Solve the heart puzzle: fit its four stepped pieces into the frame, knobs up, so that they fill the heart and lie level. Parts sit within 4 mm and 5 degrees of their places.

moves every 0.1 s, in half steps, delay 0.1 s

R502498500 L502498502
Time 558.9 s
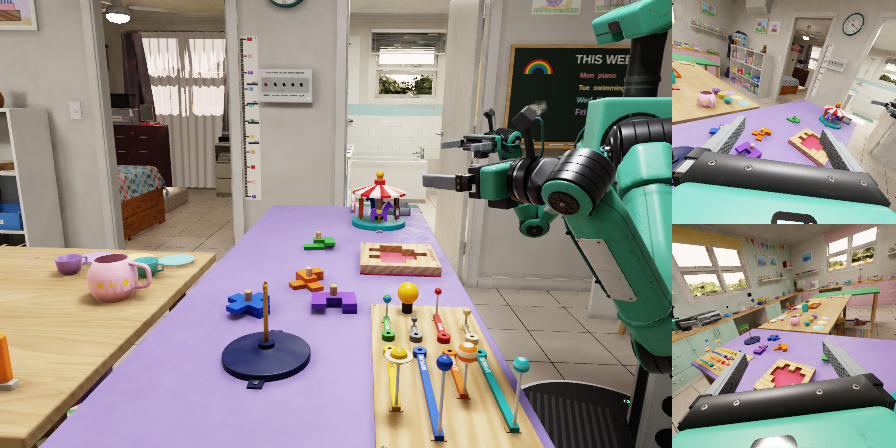C515 R587528598415507448448501585110e679599660 L550530446440506580579493560110e641595424

B500503501
B499511503
L504498498 B498521506
R502498494 B497532509
R502498494 B496543512
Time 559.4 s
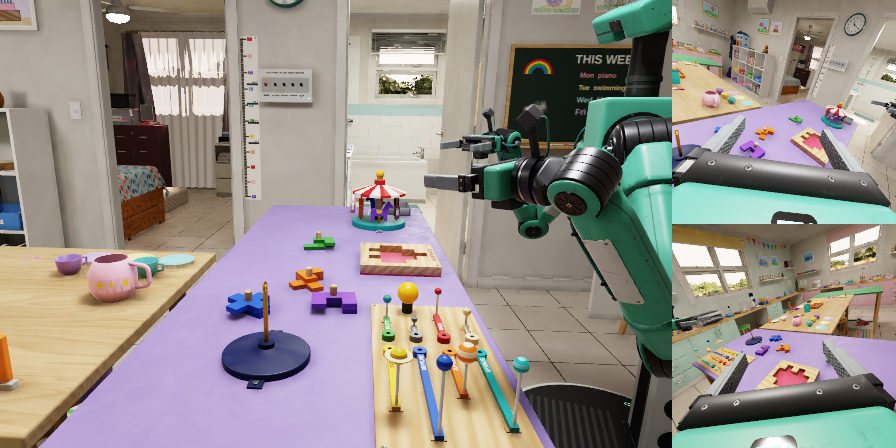C515 R584529586416507446446501584110e675599652 L550530434438507579578493562110e641595416

B496552514
B495558516
B494563517
L502498500 B493567518
B493570519
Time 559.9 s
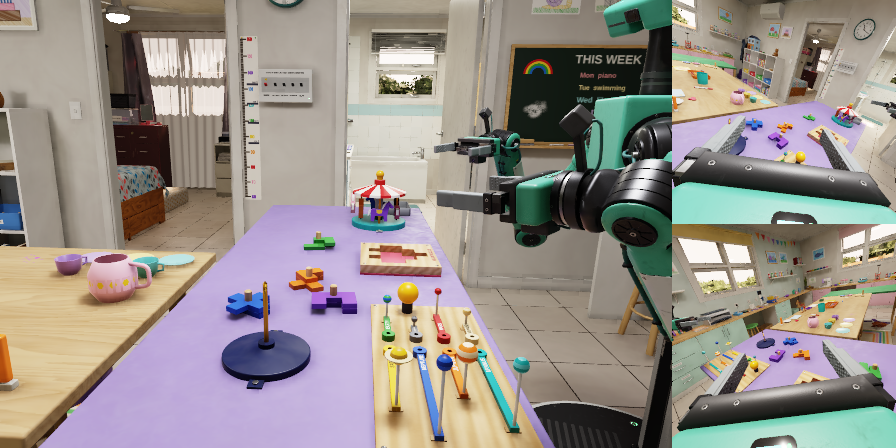C515 R573529548420507441441501581110e660599621 L548530394434506575574492566110e640595383

B493570520
B494569519
B494565518
B494560517
B495553515
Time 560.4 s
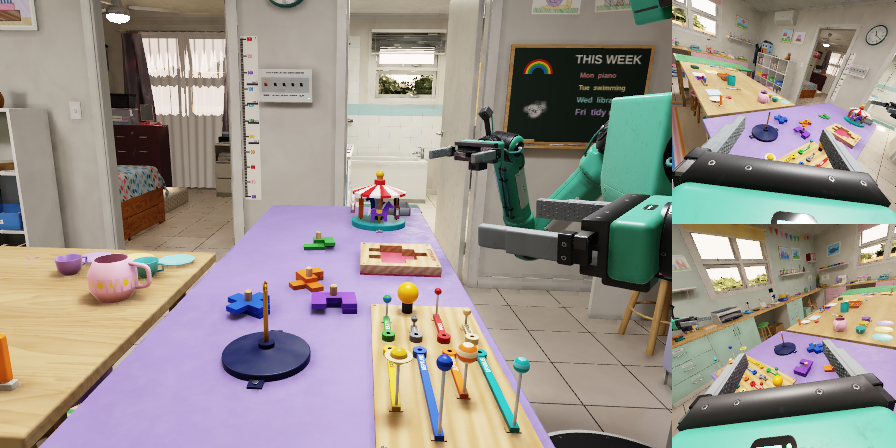C515 R563528506424507436436501577110e646599585 L549531351429506570570492571110e642595345

B496545512
B497535510
B498525507
B499514504
hold
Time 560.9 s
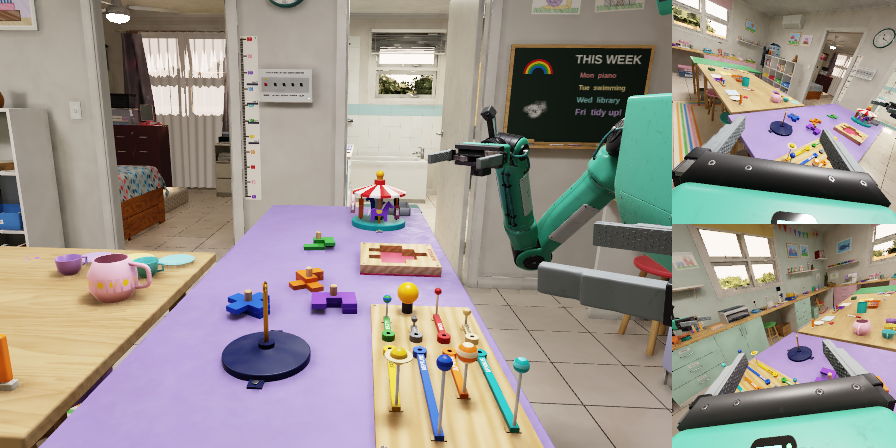C515 R560528489425507434434501575110e640599567 L550531333427506568568492573110e643595328

hold
hold
hold
hold
hold
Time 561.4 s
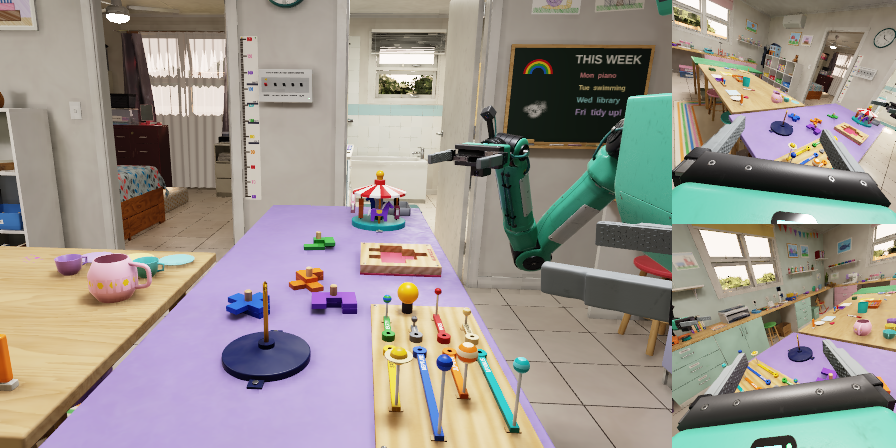C515 R560529489425507434434501575110e639599567 L550531334427506568568492573110e643595328

hold
hold
R489504504499506496460
R474510505498512489460
R457518507498520481460
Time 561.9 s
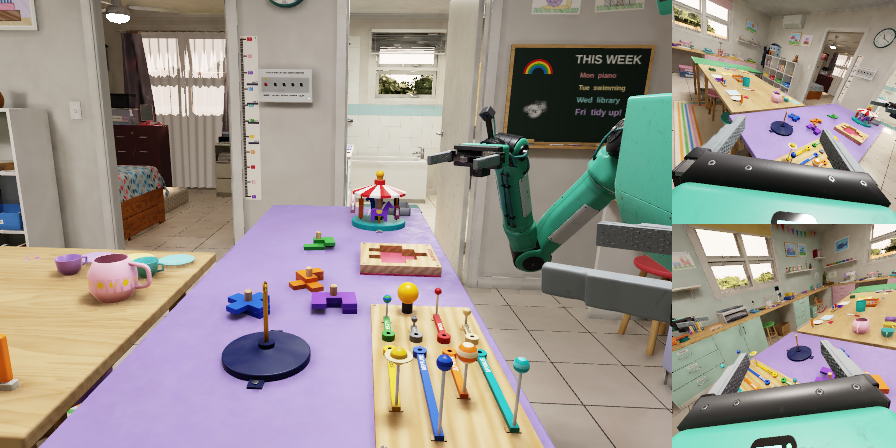C515 R558530490423510437437504577083e637599565 L550530334427506568568492573110e643595328

R447522509497524477469
R443524510497526475500
R442526512497528475500
R442526514497528475500
R442526512497528475500
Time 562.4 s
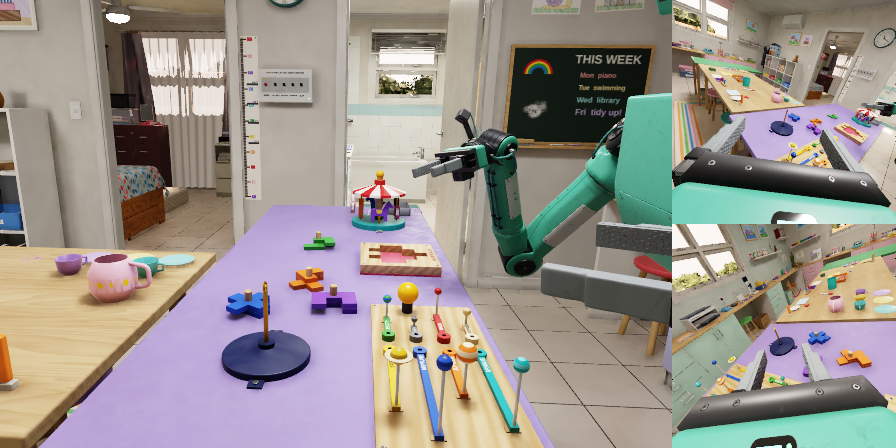C515 R541537492414528457461519590052e626599554 L550530334427506568568492573110e643595328

R442526512497528475500
R444526510497528475500
R444526512497528475500
R444528510497528475500e451470481
R446528511495528474500e451454510
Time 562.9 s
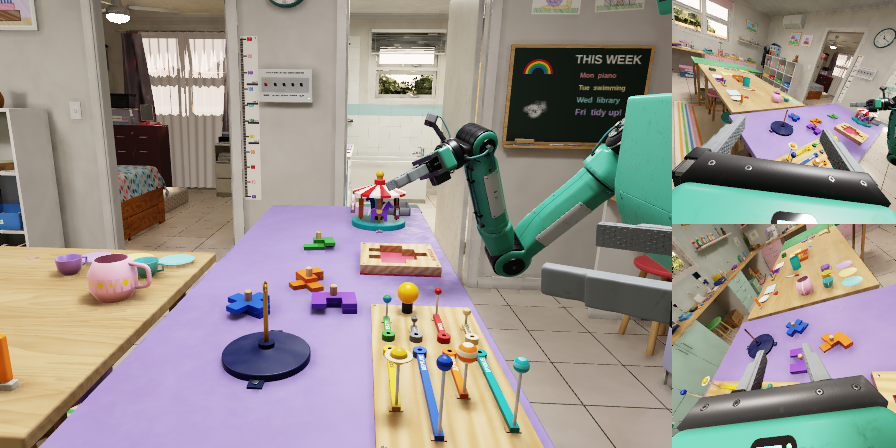C515 R527544494414546476487526596052e613594546 L550531334427506568568492573110e643595328

R448528511495528474500e449442526
R448530511498528473500e449438528
R448532511498528473500e450436522
R451532510497528475500e453436518
R453534510497526475500e456436515
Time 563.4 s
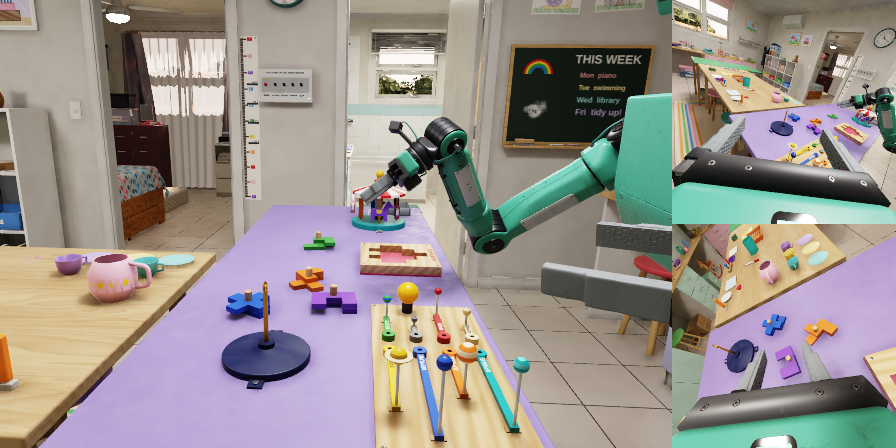C515 R512552496424565496519528594052e600578551 L550530334427506568568492573110e643595328

R453536510495526474500e457436509
R455536510495528474500e459434501
R457538509497528475500e460436495
R459540507497526475500e461438489
R461544508495526474500e464440486
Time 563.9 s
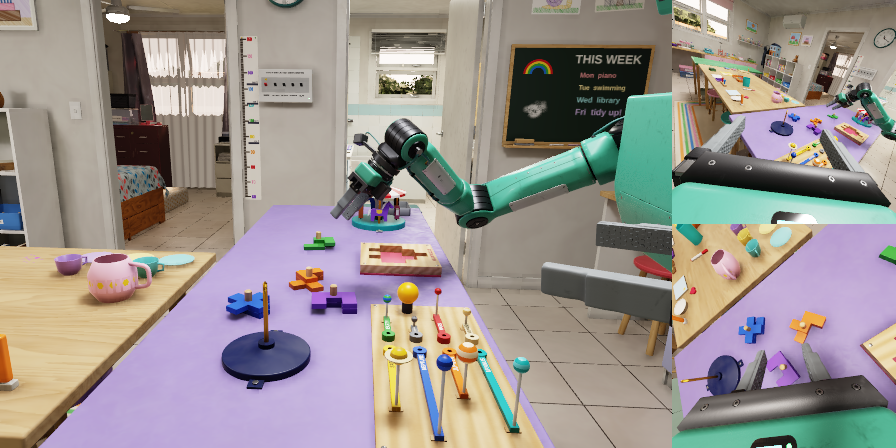C515 R500563498442581510547523585052e590562552 L550531334427506568568492573110e644595328

R465546509495528474500e465440480
R470548508497528475500e467444474
R474552507497526475500e469450466
R481554504495526474500e475470456
R487554505495526474500
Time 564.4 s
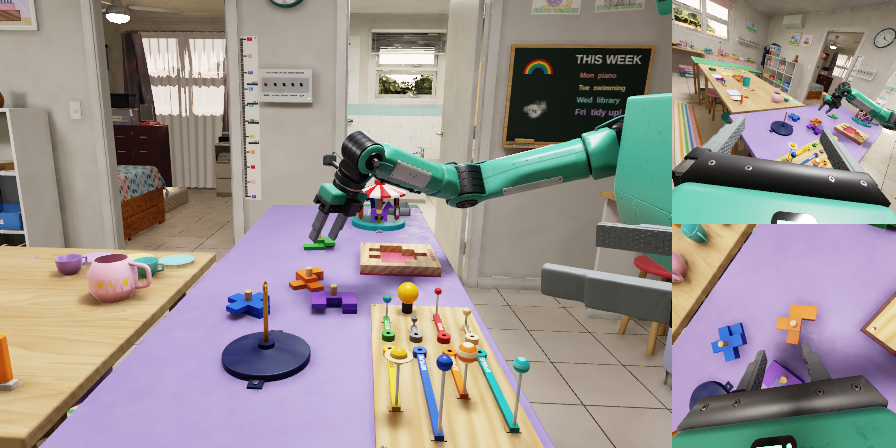C515 R491577500466592519571511569052e582549544 L550530334427506568568492573110e644595328

R495552503497524479500
R500544502498520481500
R503534503499516487500
R506522501500510492500
R506512501499506496500
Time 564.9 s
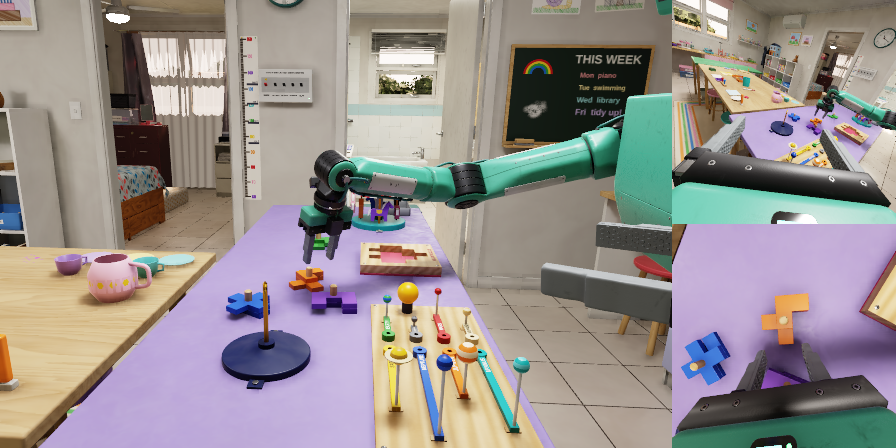C515 R491588500485596522583501556052e579549534 L550530334427506568568492573110e644595328

hold
hold
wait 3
R503496503
hold
hold
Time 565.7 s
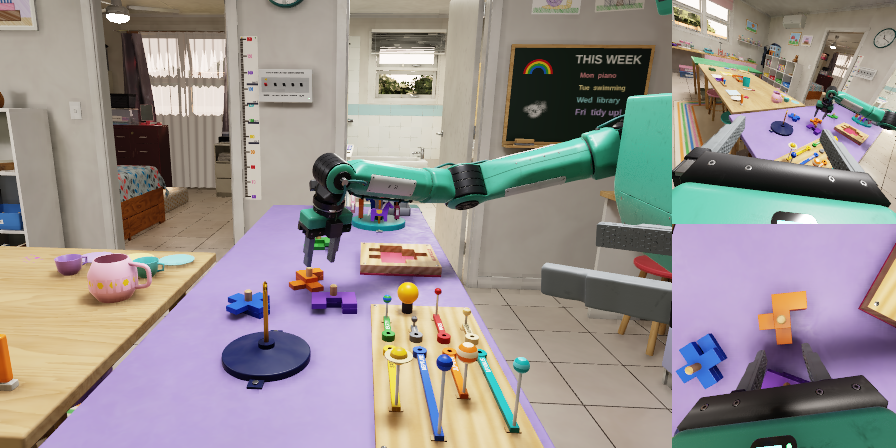C515 R491588500486597521583500556052e579549534 L550530334427506568568492573110e644595328

hold
R491506521
R481516539
R476528552
R477536548500500500488
R484538535
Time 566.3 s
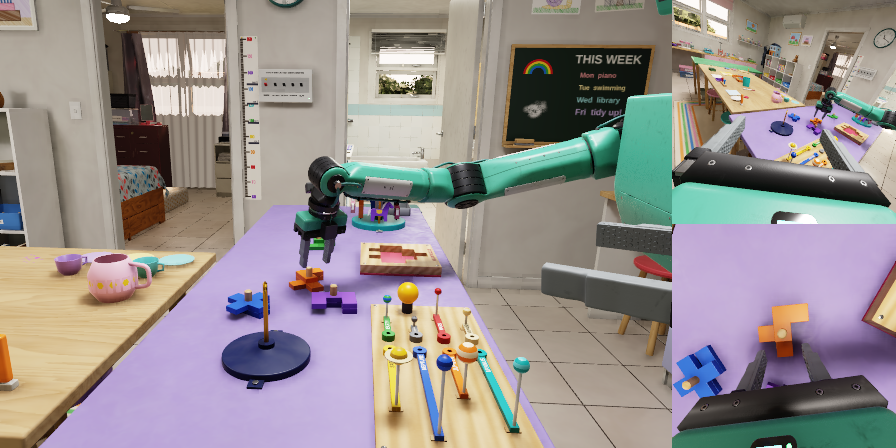C515 R487592508486597521583500555052e579548535 L550530334427506568568492573110e644595328

R491532521
R496518509
hold
R502496500
R504496501500500500460
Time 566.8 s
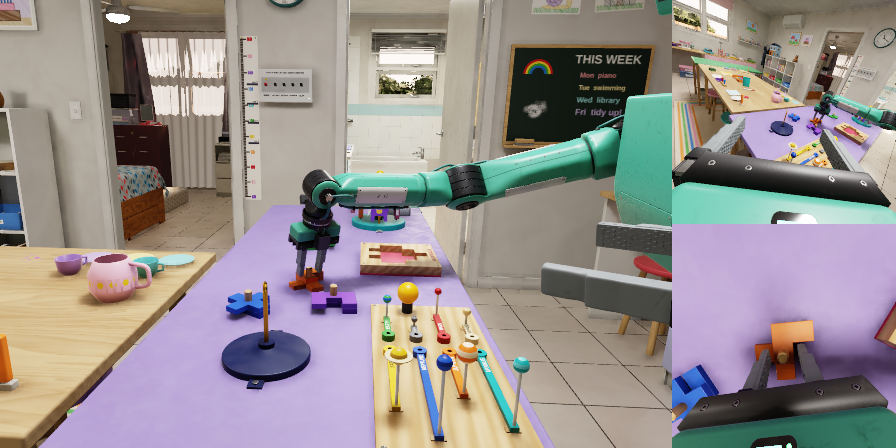C515 R484598512486597522583500556040e579549534 L550530334427506568568492573110e644595328

hold
hold
hold
hold
hold
R505474503
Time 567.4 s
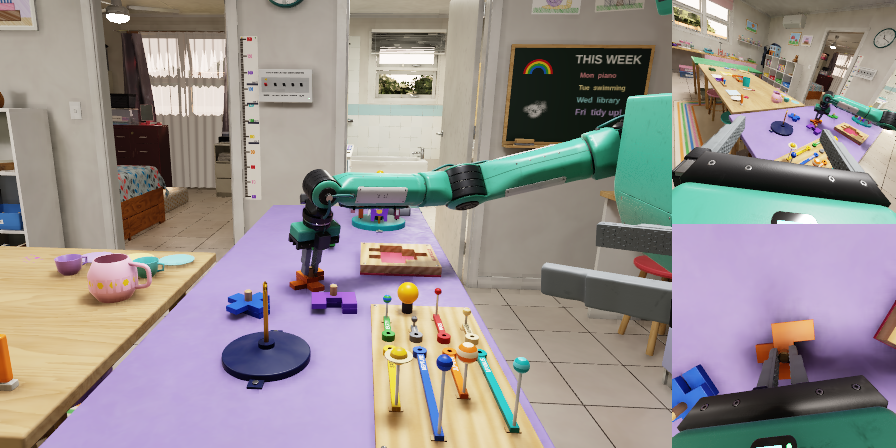C515 R485598512486597522583499555015e579549534 L550530334427506568568492573110e644595328

R511454506500496500500
R514452509500484502500
R518466512500472500500
R521474515500464500500
R524478513500462500500
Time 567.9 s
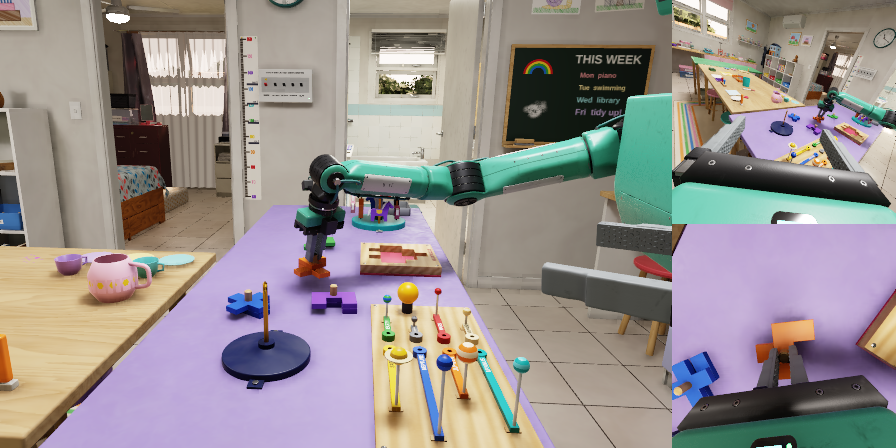C515 R488588514481596518570500572015e581548543 L550530334427506568568492573110e644595328

R525482516500462500500
R527484516498462500500
R527486518498462500500
R529488519500462500500
R529490519500462500500e522510540
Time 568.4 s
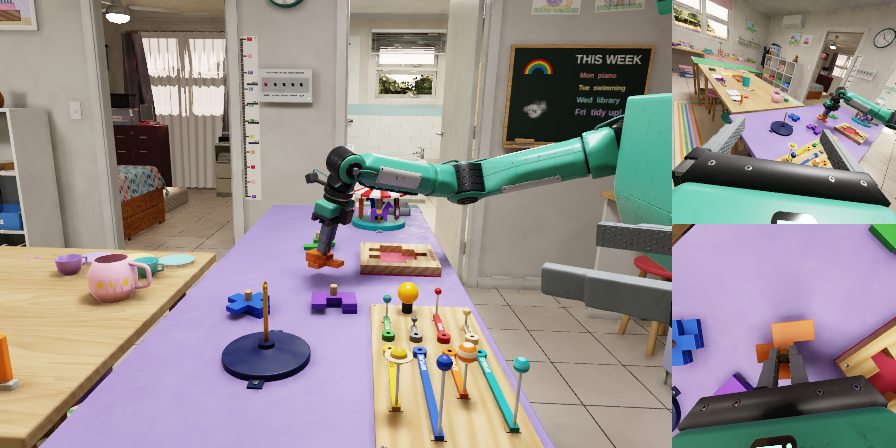C515 R494585518476596512544500590015e587549557 L550530334427506568568492573110e644595328

R529492517500462498500e523510536
R529492517500460498500
R529492517500460500500
R531494519500462500500
R531494519498462500500
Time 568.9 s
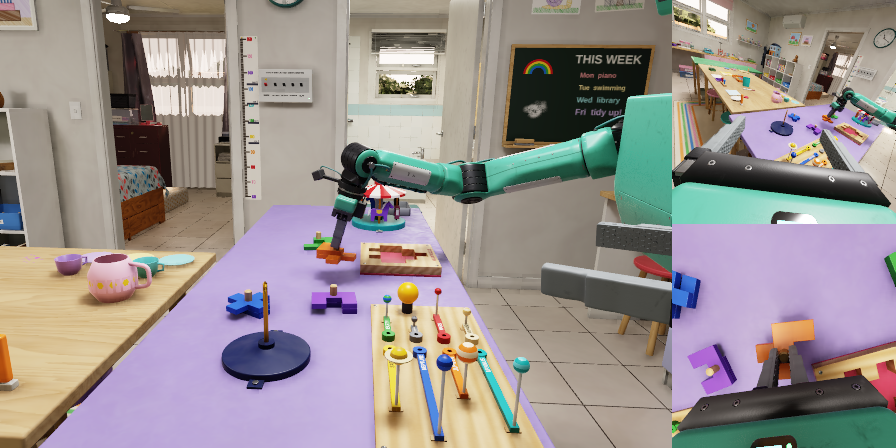C515 R501584522474597503510499599015e594551567 L550530334427506568568492573110e643595328

R531496517498462500500
R531496517500462500500
R531496519500462500500
R531496519500462500500
R531498517498462500500
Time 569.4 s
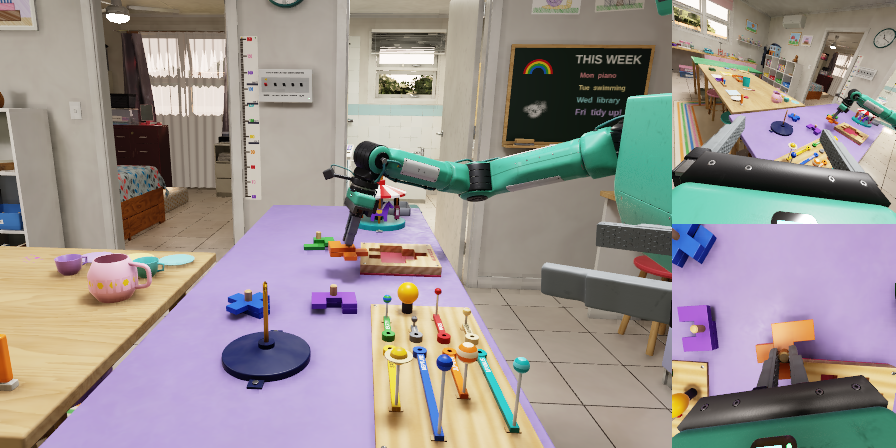C515 R509583527475597494475500597015e601551577 L550530334427506568568492573110e643595328

R533498518500462500500
R533498520500462500500
R533498520500462500500
R531498519498462500500
R531498519498462500500
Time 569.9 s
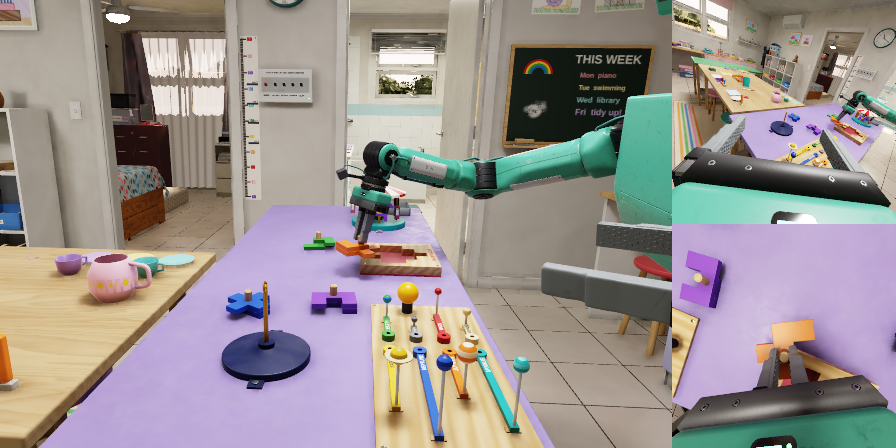C515 R517583532479597485441500581015e607551584 L550530334427506568568492573110e643595328

R533498518500460500500
R533498520500462500500
R533498520500462500500
R533500520500462500500
R533500520500462500500
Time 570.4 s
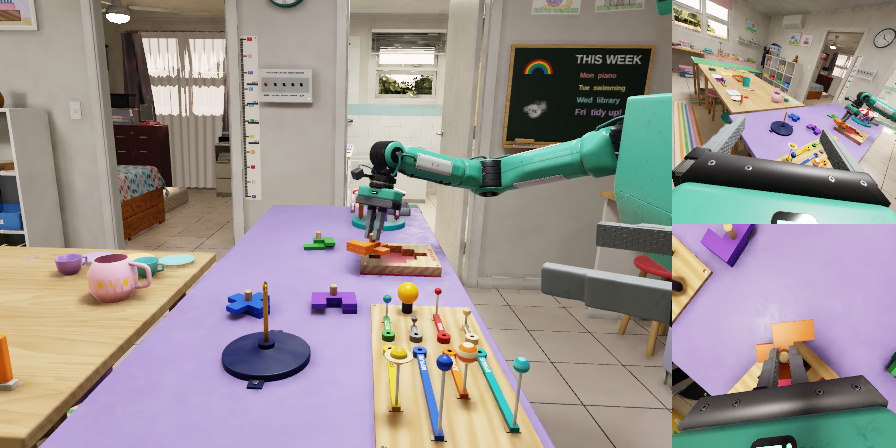C515 R524583536485597479419500558015e613550590 L550530334427506568568492573110e643595328

R533500520500462500500
R533500518500460500500
R533500518500460498500
R533500520500462498500
R532500521498462500500
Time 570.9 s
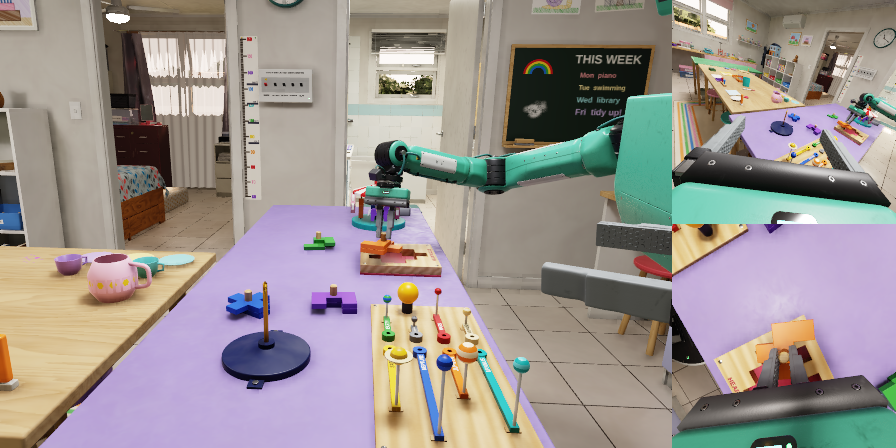C515 R532584541493597476403500526015e618549594 L550530334427506568568492573110e643595328

R533502520498462500500
R533504519500464500500
R533506519500470500500
R533506520500478500500
R527510516500488500500
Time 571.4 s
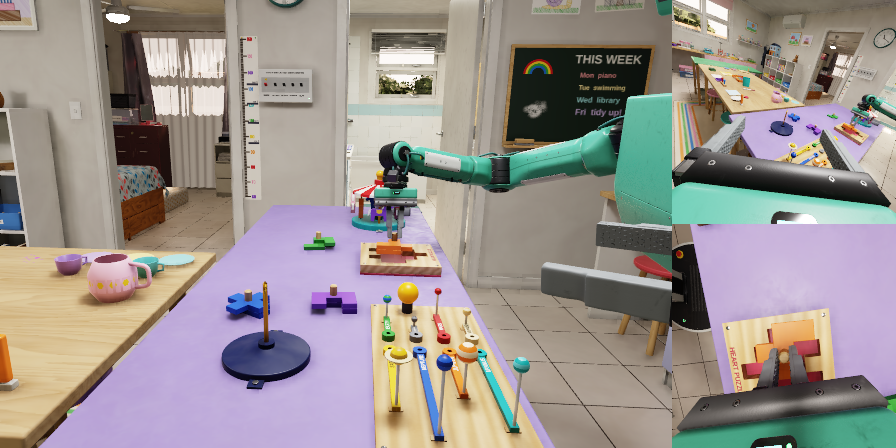C515 R540585546501597474400500497015e624549598 L550530334427506568568492573110e643595328

R518514512
R511510507
hold
R502498500
hold
hold
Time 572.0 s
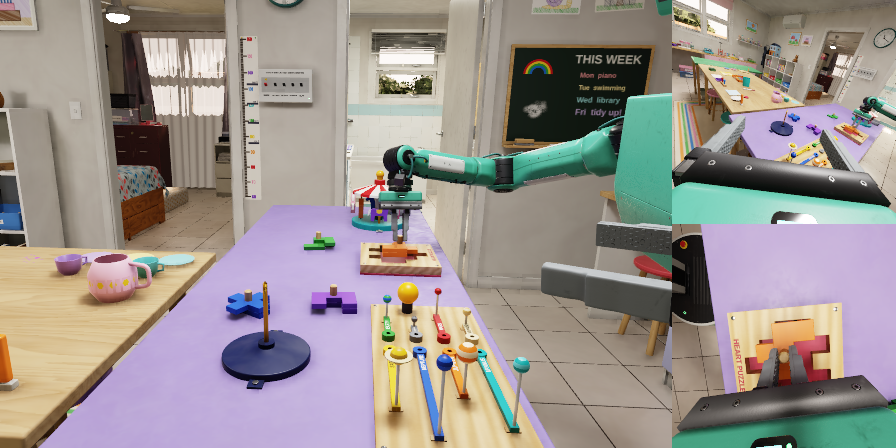C515 R542587547501597474400500496015e626549599 L550530334427506568568492573110e643595328

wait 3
R502506500500502500500
R500514500500504500500
R500516500500504500500
R500512500
R502510500
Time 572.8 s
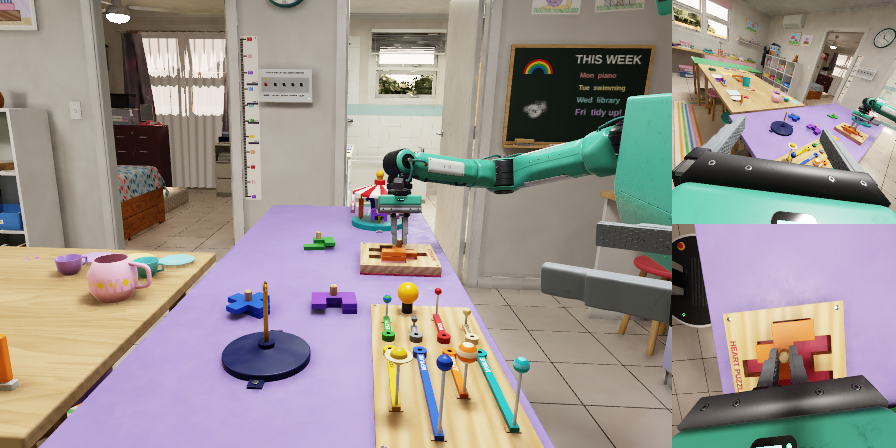C515 R542591547501597474400500498015e626550599 L550530334427506568568492573110e643595328

R502510500
R502506500
hold
hold
R504506501
R502512500
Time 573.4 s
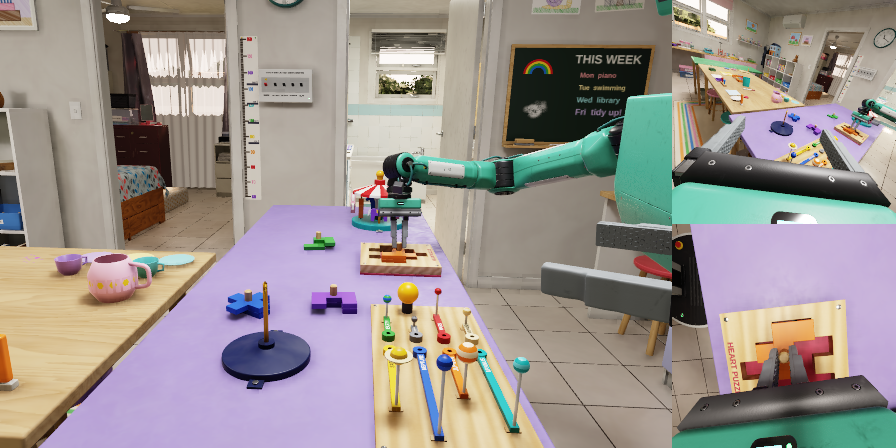C515 R542592547501597474400500498015e627551599 L550530334427506568568492573110e643595328

R502516500
R502514500
R502512500
R502506500
hold
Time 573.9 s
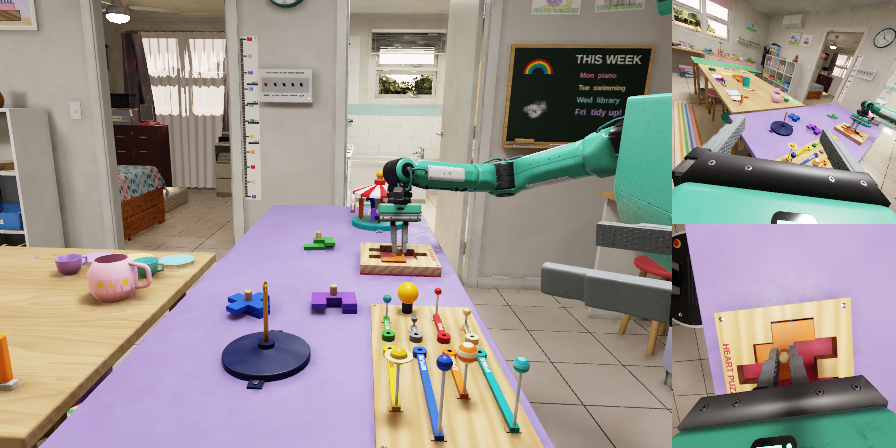C515 R542596547501597474400500498015e627552598 L550530334427506568568492573110e643595328

R502500500
hold
hold
R502500500500500500514
hold
hold
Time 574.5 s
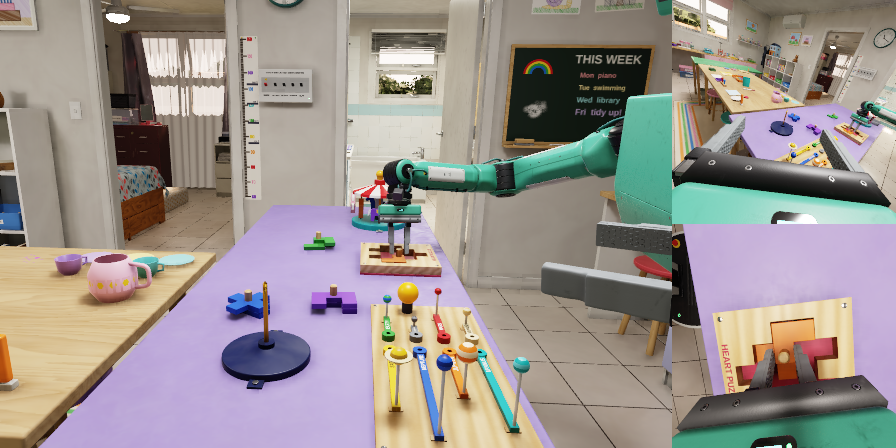C515 R542597547501597474400500498029e627553598 L550530334427506568568492573110e643595328

hold
R500484498
R497462495
R484444482497508503500
R463440463490522506500
R443454444488532510523
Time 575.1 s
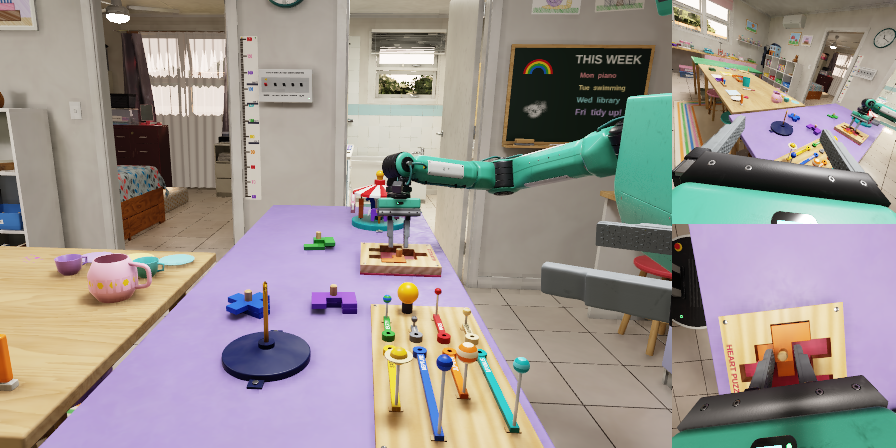C515 R540589544498596473400499502029e624550597 L550530334427506568568492573110e643595328

R429472431485536511500
R426488426485536513500
R426494426485536513500
R426498428485536513500
R424498428485536513500
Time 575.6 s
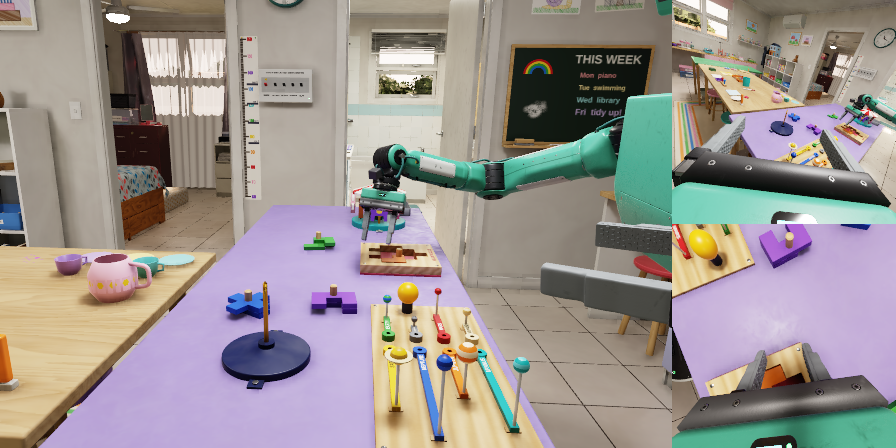C515 R519583525477590463407491537052e612554587 L550530334427506568568492573110e643595328

R424498428485536513500e455526445
R424496428487536513500e456526441
R424496428487536513500
R425496430485536513500
R425496430485536513500
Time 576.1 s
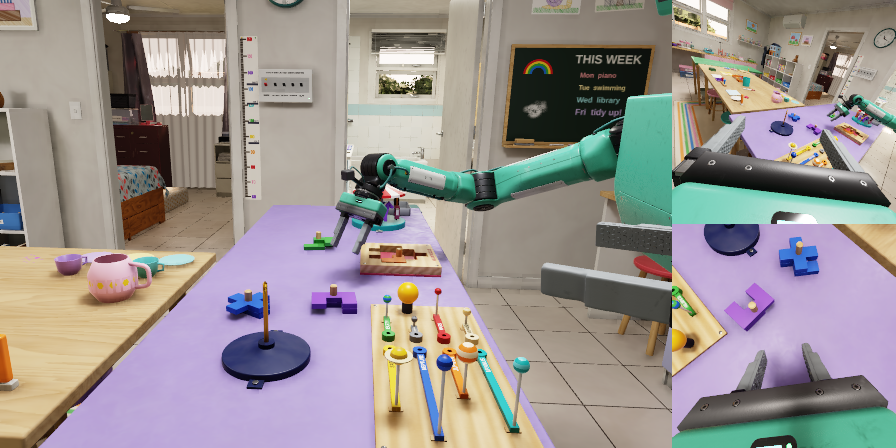C515 R501583507458583463423489563052e601560572 L550530334427506568568492573110e643595328

R423496430485536513500
R425496432487536513500
R425498432487536513500
R425500432487536513500
R425502432485536513500
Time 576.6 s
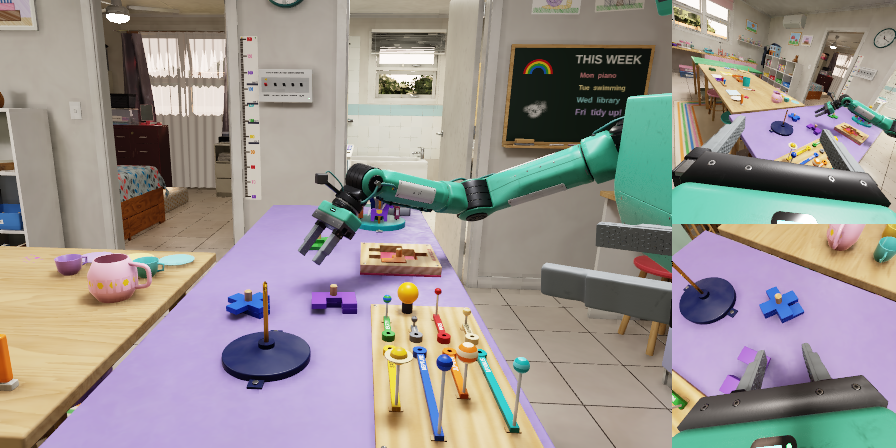C515 R479583487437572470451493587052e591562553 L550530334427506568568492573110e643595328

R430504437487534513500
R438506445489530512500
R454508459490524510500
R471514473492518507500
R486514489497512505500
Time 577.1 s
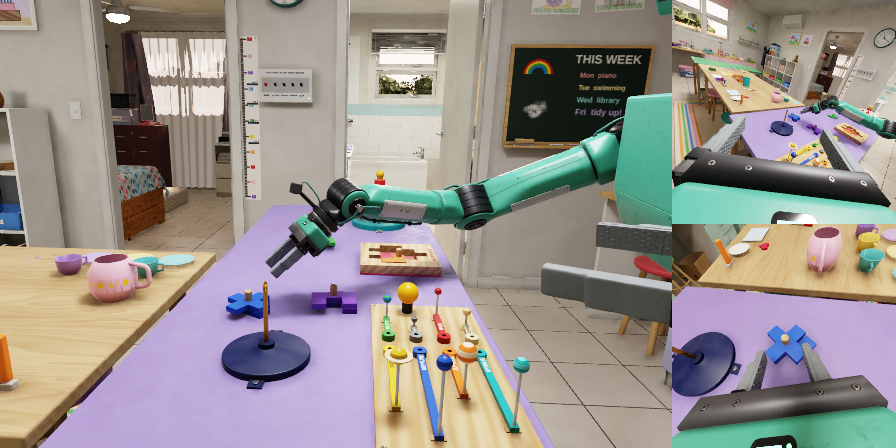C515 R464585474426564480473500596052e585562533 L550531334427506568568492573110e643595328

hold
hold
R502496502500500500500
R502498502
hold
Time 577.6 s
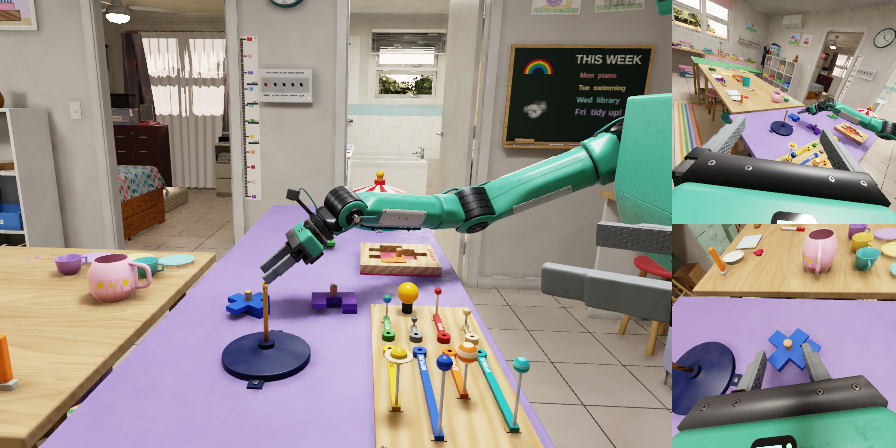C515 R463586473425563481476500597052e584563532 L550530334427506568568492573110e644595328

R493504503
R477512501
R465524500
R462534498
R467536499500500502488
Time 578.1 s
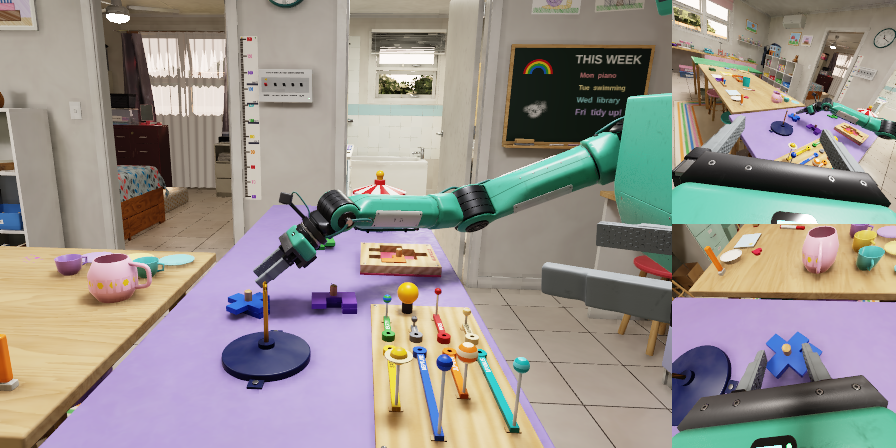C515 R458591473425563481476500597052e582560525 L550530334427506568568492573110e643595328

R478532499
R490522500500502500500
hold
hold
hold
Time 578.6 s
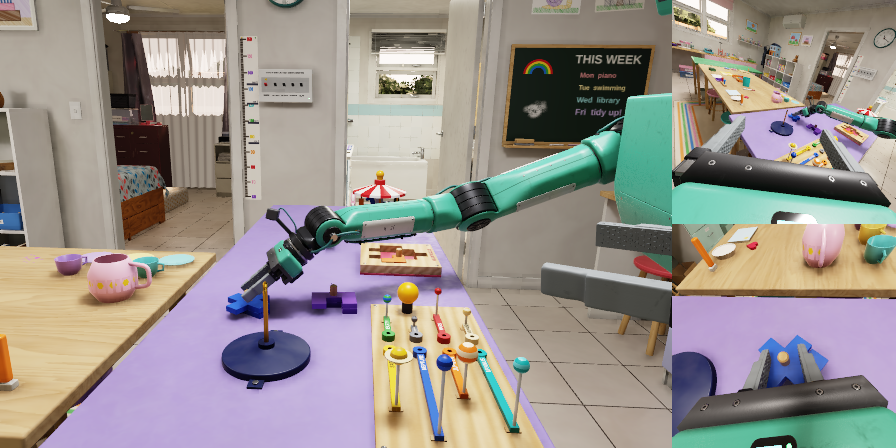C515 R453597472424563482476500597040e581558519 L550530334427506568568492573110e643595328

R503498503500500500460
hold
hold
hold
hold
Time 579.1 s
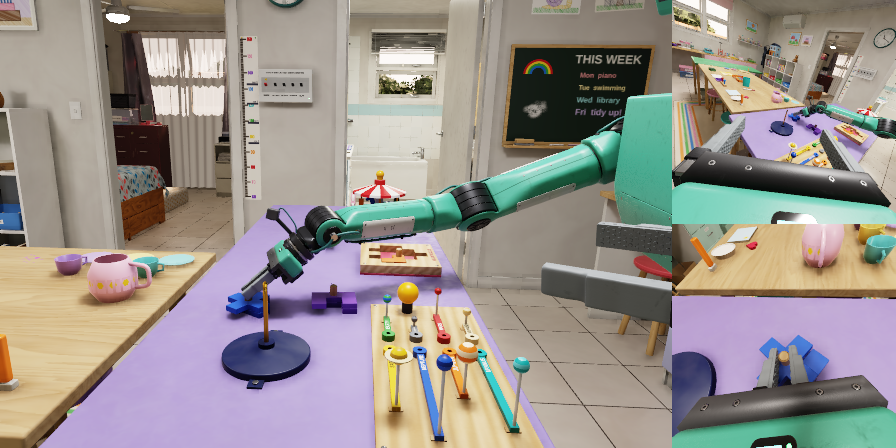C515 R453597473425563482476500597015e581558519 L550530334427506568568492573110e643595328

hold
R507474504
R516452512500498500500
R536438531500494500500
R561440550500488500500
R578452564498484500500
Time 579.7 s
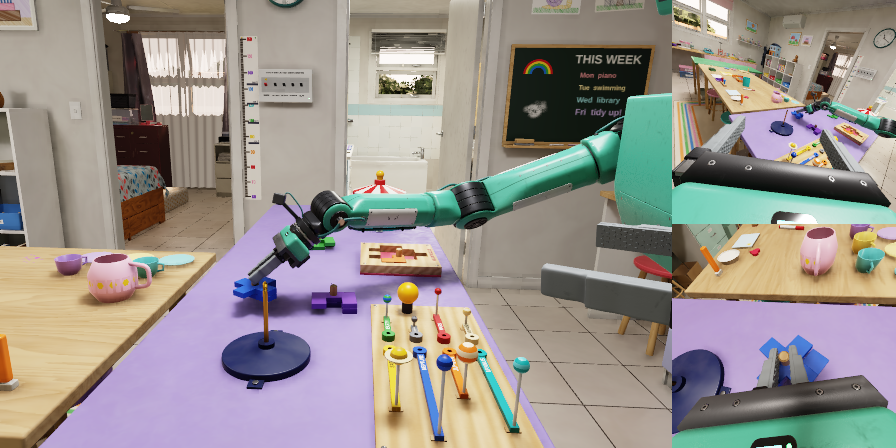C515 R460586478425563479473499596015e584561533 L550530334427506568568492573110e643595328

R585466570498484500500
R586478572500484500500
R588482573500484500500
R590488573500484500500
R590490573500484500500
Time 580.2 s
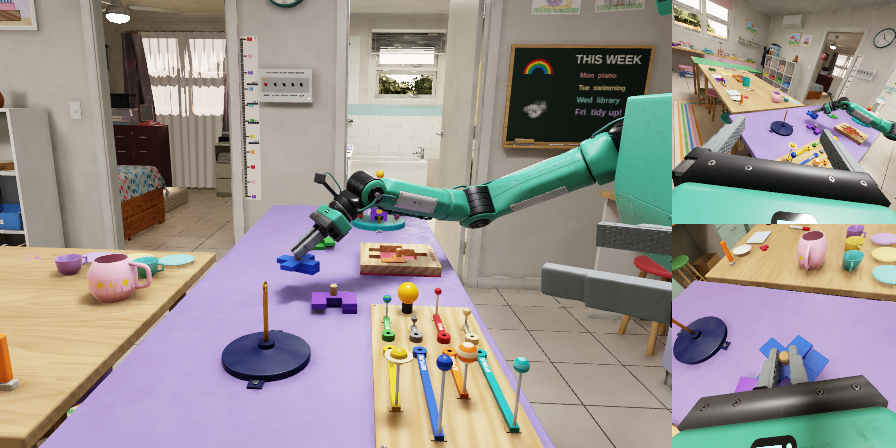C515 R482580497429563469460499592015e598567562 L550530334427506568568492573110e643595328

R590494575498484500500
R588496575498484500500
R588498575500484500500
R590498575500482500500
R590498575498482500500
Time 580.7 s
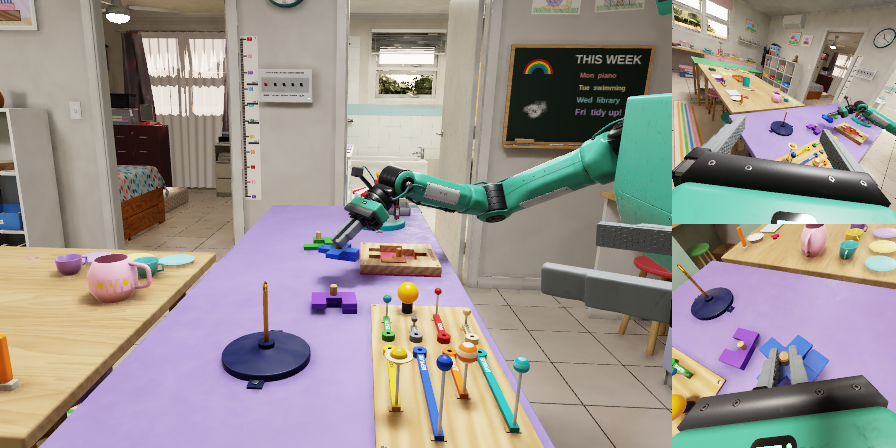C515 R507580518434563458446499584015e619567585 L550530334427506568568492573110e643595328

R590498575498484500500
R588498575500486500500
R589498577500484500500
R589498577500484500500
R589498577498484500500
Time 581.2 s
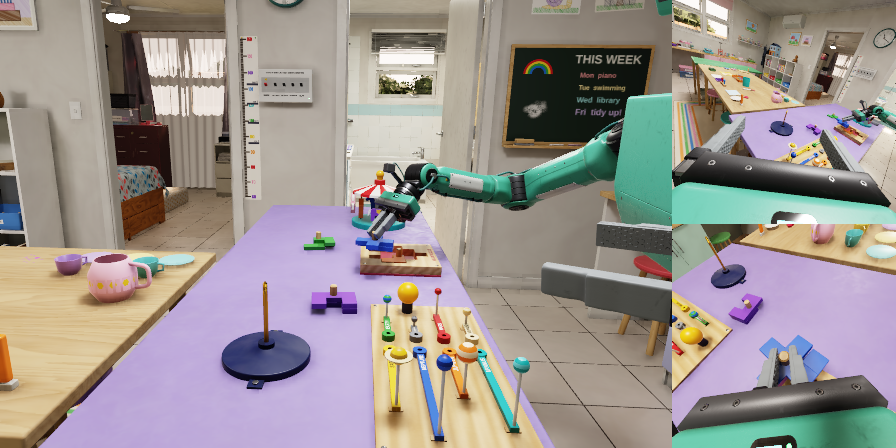C515 R530580537441563450435499576015e643561602 L550530334427506568568492573110e643595328

R587502577498484500500
R586506574500484500500
R574516564500488500500
R561526550500490500500
R536530531
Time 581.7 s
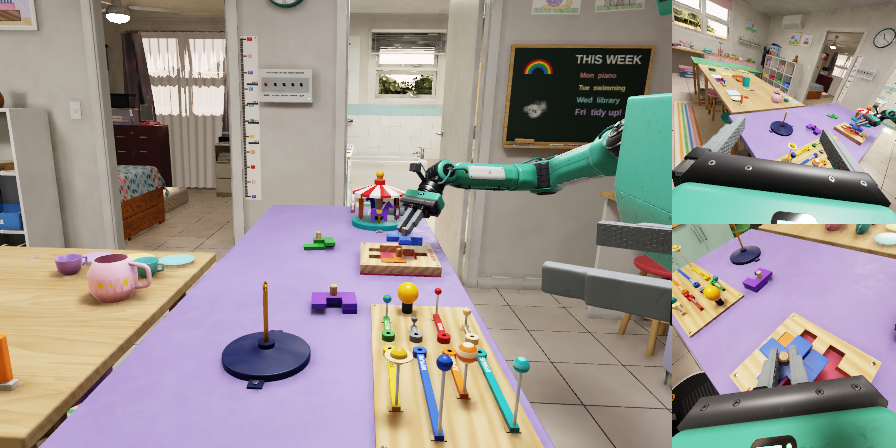C515 R548584553447563443427500568015e666551611 L550530334427506568568493573110e643595328

R517528514
R505516503
hold
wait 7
R500500498
hold
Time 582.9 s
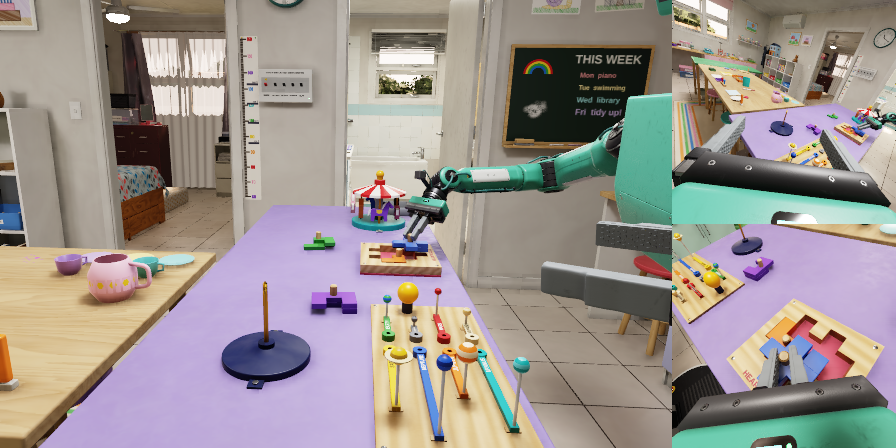C515 R549587554447563443426500568015e668551611 L550530334427506568568492573110e643595328

hold
hold
R502504500
R500512498
R500514498
R502512500
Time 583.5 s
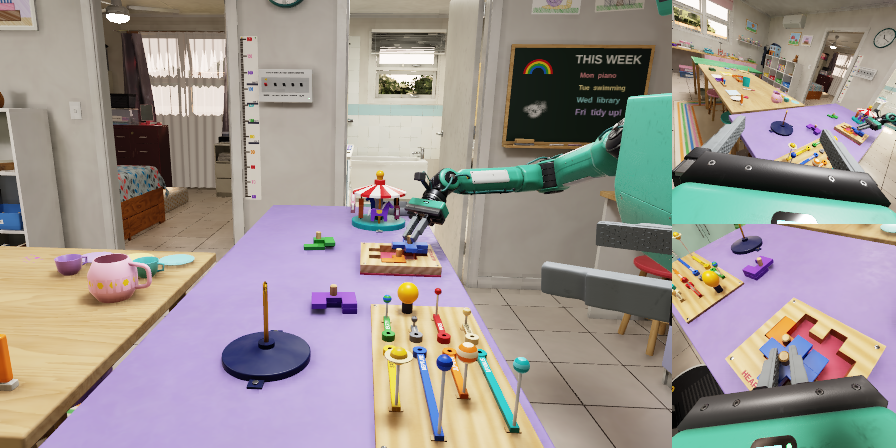C515 R549589554447563443426500568015e667552611 L550530334427506568568492573110e643595328

R502510500
R502510498
hold
R502500500
hold
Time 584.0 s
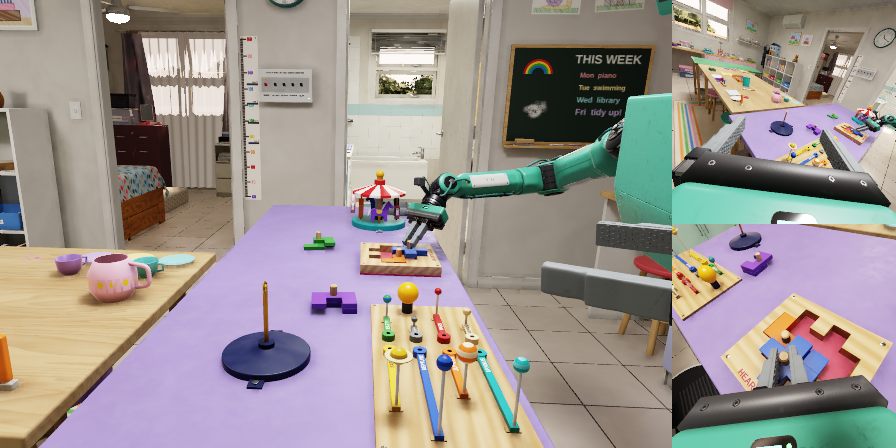C515 R549592554447563443426500568015e668553610 L550530334427506568568492573110e643595328

hold
R502506500
R502512500
R502516498
R502516498
R502512498
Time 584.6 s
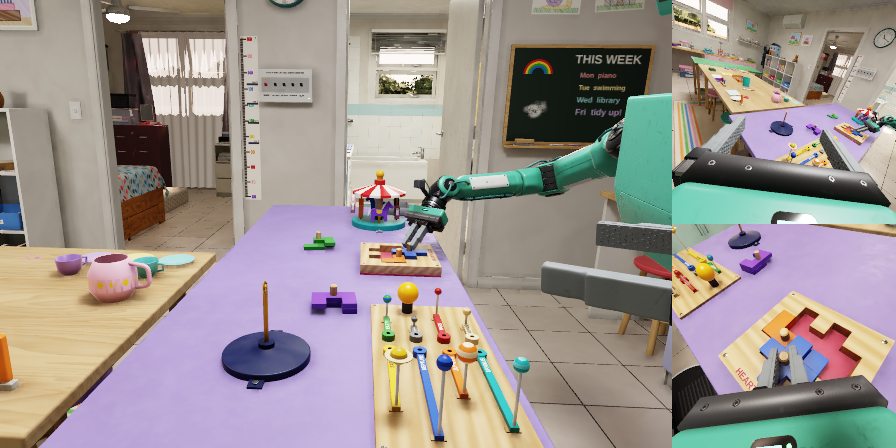C515 R549595554447563443426500568015e668554610 L550530334427506568568492573110e643595328

R502506498
hold
hold
R502504498500500500514
hold
hold
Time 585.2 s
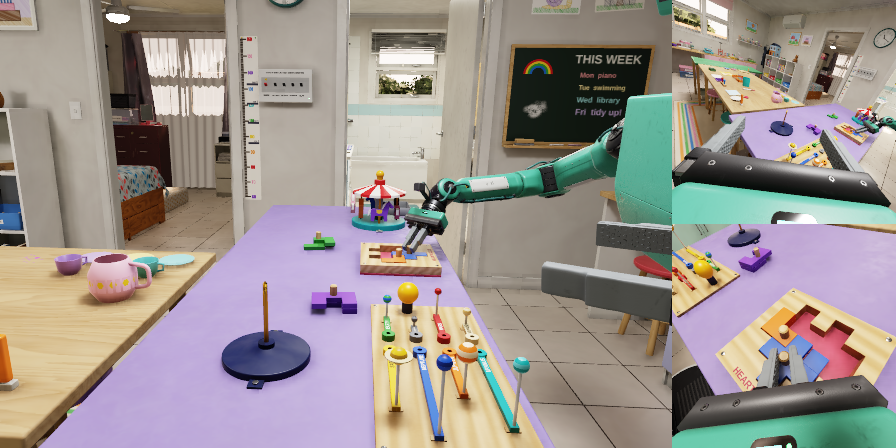C515 R549596554447563443426500568027e668555610 L550530334427506568568492573110e643595328

hold
R500484502
R497462503
R480444516500504500500
R455440537500512500500
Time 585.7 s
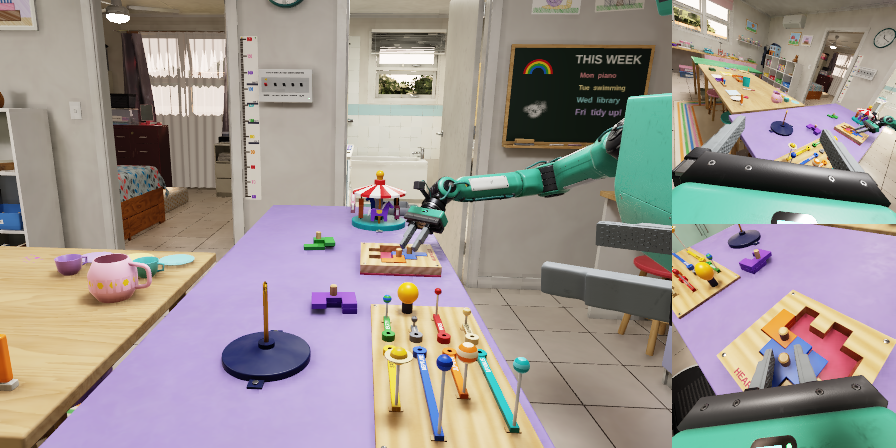C515 R548592554447563443427500568029e667553610 L550530334427506568568492573110e643595328

R428452556500516500523
R414476565500518498500
R407492569502520498500
R406498571502520500500
R408498574502520500500
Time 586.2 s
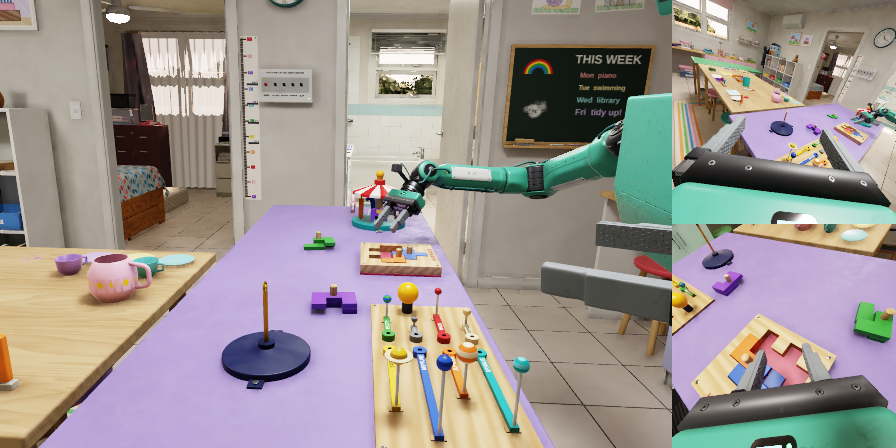C515 R528584569440564452438500578052e652557607 L550530334427506568568492573110e643595328

R408500574502520500500
R406500571502520500500
R408502572502520500500
R413502569502518500500
R423506563502516500500
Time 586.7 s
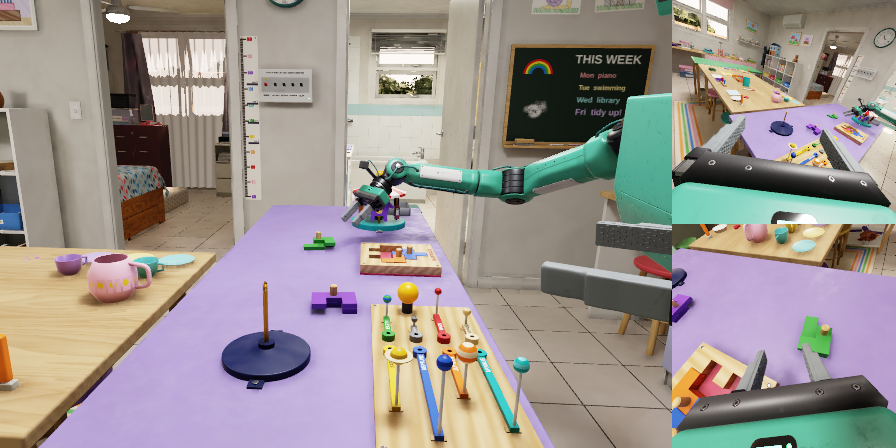C515 R503584588433564462452501588052e631557598 L550530334427506568568492573110e643595328

R440510548502514500500
R460512534502510500500
R479510520502506500500
hold
hold
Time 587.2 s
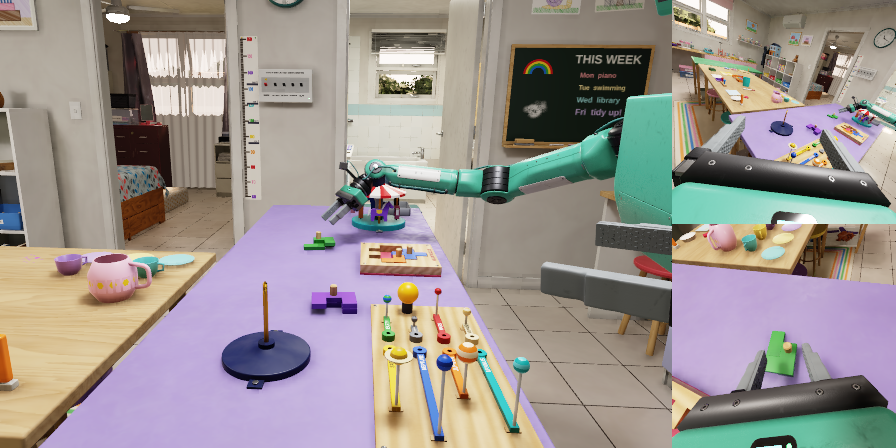C515 R491587597430564468459500591052e620556593 L550530334427506568568492573110e643595328

hold
R486512499
R470526497
R463538492500502500500
R469542493500502500488
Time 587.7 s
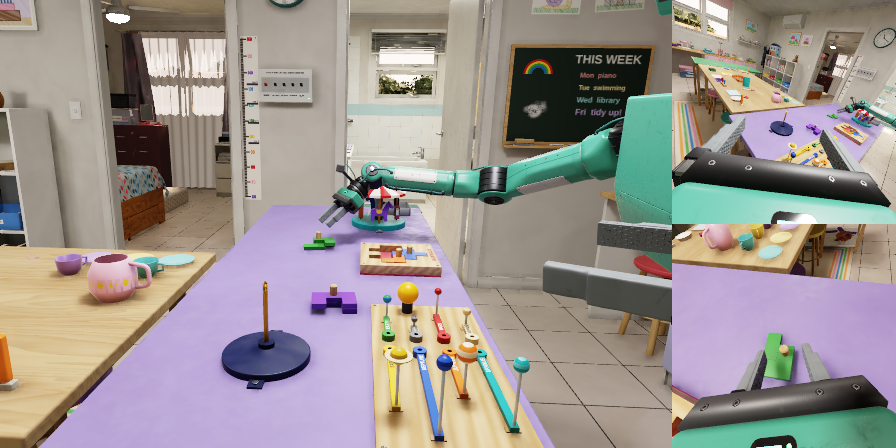C515 R487590597430564469459500591052e615557588 L550530334427506568568492573110e643595328

R477538493
R487528495
R495516497
R500504500
hold
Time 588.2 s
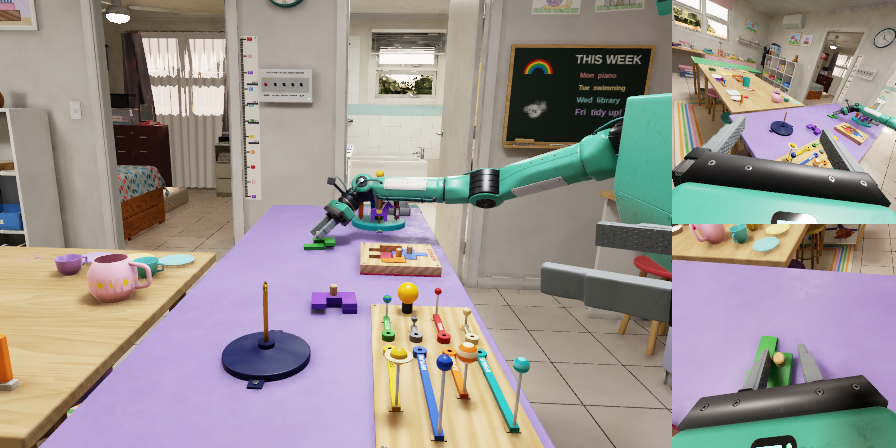C515 R482598595430564469460500592040e609557583 L550530334427506568568492573110e643595328

R502498500502500500460
hold
hold
R504500501
hold
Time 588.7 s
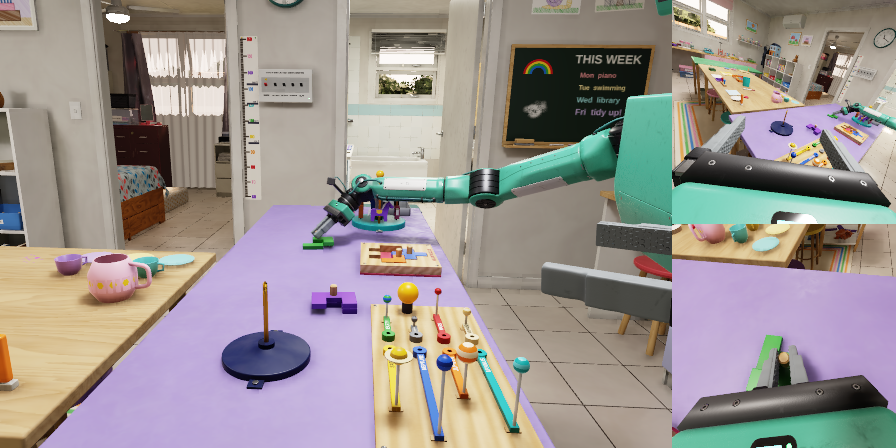C515 R482598595430564469460500592015e609557583 L550530334427506568568492573110e643595328

hold
R507476497
R515452495
R541434482500504502500
R569438468498506502500
R592454457498508500500
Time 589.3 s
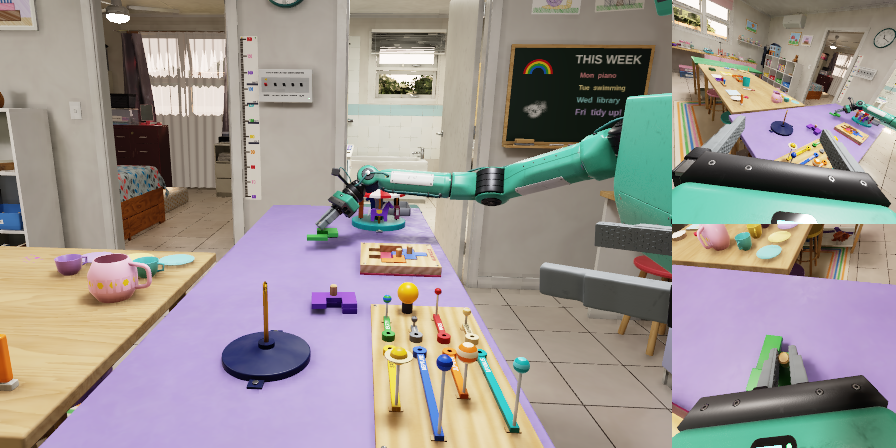C515 R490588592429564472463499593015e621557593 L550530334427506568568492573110e643595328

R601470453498508500500
R604486447498506500500
R604496447498506500500
R603500449498508500500
R603504451498508500500
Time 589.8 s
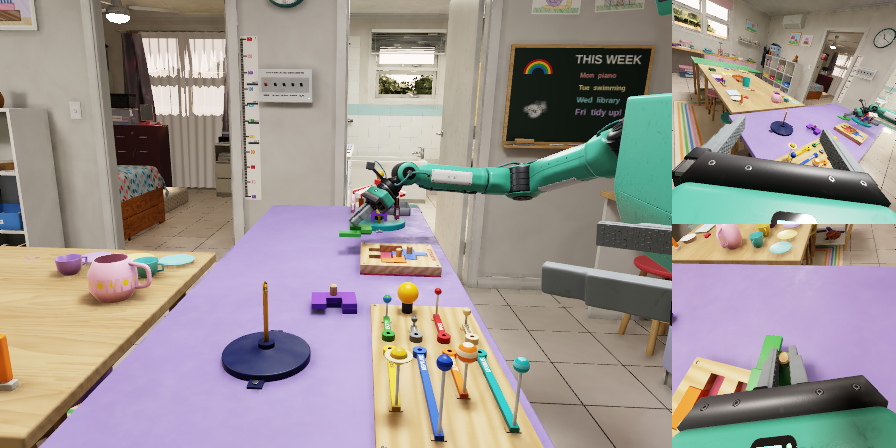C515 R516584580427564477470500595015e648555606 L550530334427506568568492573110e643595328

R592508457500506500500
R574512463500504500500
R548516476
R527516488
R513510495
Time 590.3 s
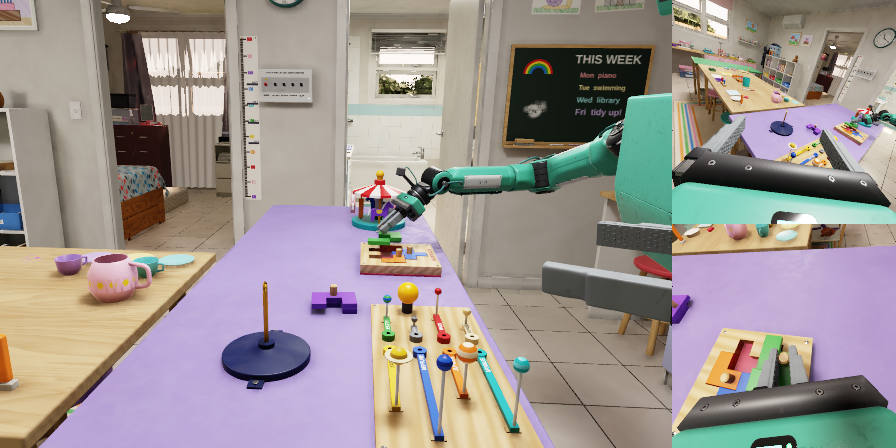C515 R532588572426564480473500596015e662551610 L550530334427506568568492573110e643595328

hold
hold
R500498500
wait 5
R502502500
R502506502500502500500
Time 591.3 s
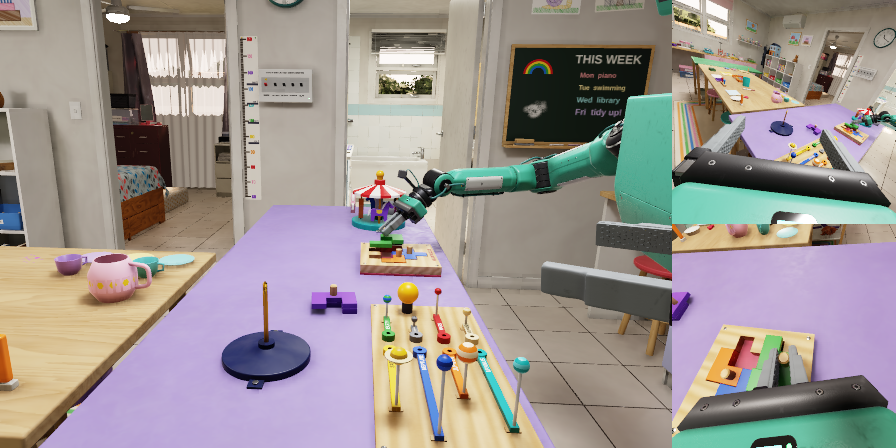C515 R532589572426564480473500596015e662552610 L550530334427506568568492573110e643595328

R502510500
R502510500
R502510500
R504510501
hold
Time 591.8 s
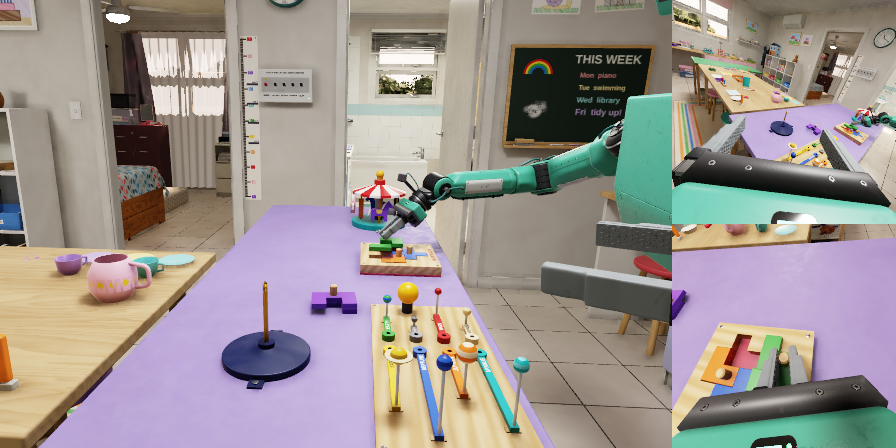C515 R532592572426564480474500597015e662553610 L550530334427506568568492573110e643595328

R502502500
hold
hold
R502506500
R502512500
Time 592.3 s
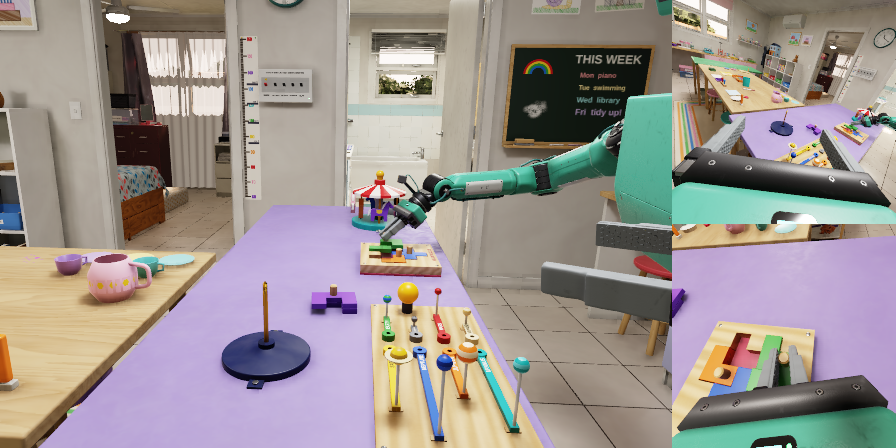C515 R532593572426564480474500597015e662553610 L550530334427506568568492573110e643595328

R502516500
R502514500
R504510501
R504506501
hold
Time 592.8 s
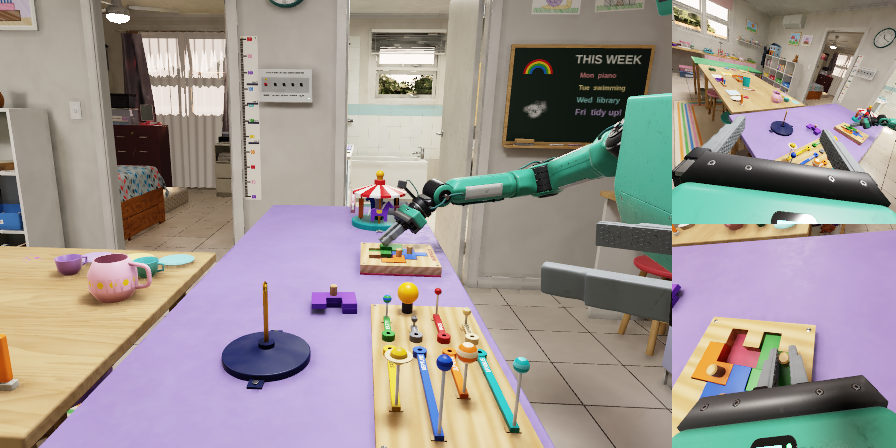C515 R533596572426564480474500597015e662554609 L550530334427506568568492573110e643595328

hold
hold
R502500500500500500514
hold
hold
hold
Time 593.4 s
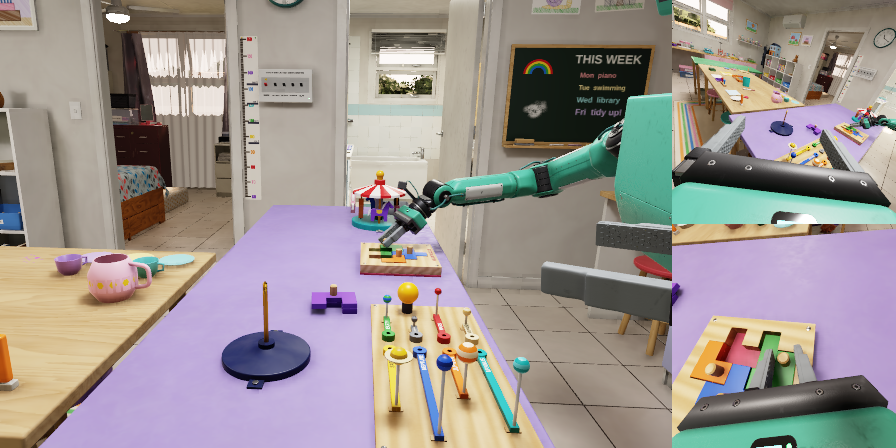C515 R533596572426564480474500597029e663554609 L550530334427506568568492573110e643595328

R499486496
R496464489
R488452471500492500500
R478454444500478500500
R470464424500466500523
R467474417500462500500
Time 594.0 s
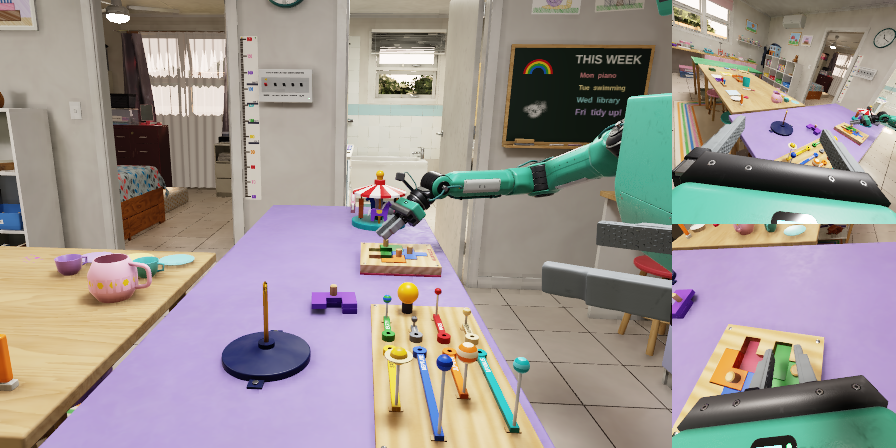C515 R528587561430565470461500592030e655555608 L550530334427506568568492573110e643595328

R466482415500460500500
R467486411500460500500
R467490411500462500500
R467494411500462500500
R468496413500460500500
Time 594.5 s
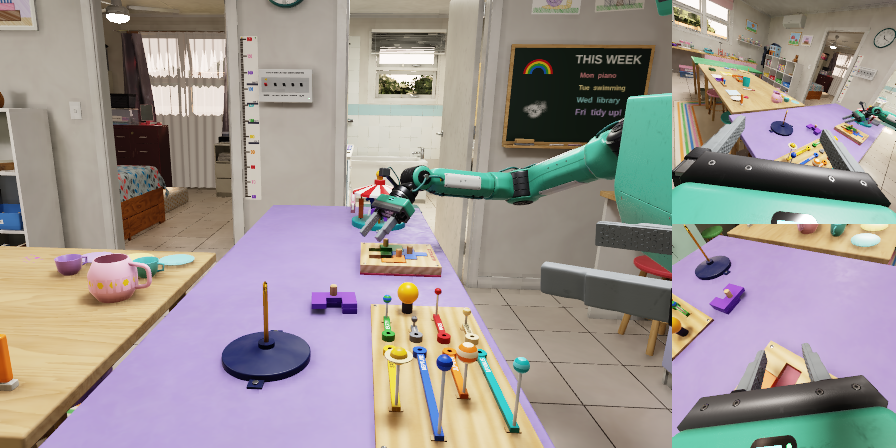C515 R520584541443565450434500575052e636561599 L550530334427506568568492573110e643595328

R470496415500460500500
R468498413500460500500
R468498413502462500500
R468500415502462500500
R470500415500462500500
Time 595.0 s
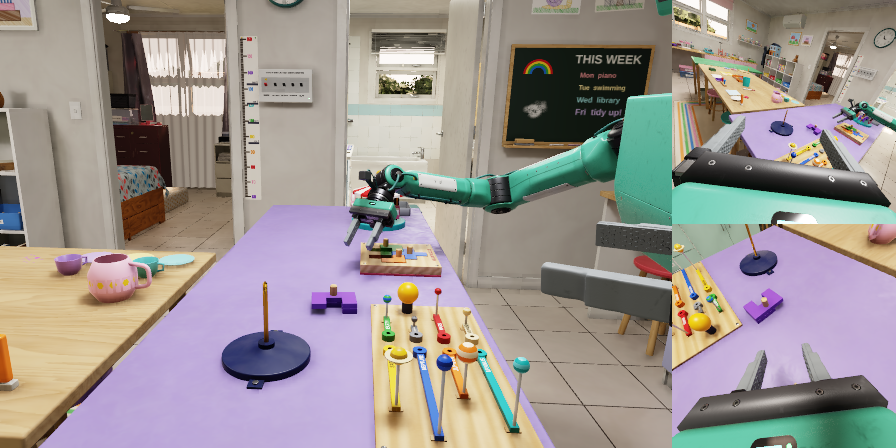C515 R511584518464566433412500547052e615563585 L550530334427506568568492573110e643595328

R470502415500462500500
R469502417500462500500
R472504422500464500500
R476506433502468500500
R481508449502474500500
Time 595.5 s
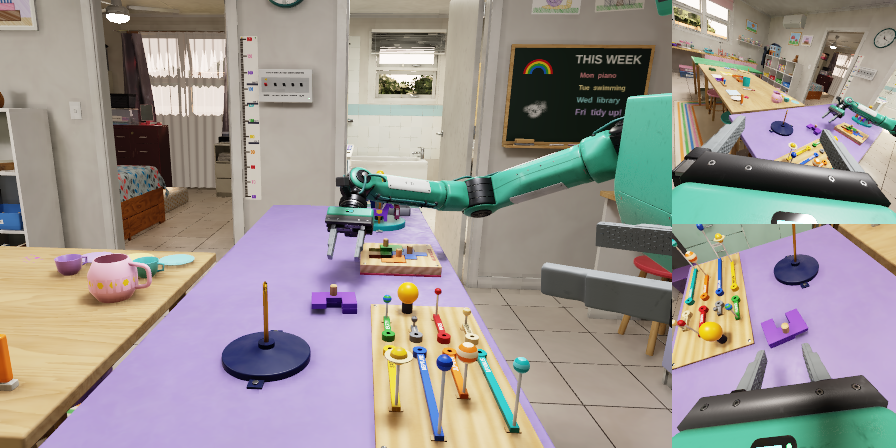C515 R503585496489565425401500514052e596560564 L550531334427506568568492573110e643595328

R489510467500482500500
R496510483500490500500
hold
R502500500
hold
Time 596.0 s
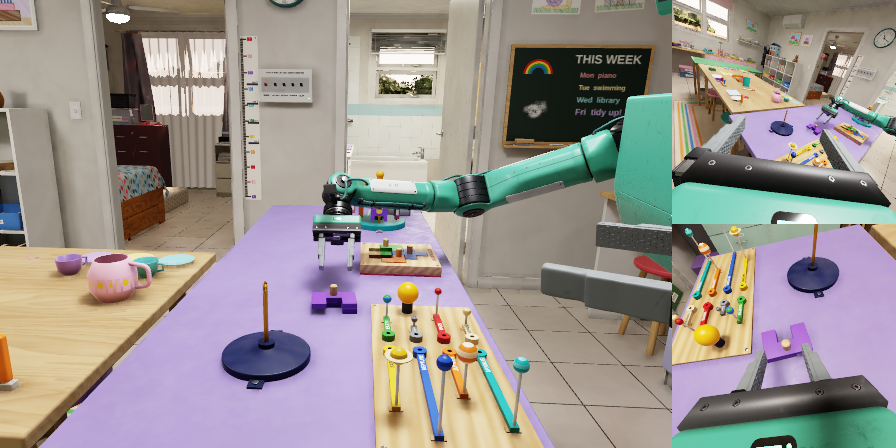C515 R500588489498566425400500502052e591559557 L550530334427506568568492573110e643595328

hold
hold
hold
R503498503
hold
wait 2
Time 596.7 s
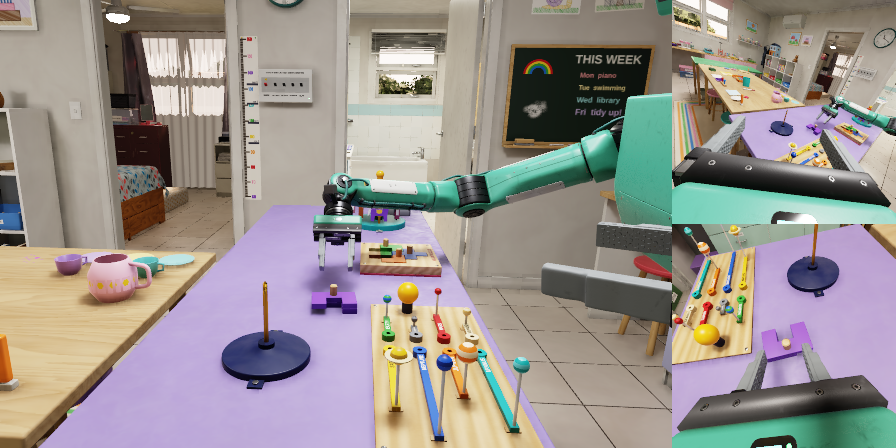C515 R501588489498566425400500503052e591559557 L550530334427506568568492573110e643595328

R501506486
R498516471
R498528463
R499532469500500500488
R501532478
R503524486
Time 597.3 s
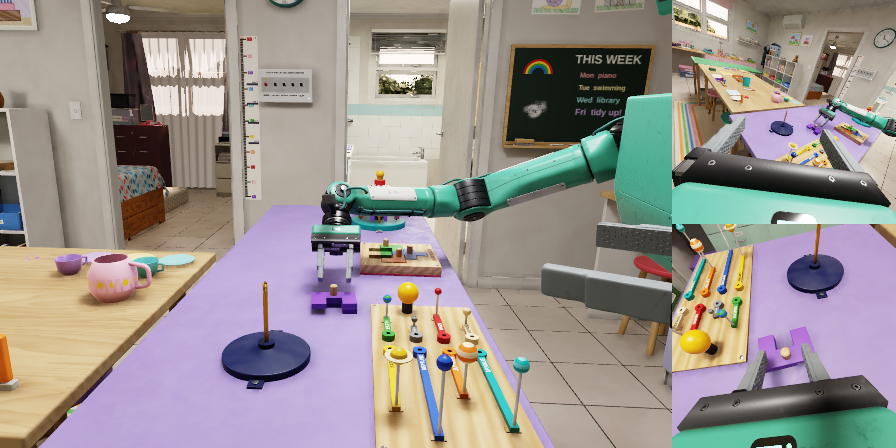C515 R500594482499566425400500502040e590561552 L550531334427506568568492573110e643595328

R503514495
R502504498
hold
R502498500500500502460
hold
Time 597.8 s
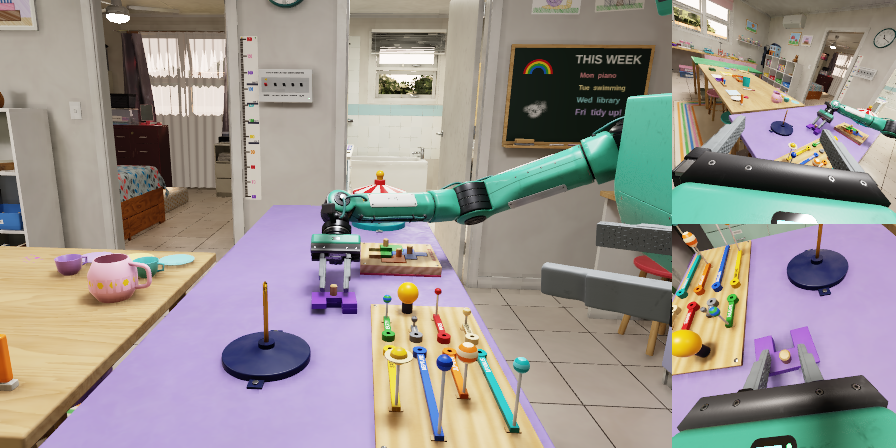C515 R500597481498566425400500502034e590562551 L550530334427506568568492573110e643595328

hold
hold
hold
hold
R507474508
R509452514500502500500
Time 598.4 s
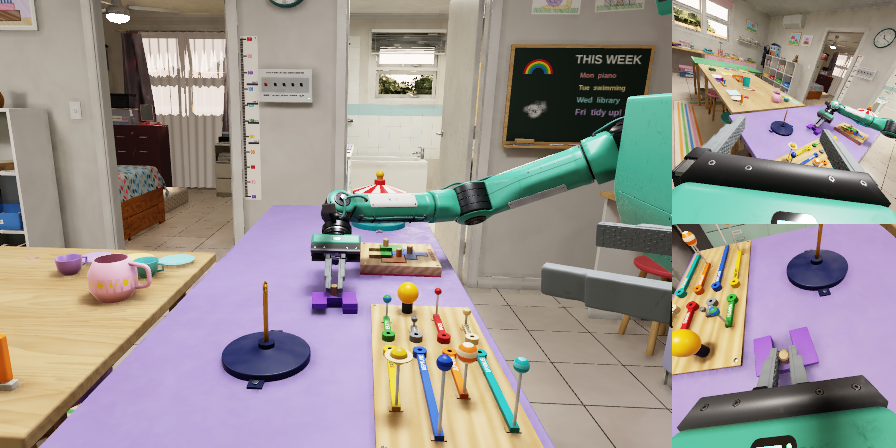C515 R500596481498566425400500502015e590562552 L550531334427506568568492573110e643595328

R514446530500516500500
R518458541500530500500
R522470550498538500500
R523476552498540500500
R525482555498540500500
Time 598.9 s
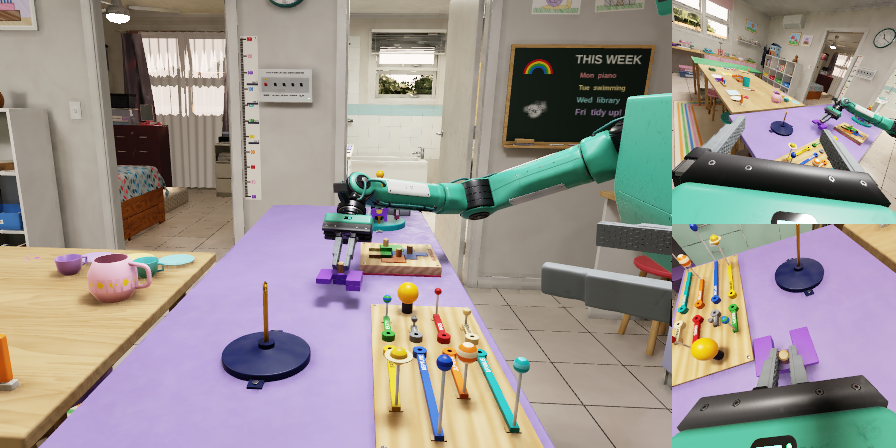C515 R504586491479566428404500528015e600563569 L550530334427506568568492573110e643595328

R525484555500540500500
R526488557500538500500
R526492559498538500500
R526494559498540500500
R527494561500540500500
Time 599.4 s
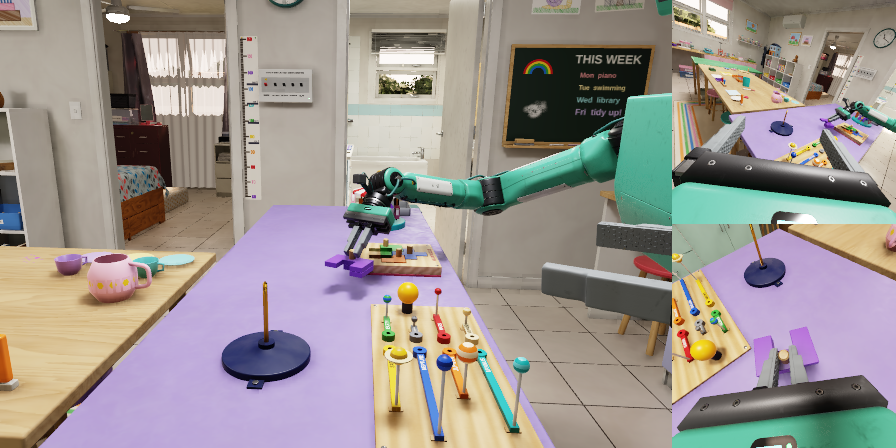C515 R510583506455566440420500560015e615563585 L550530334427506568568492573110e643595328

R527496561500540500500
R528496559500538500500
R528498559500540500500
R527498561500540500500
R527500561500540500500
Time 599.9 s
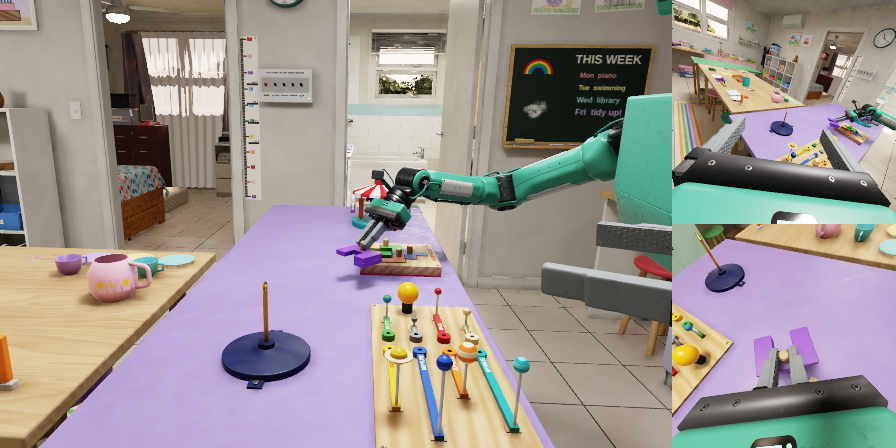C515 R517583522436566460447500585015e629562595 L550530334427506568568492573110e643595328

R527498561500540500500
R529500562500540500500
R529500562500540500500
R529502562500540500500
R529502562500540500500
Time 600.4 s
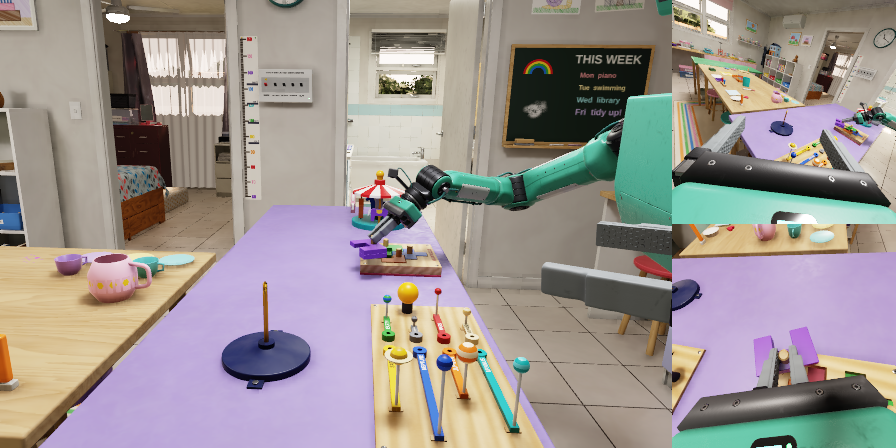C515 R525584540426566488484500599015e639563600 L550530334427506568568492573110e643595328

R531504562500540500500
R531504562500538500500
R529506556500532500500
R526508549500526500500
R520512537
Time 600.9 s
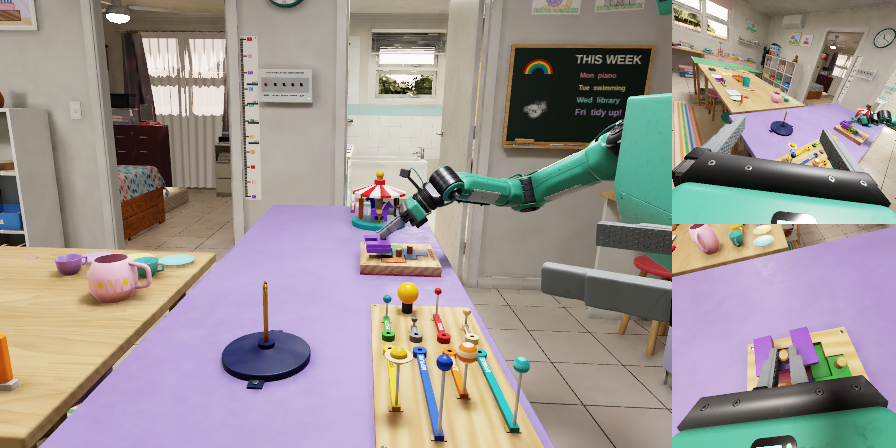C515 R531585553425566508511500599015e647564602 L550530334427506568568492573110e643595328

R515514524500506500500
R510510512
hold
hold
hold
hold
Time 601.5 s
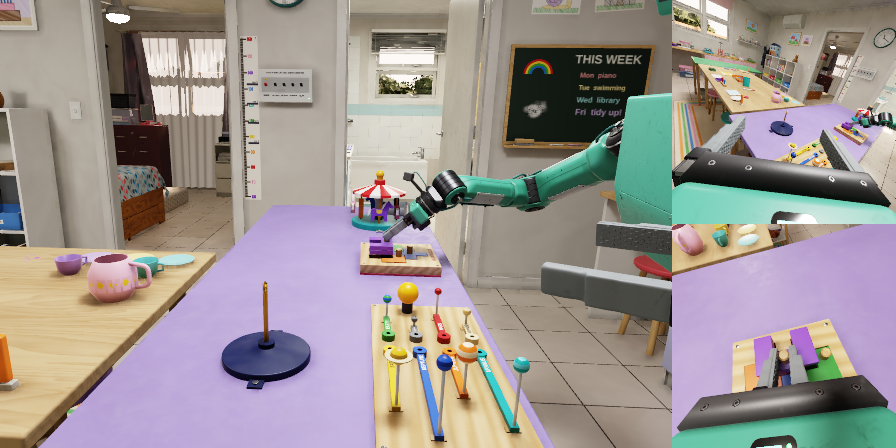C515 R533588557425566510514500599015e650564603 L550530334427506568568492573110e643595328

hold
R500498500
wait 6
R502504500
R504510501500498500500
R504512501
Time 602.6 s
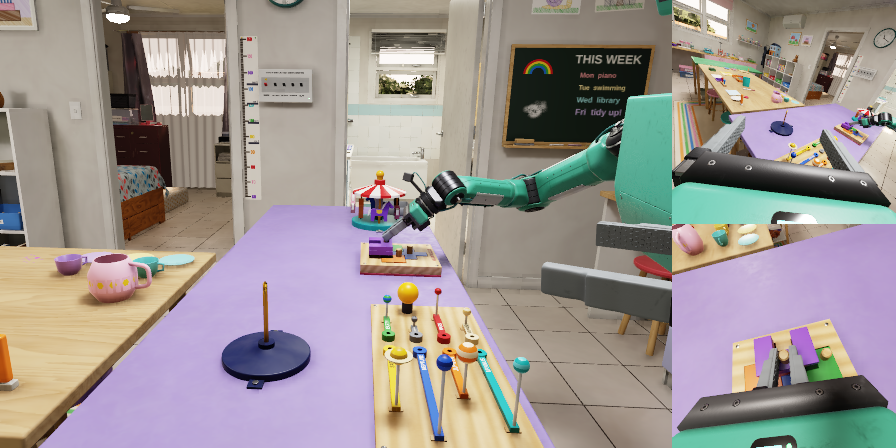C515 R533589556425566510513500599015e651564603 L550530334427506568568492573110e643595328

R502510502
R502510500
R502510500
R502508500
hold
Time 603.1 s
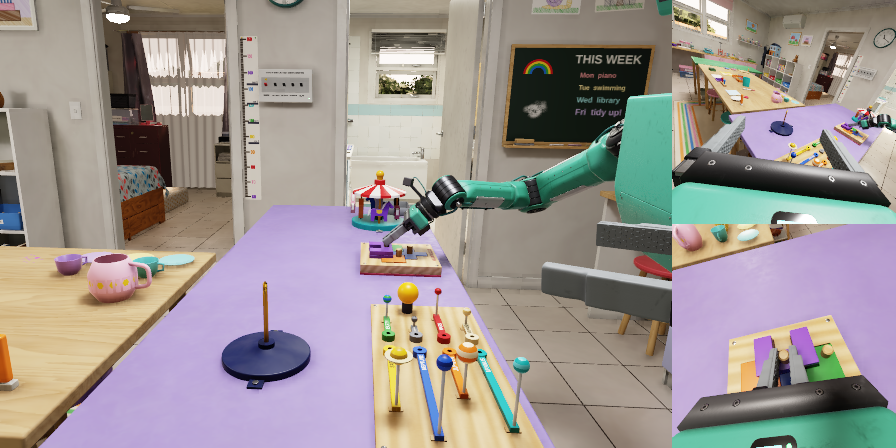C515 R533592557425566510513500599015e651565602 L550530334427506568568492573110e643595328

hold
hold
R502504500
R502512500
R502516500
R502514500
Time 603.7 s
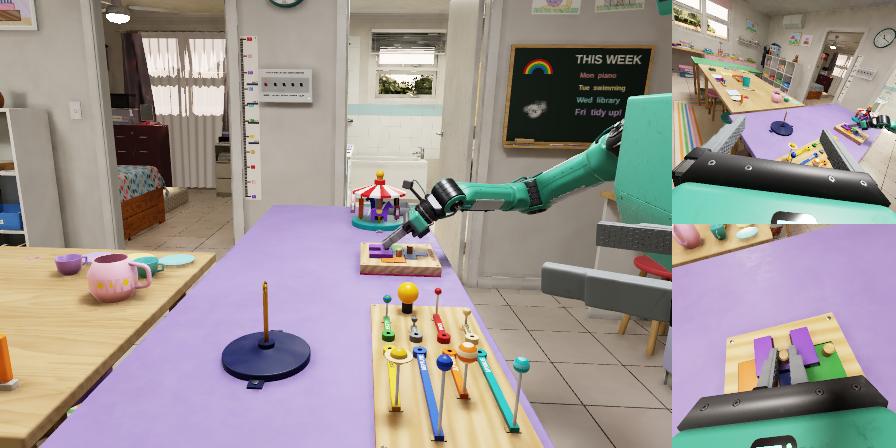C515 R533594557425566510513500599015e652566602 L550530334427506568568492573110e643595328

R502512500
R502508500
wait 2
R502504500
R502508500
hold
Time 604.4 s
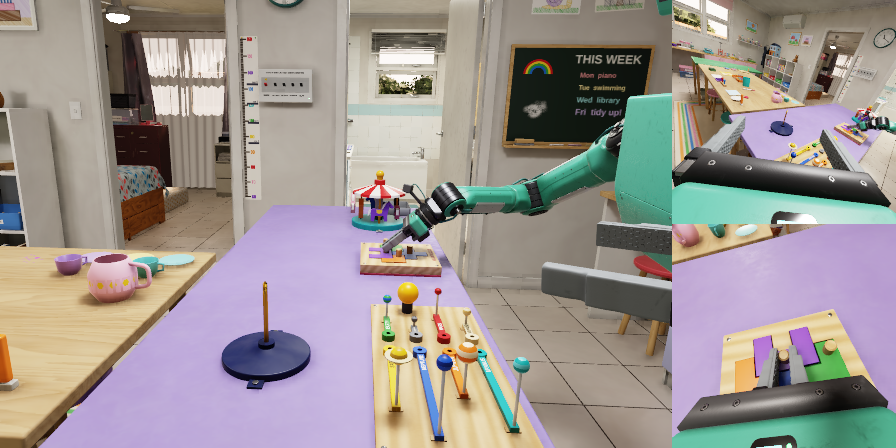C515 R533596557425565510513500599015e652567602 L550530334427506568568492573110e643595328

hold
R502510500
hold
R502510500500500498514
hold
hold
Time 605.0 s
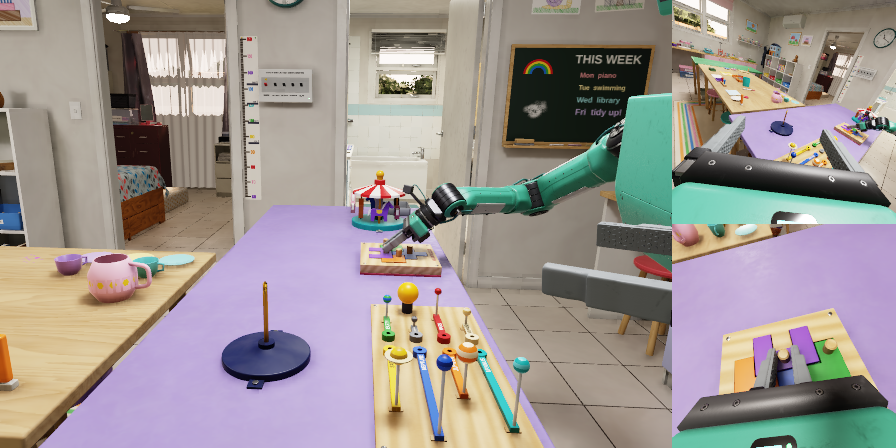C515 R533597557425566510513500599029e652567602 L550530334427506568568492573110e643595328

hold
R502498500
R504480501
R506456499
R517430498
R533418497500500500540e505460522
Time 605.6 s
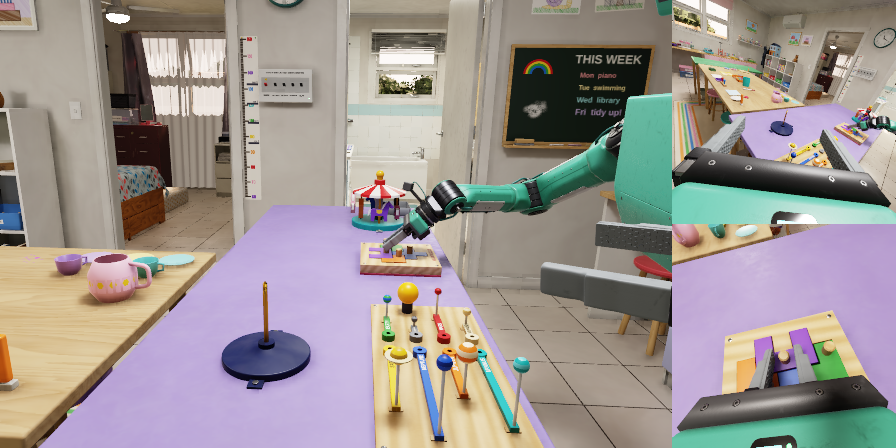C515 R534591556426566510513500599029e652565603 L550530334427506568568492573110e643595328

R555422494500500500540e523454528
R574434492500500500540
R580446489498500500528
R576456490
R561466493
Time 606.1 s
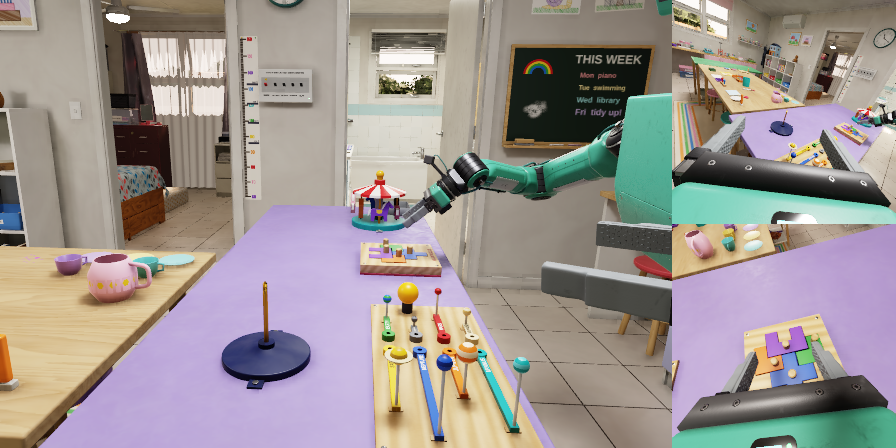C515 R550574554425566510513500599080e661553610 L550530334427506568568493573110e643595328

R544476495
R525488497
hold
hold
hold
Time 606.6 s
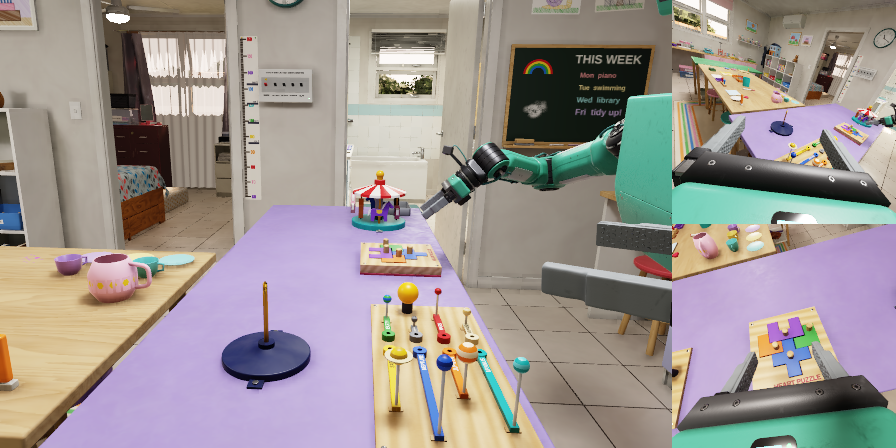C515 R558570554426566510513500599080e665549611 L550530334427506568568492573110e643595328

hold
hold
hold
hold
hold
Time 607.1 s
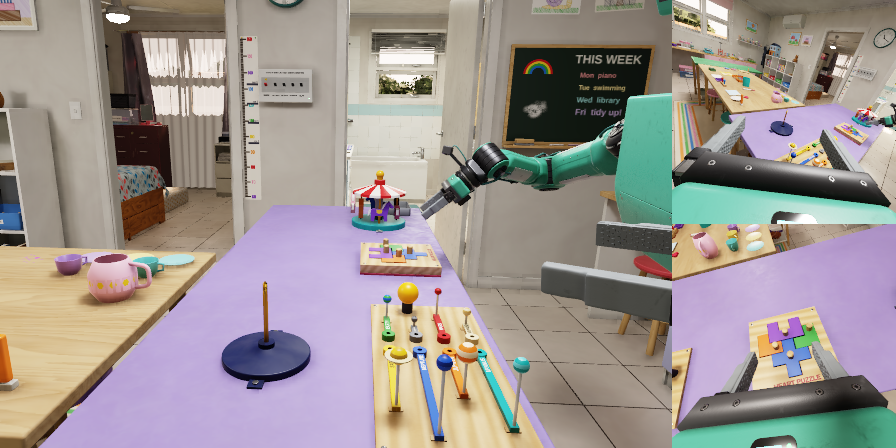C515 R557570554426566510513500599080e665549611 L550530334427506568568492573110e643595328

hold
hold
hold
hold
hold
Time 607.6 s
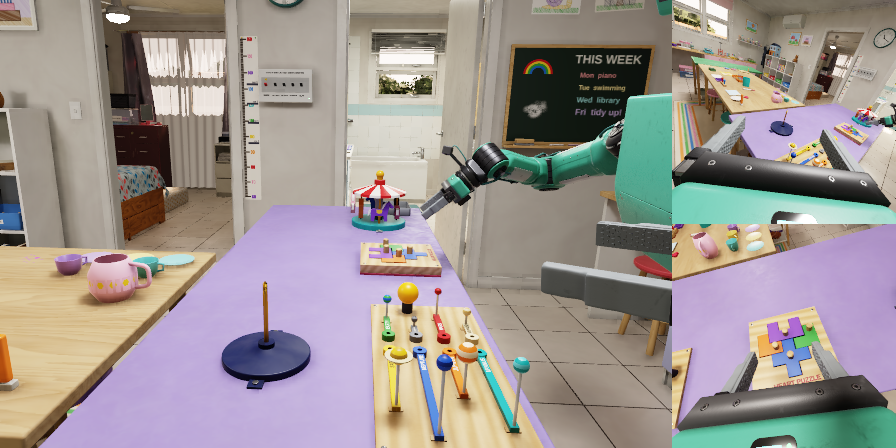C515 R557570554426566510513500599080e665550611 L550530334427506568568492573110e643595328

done
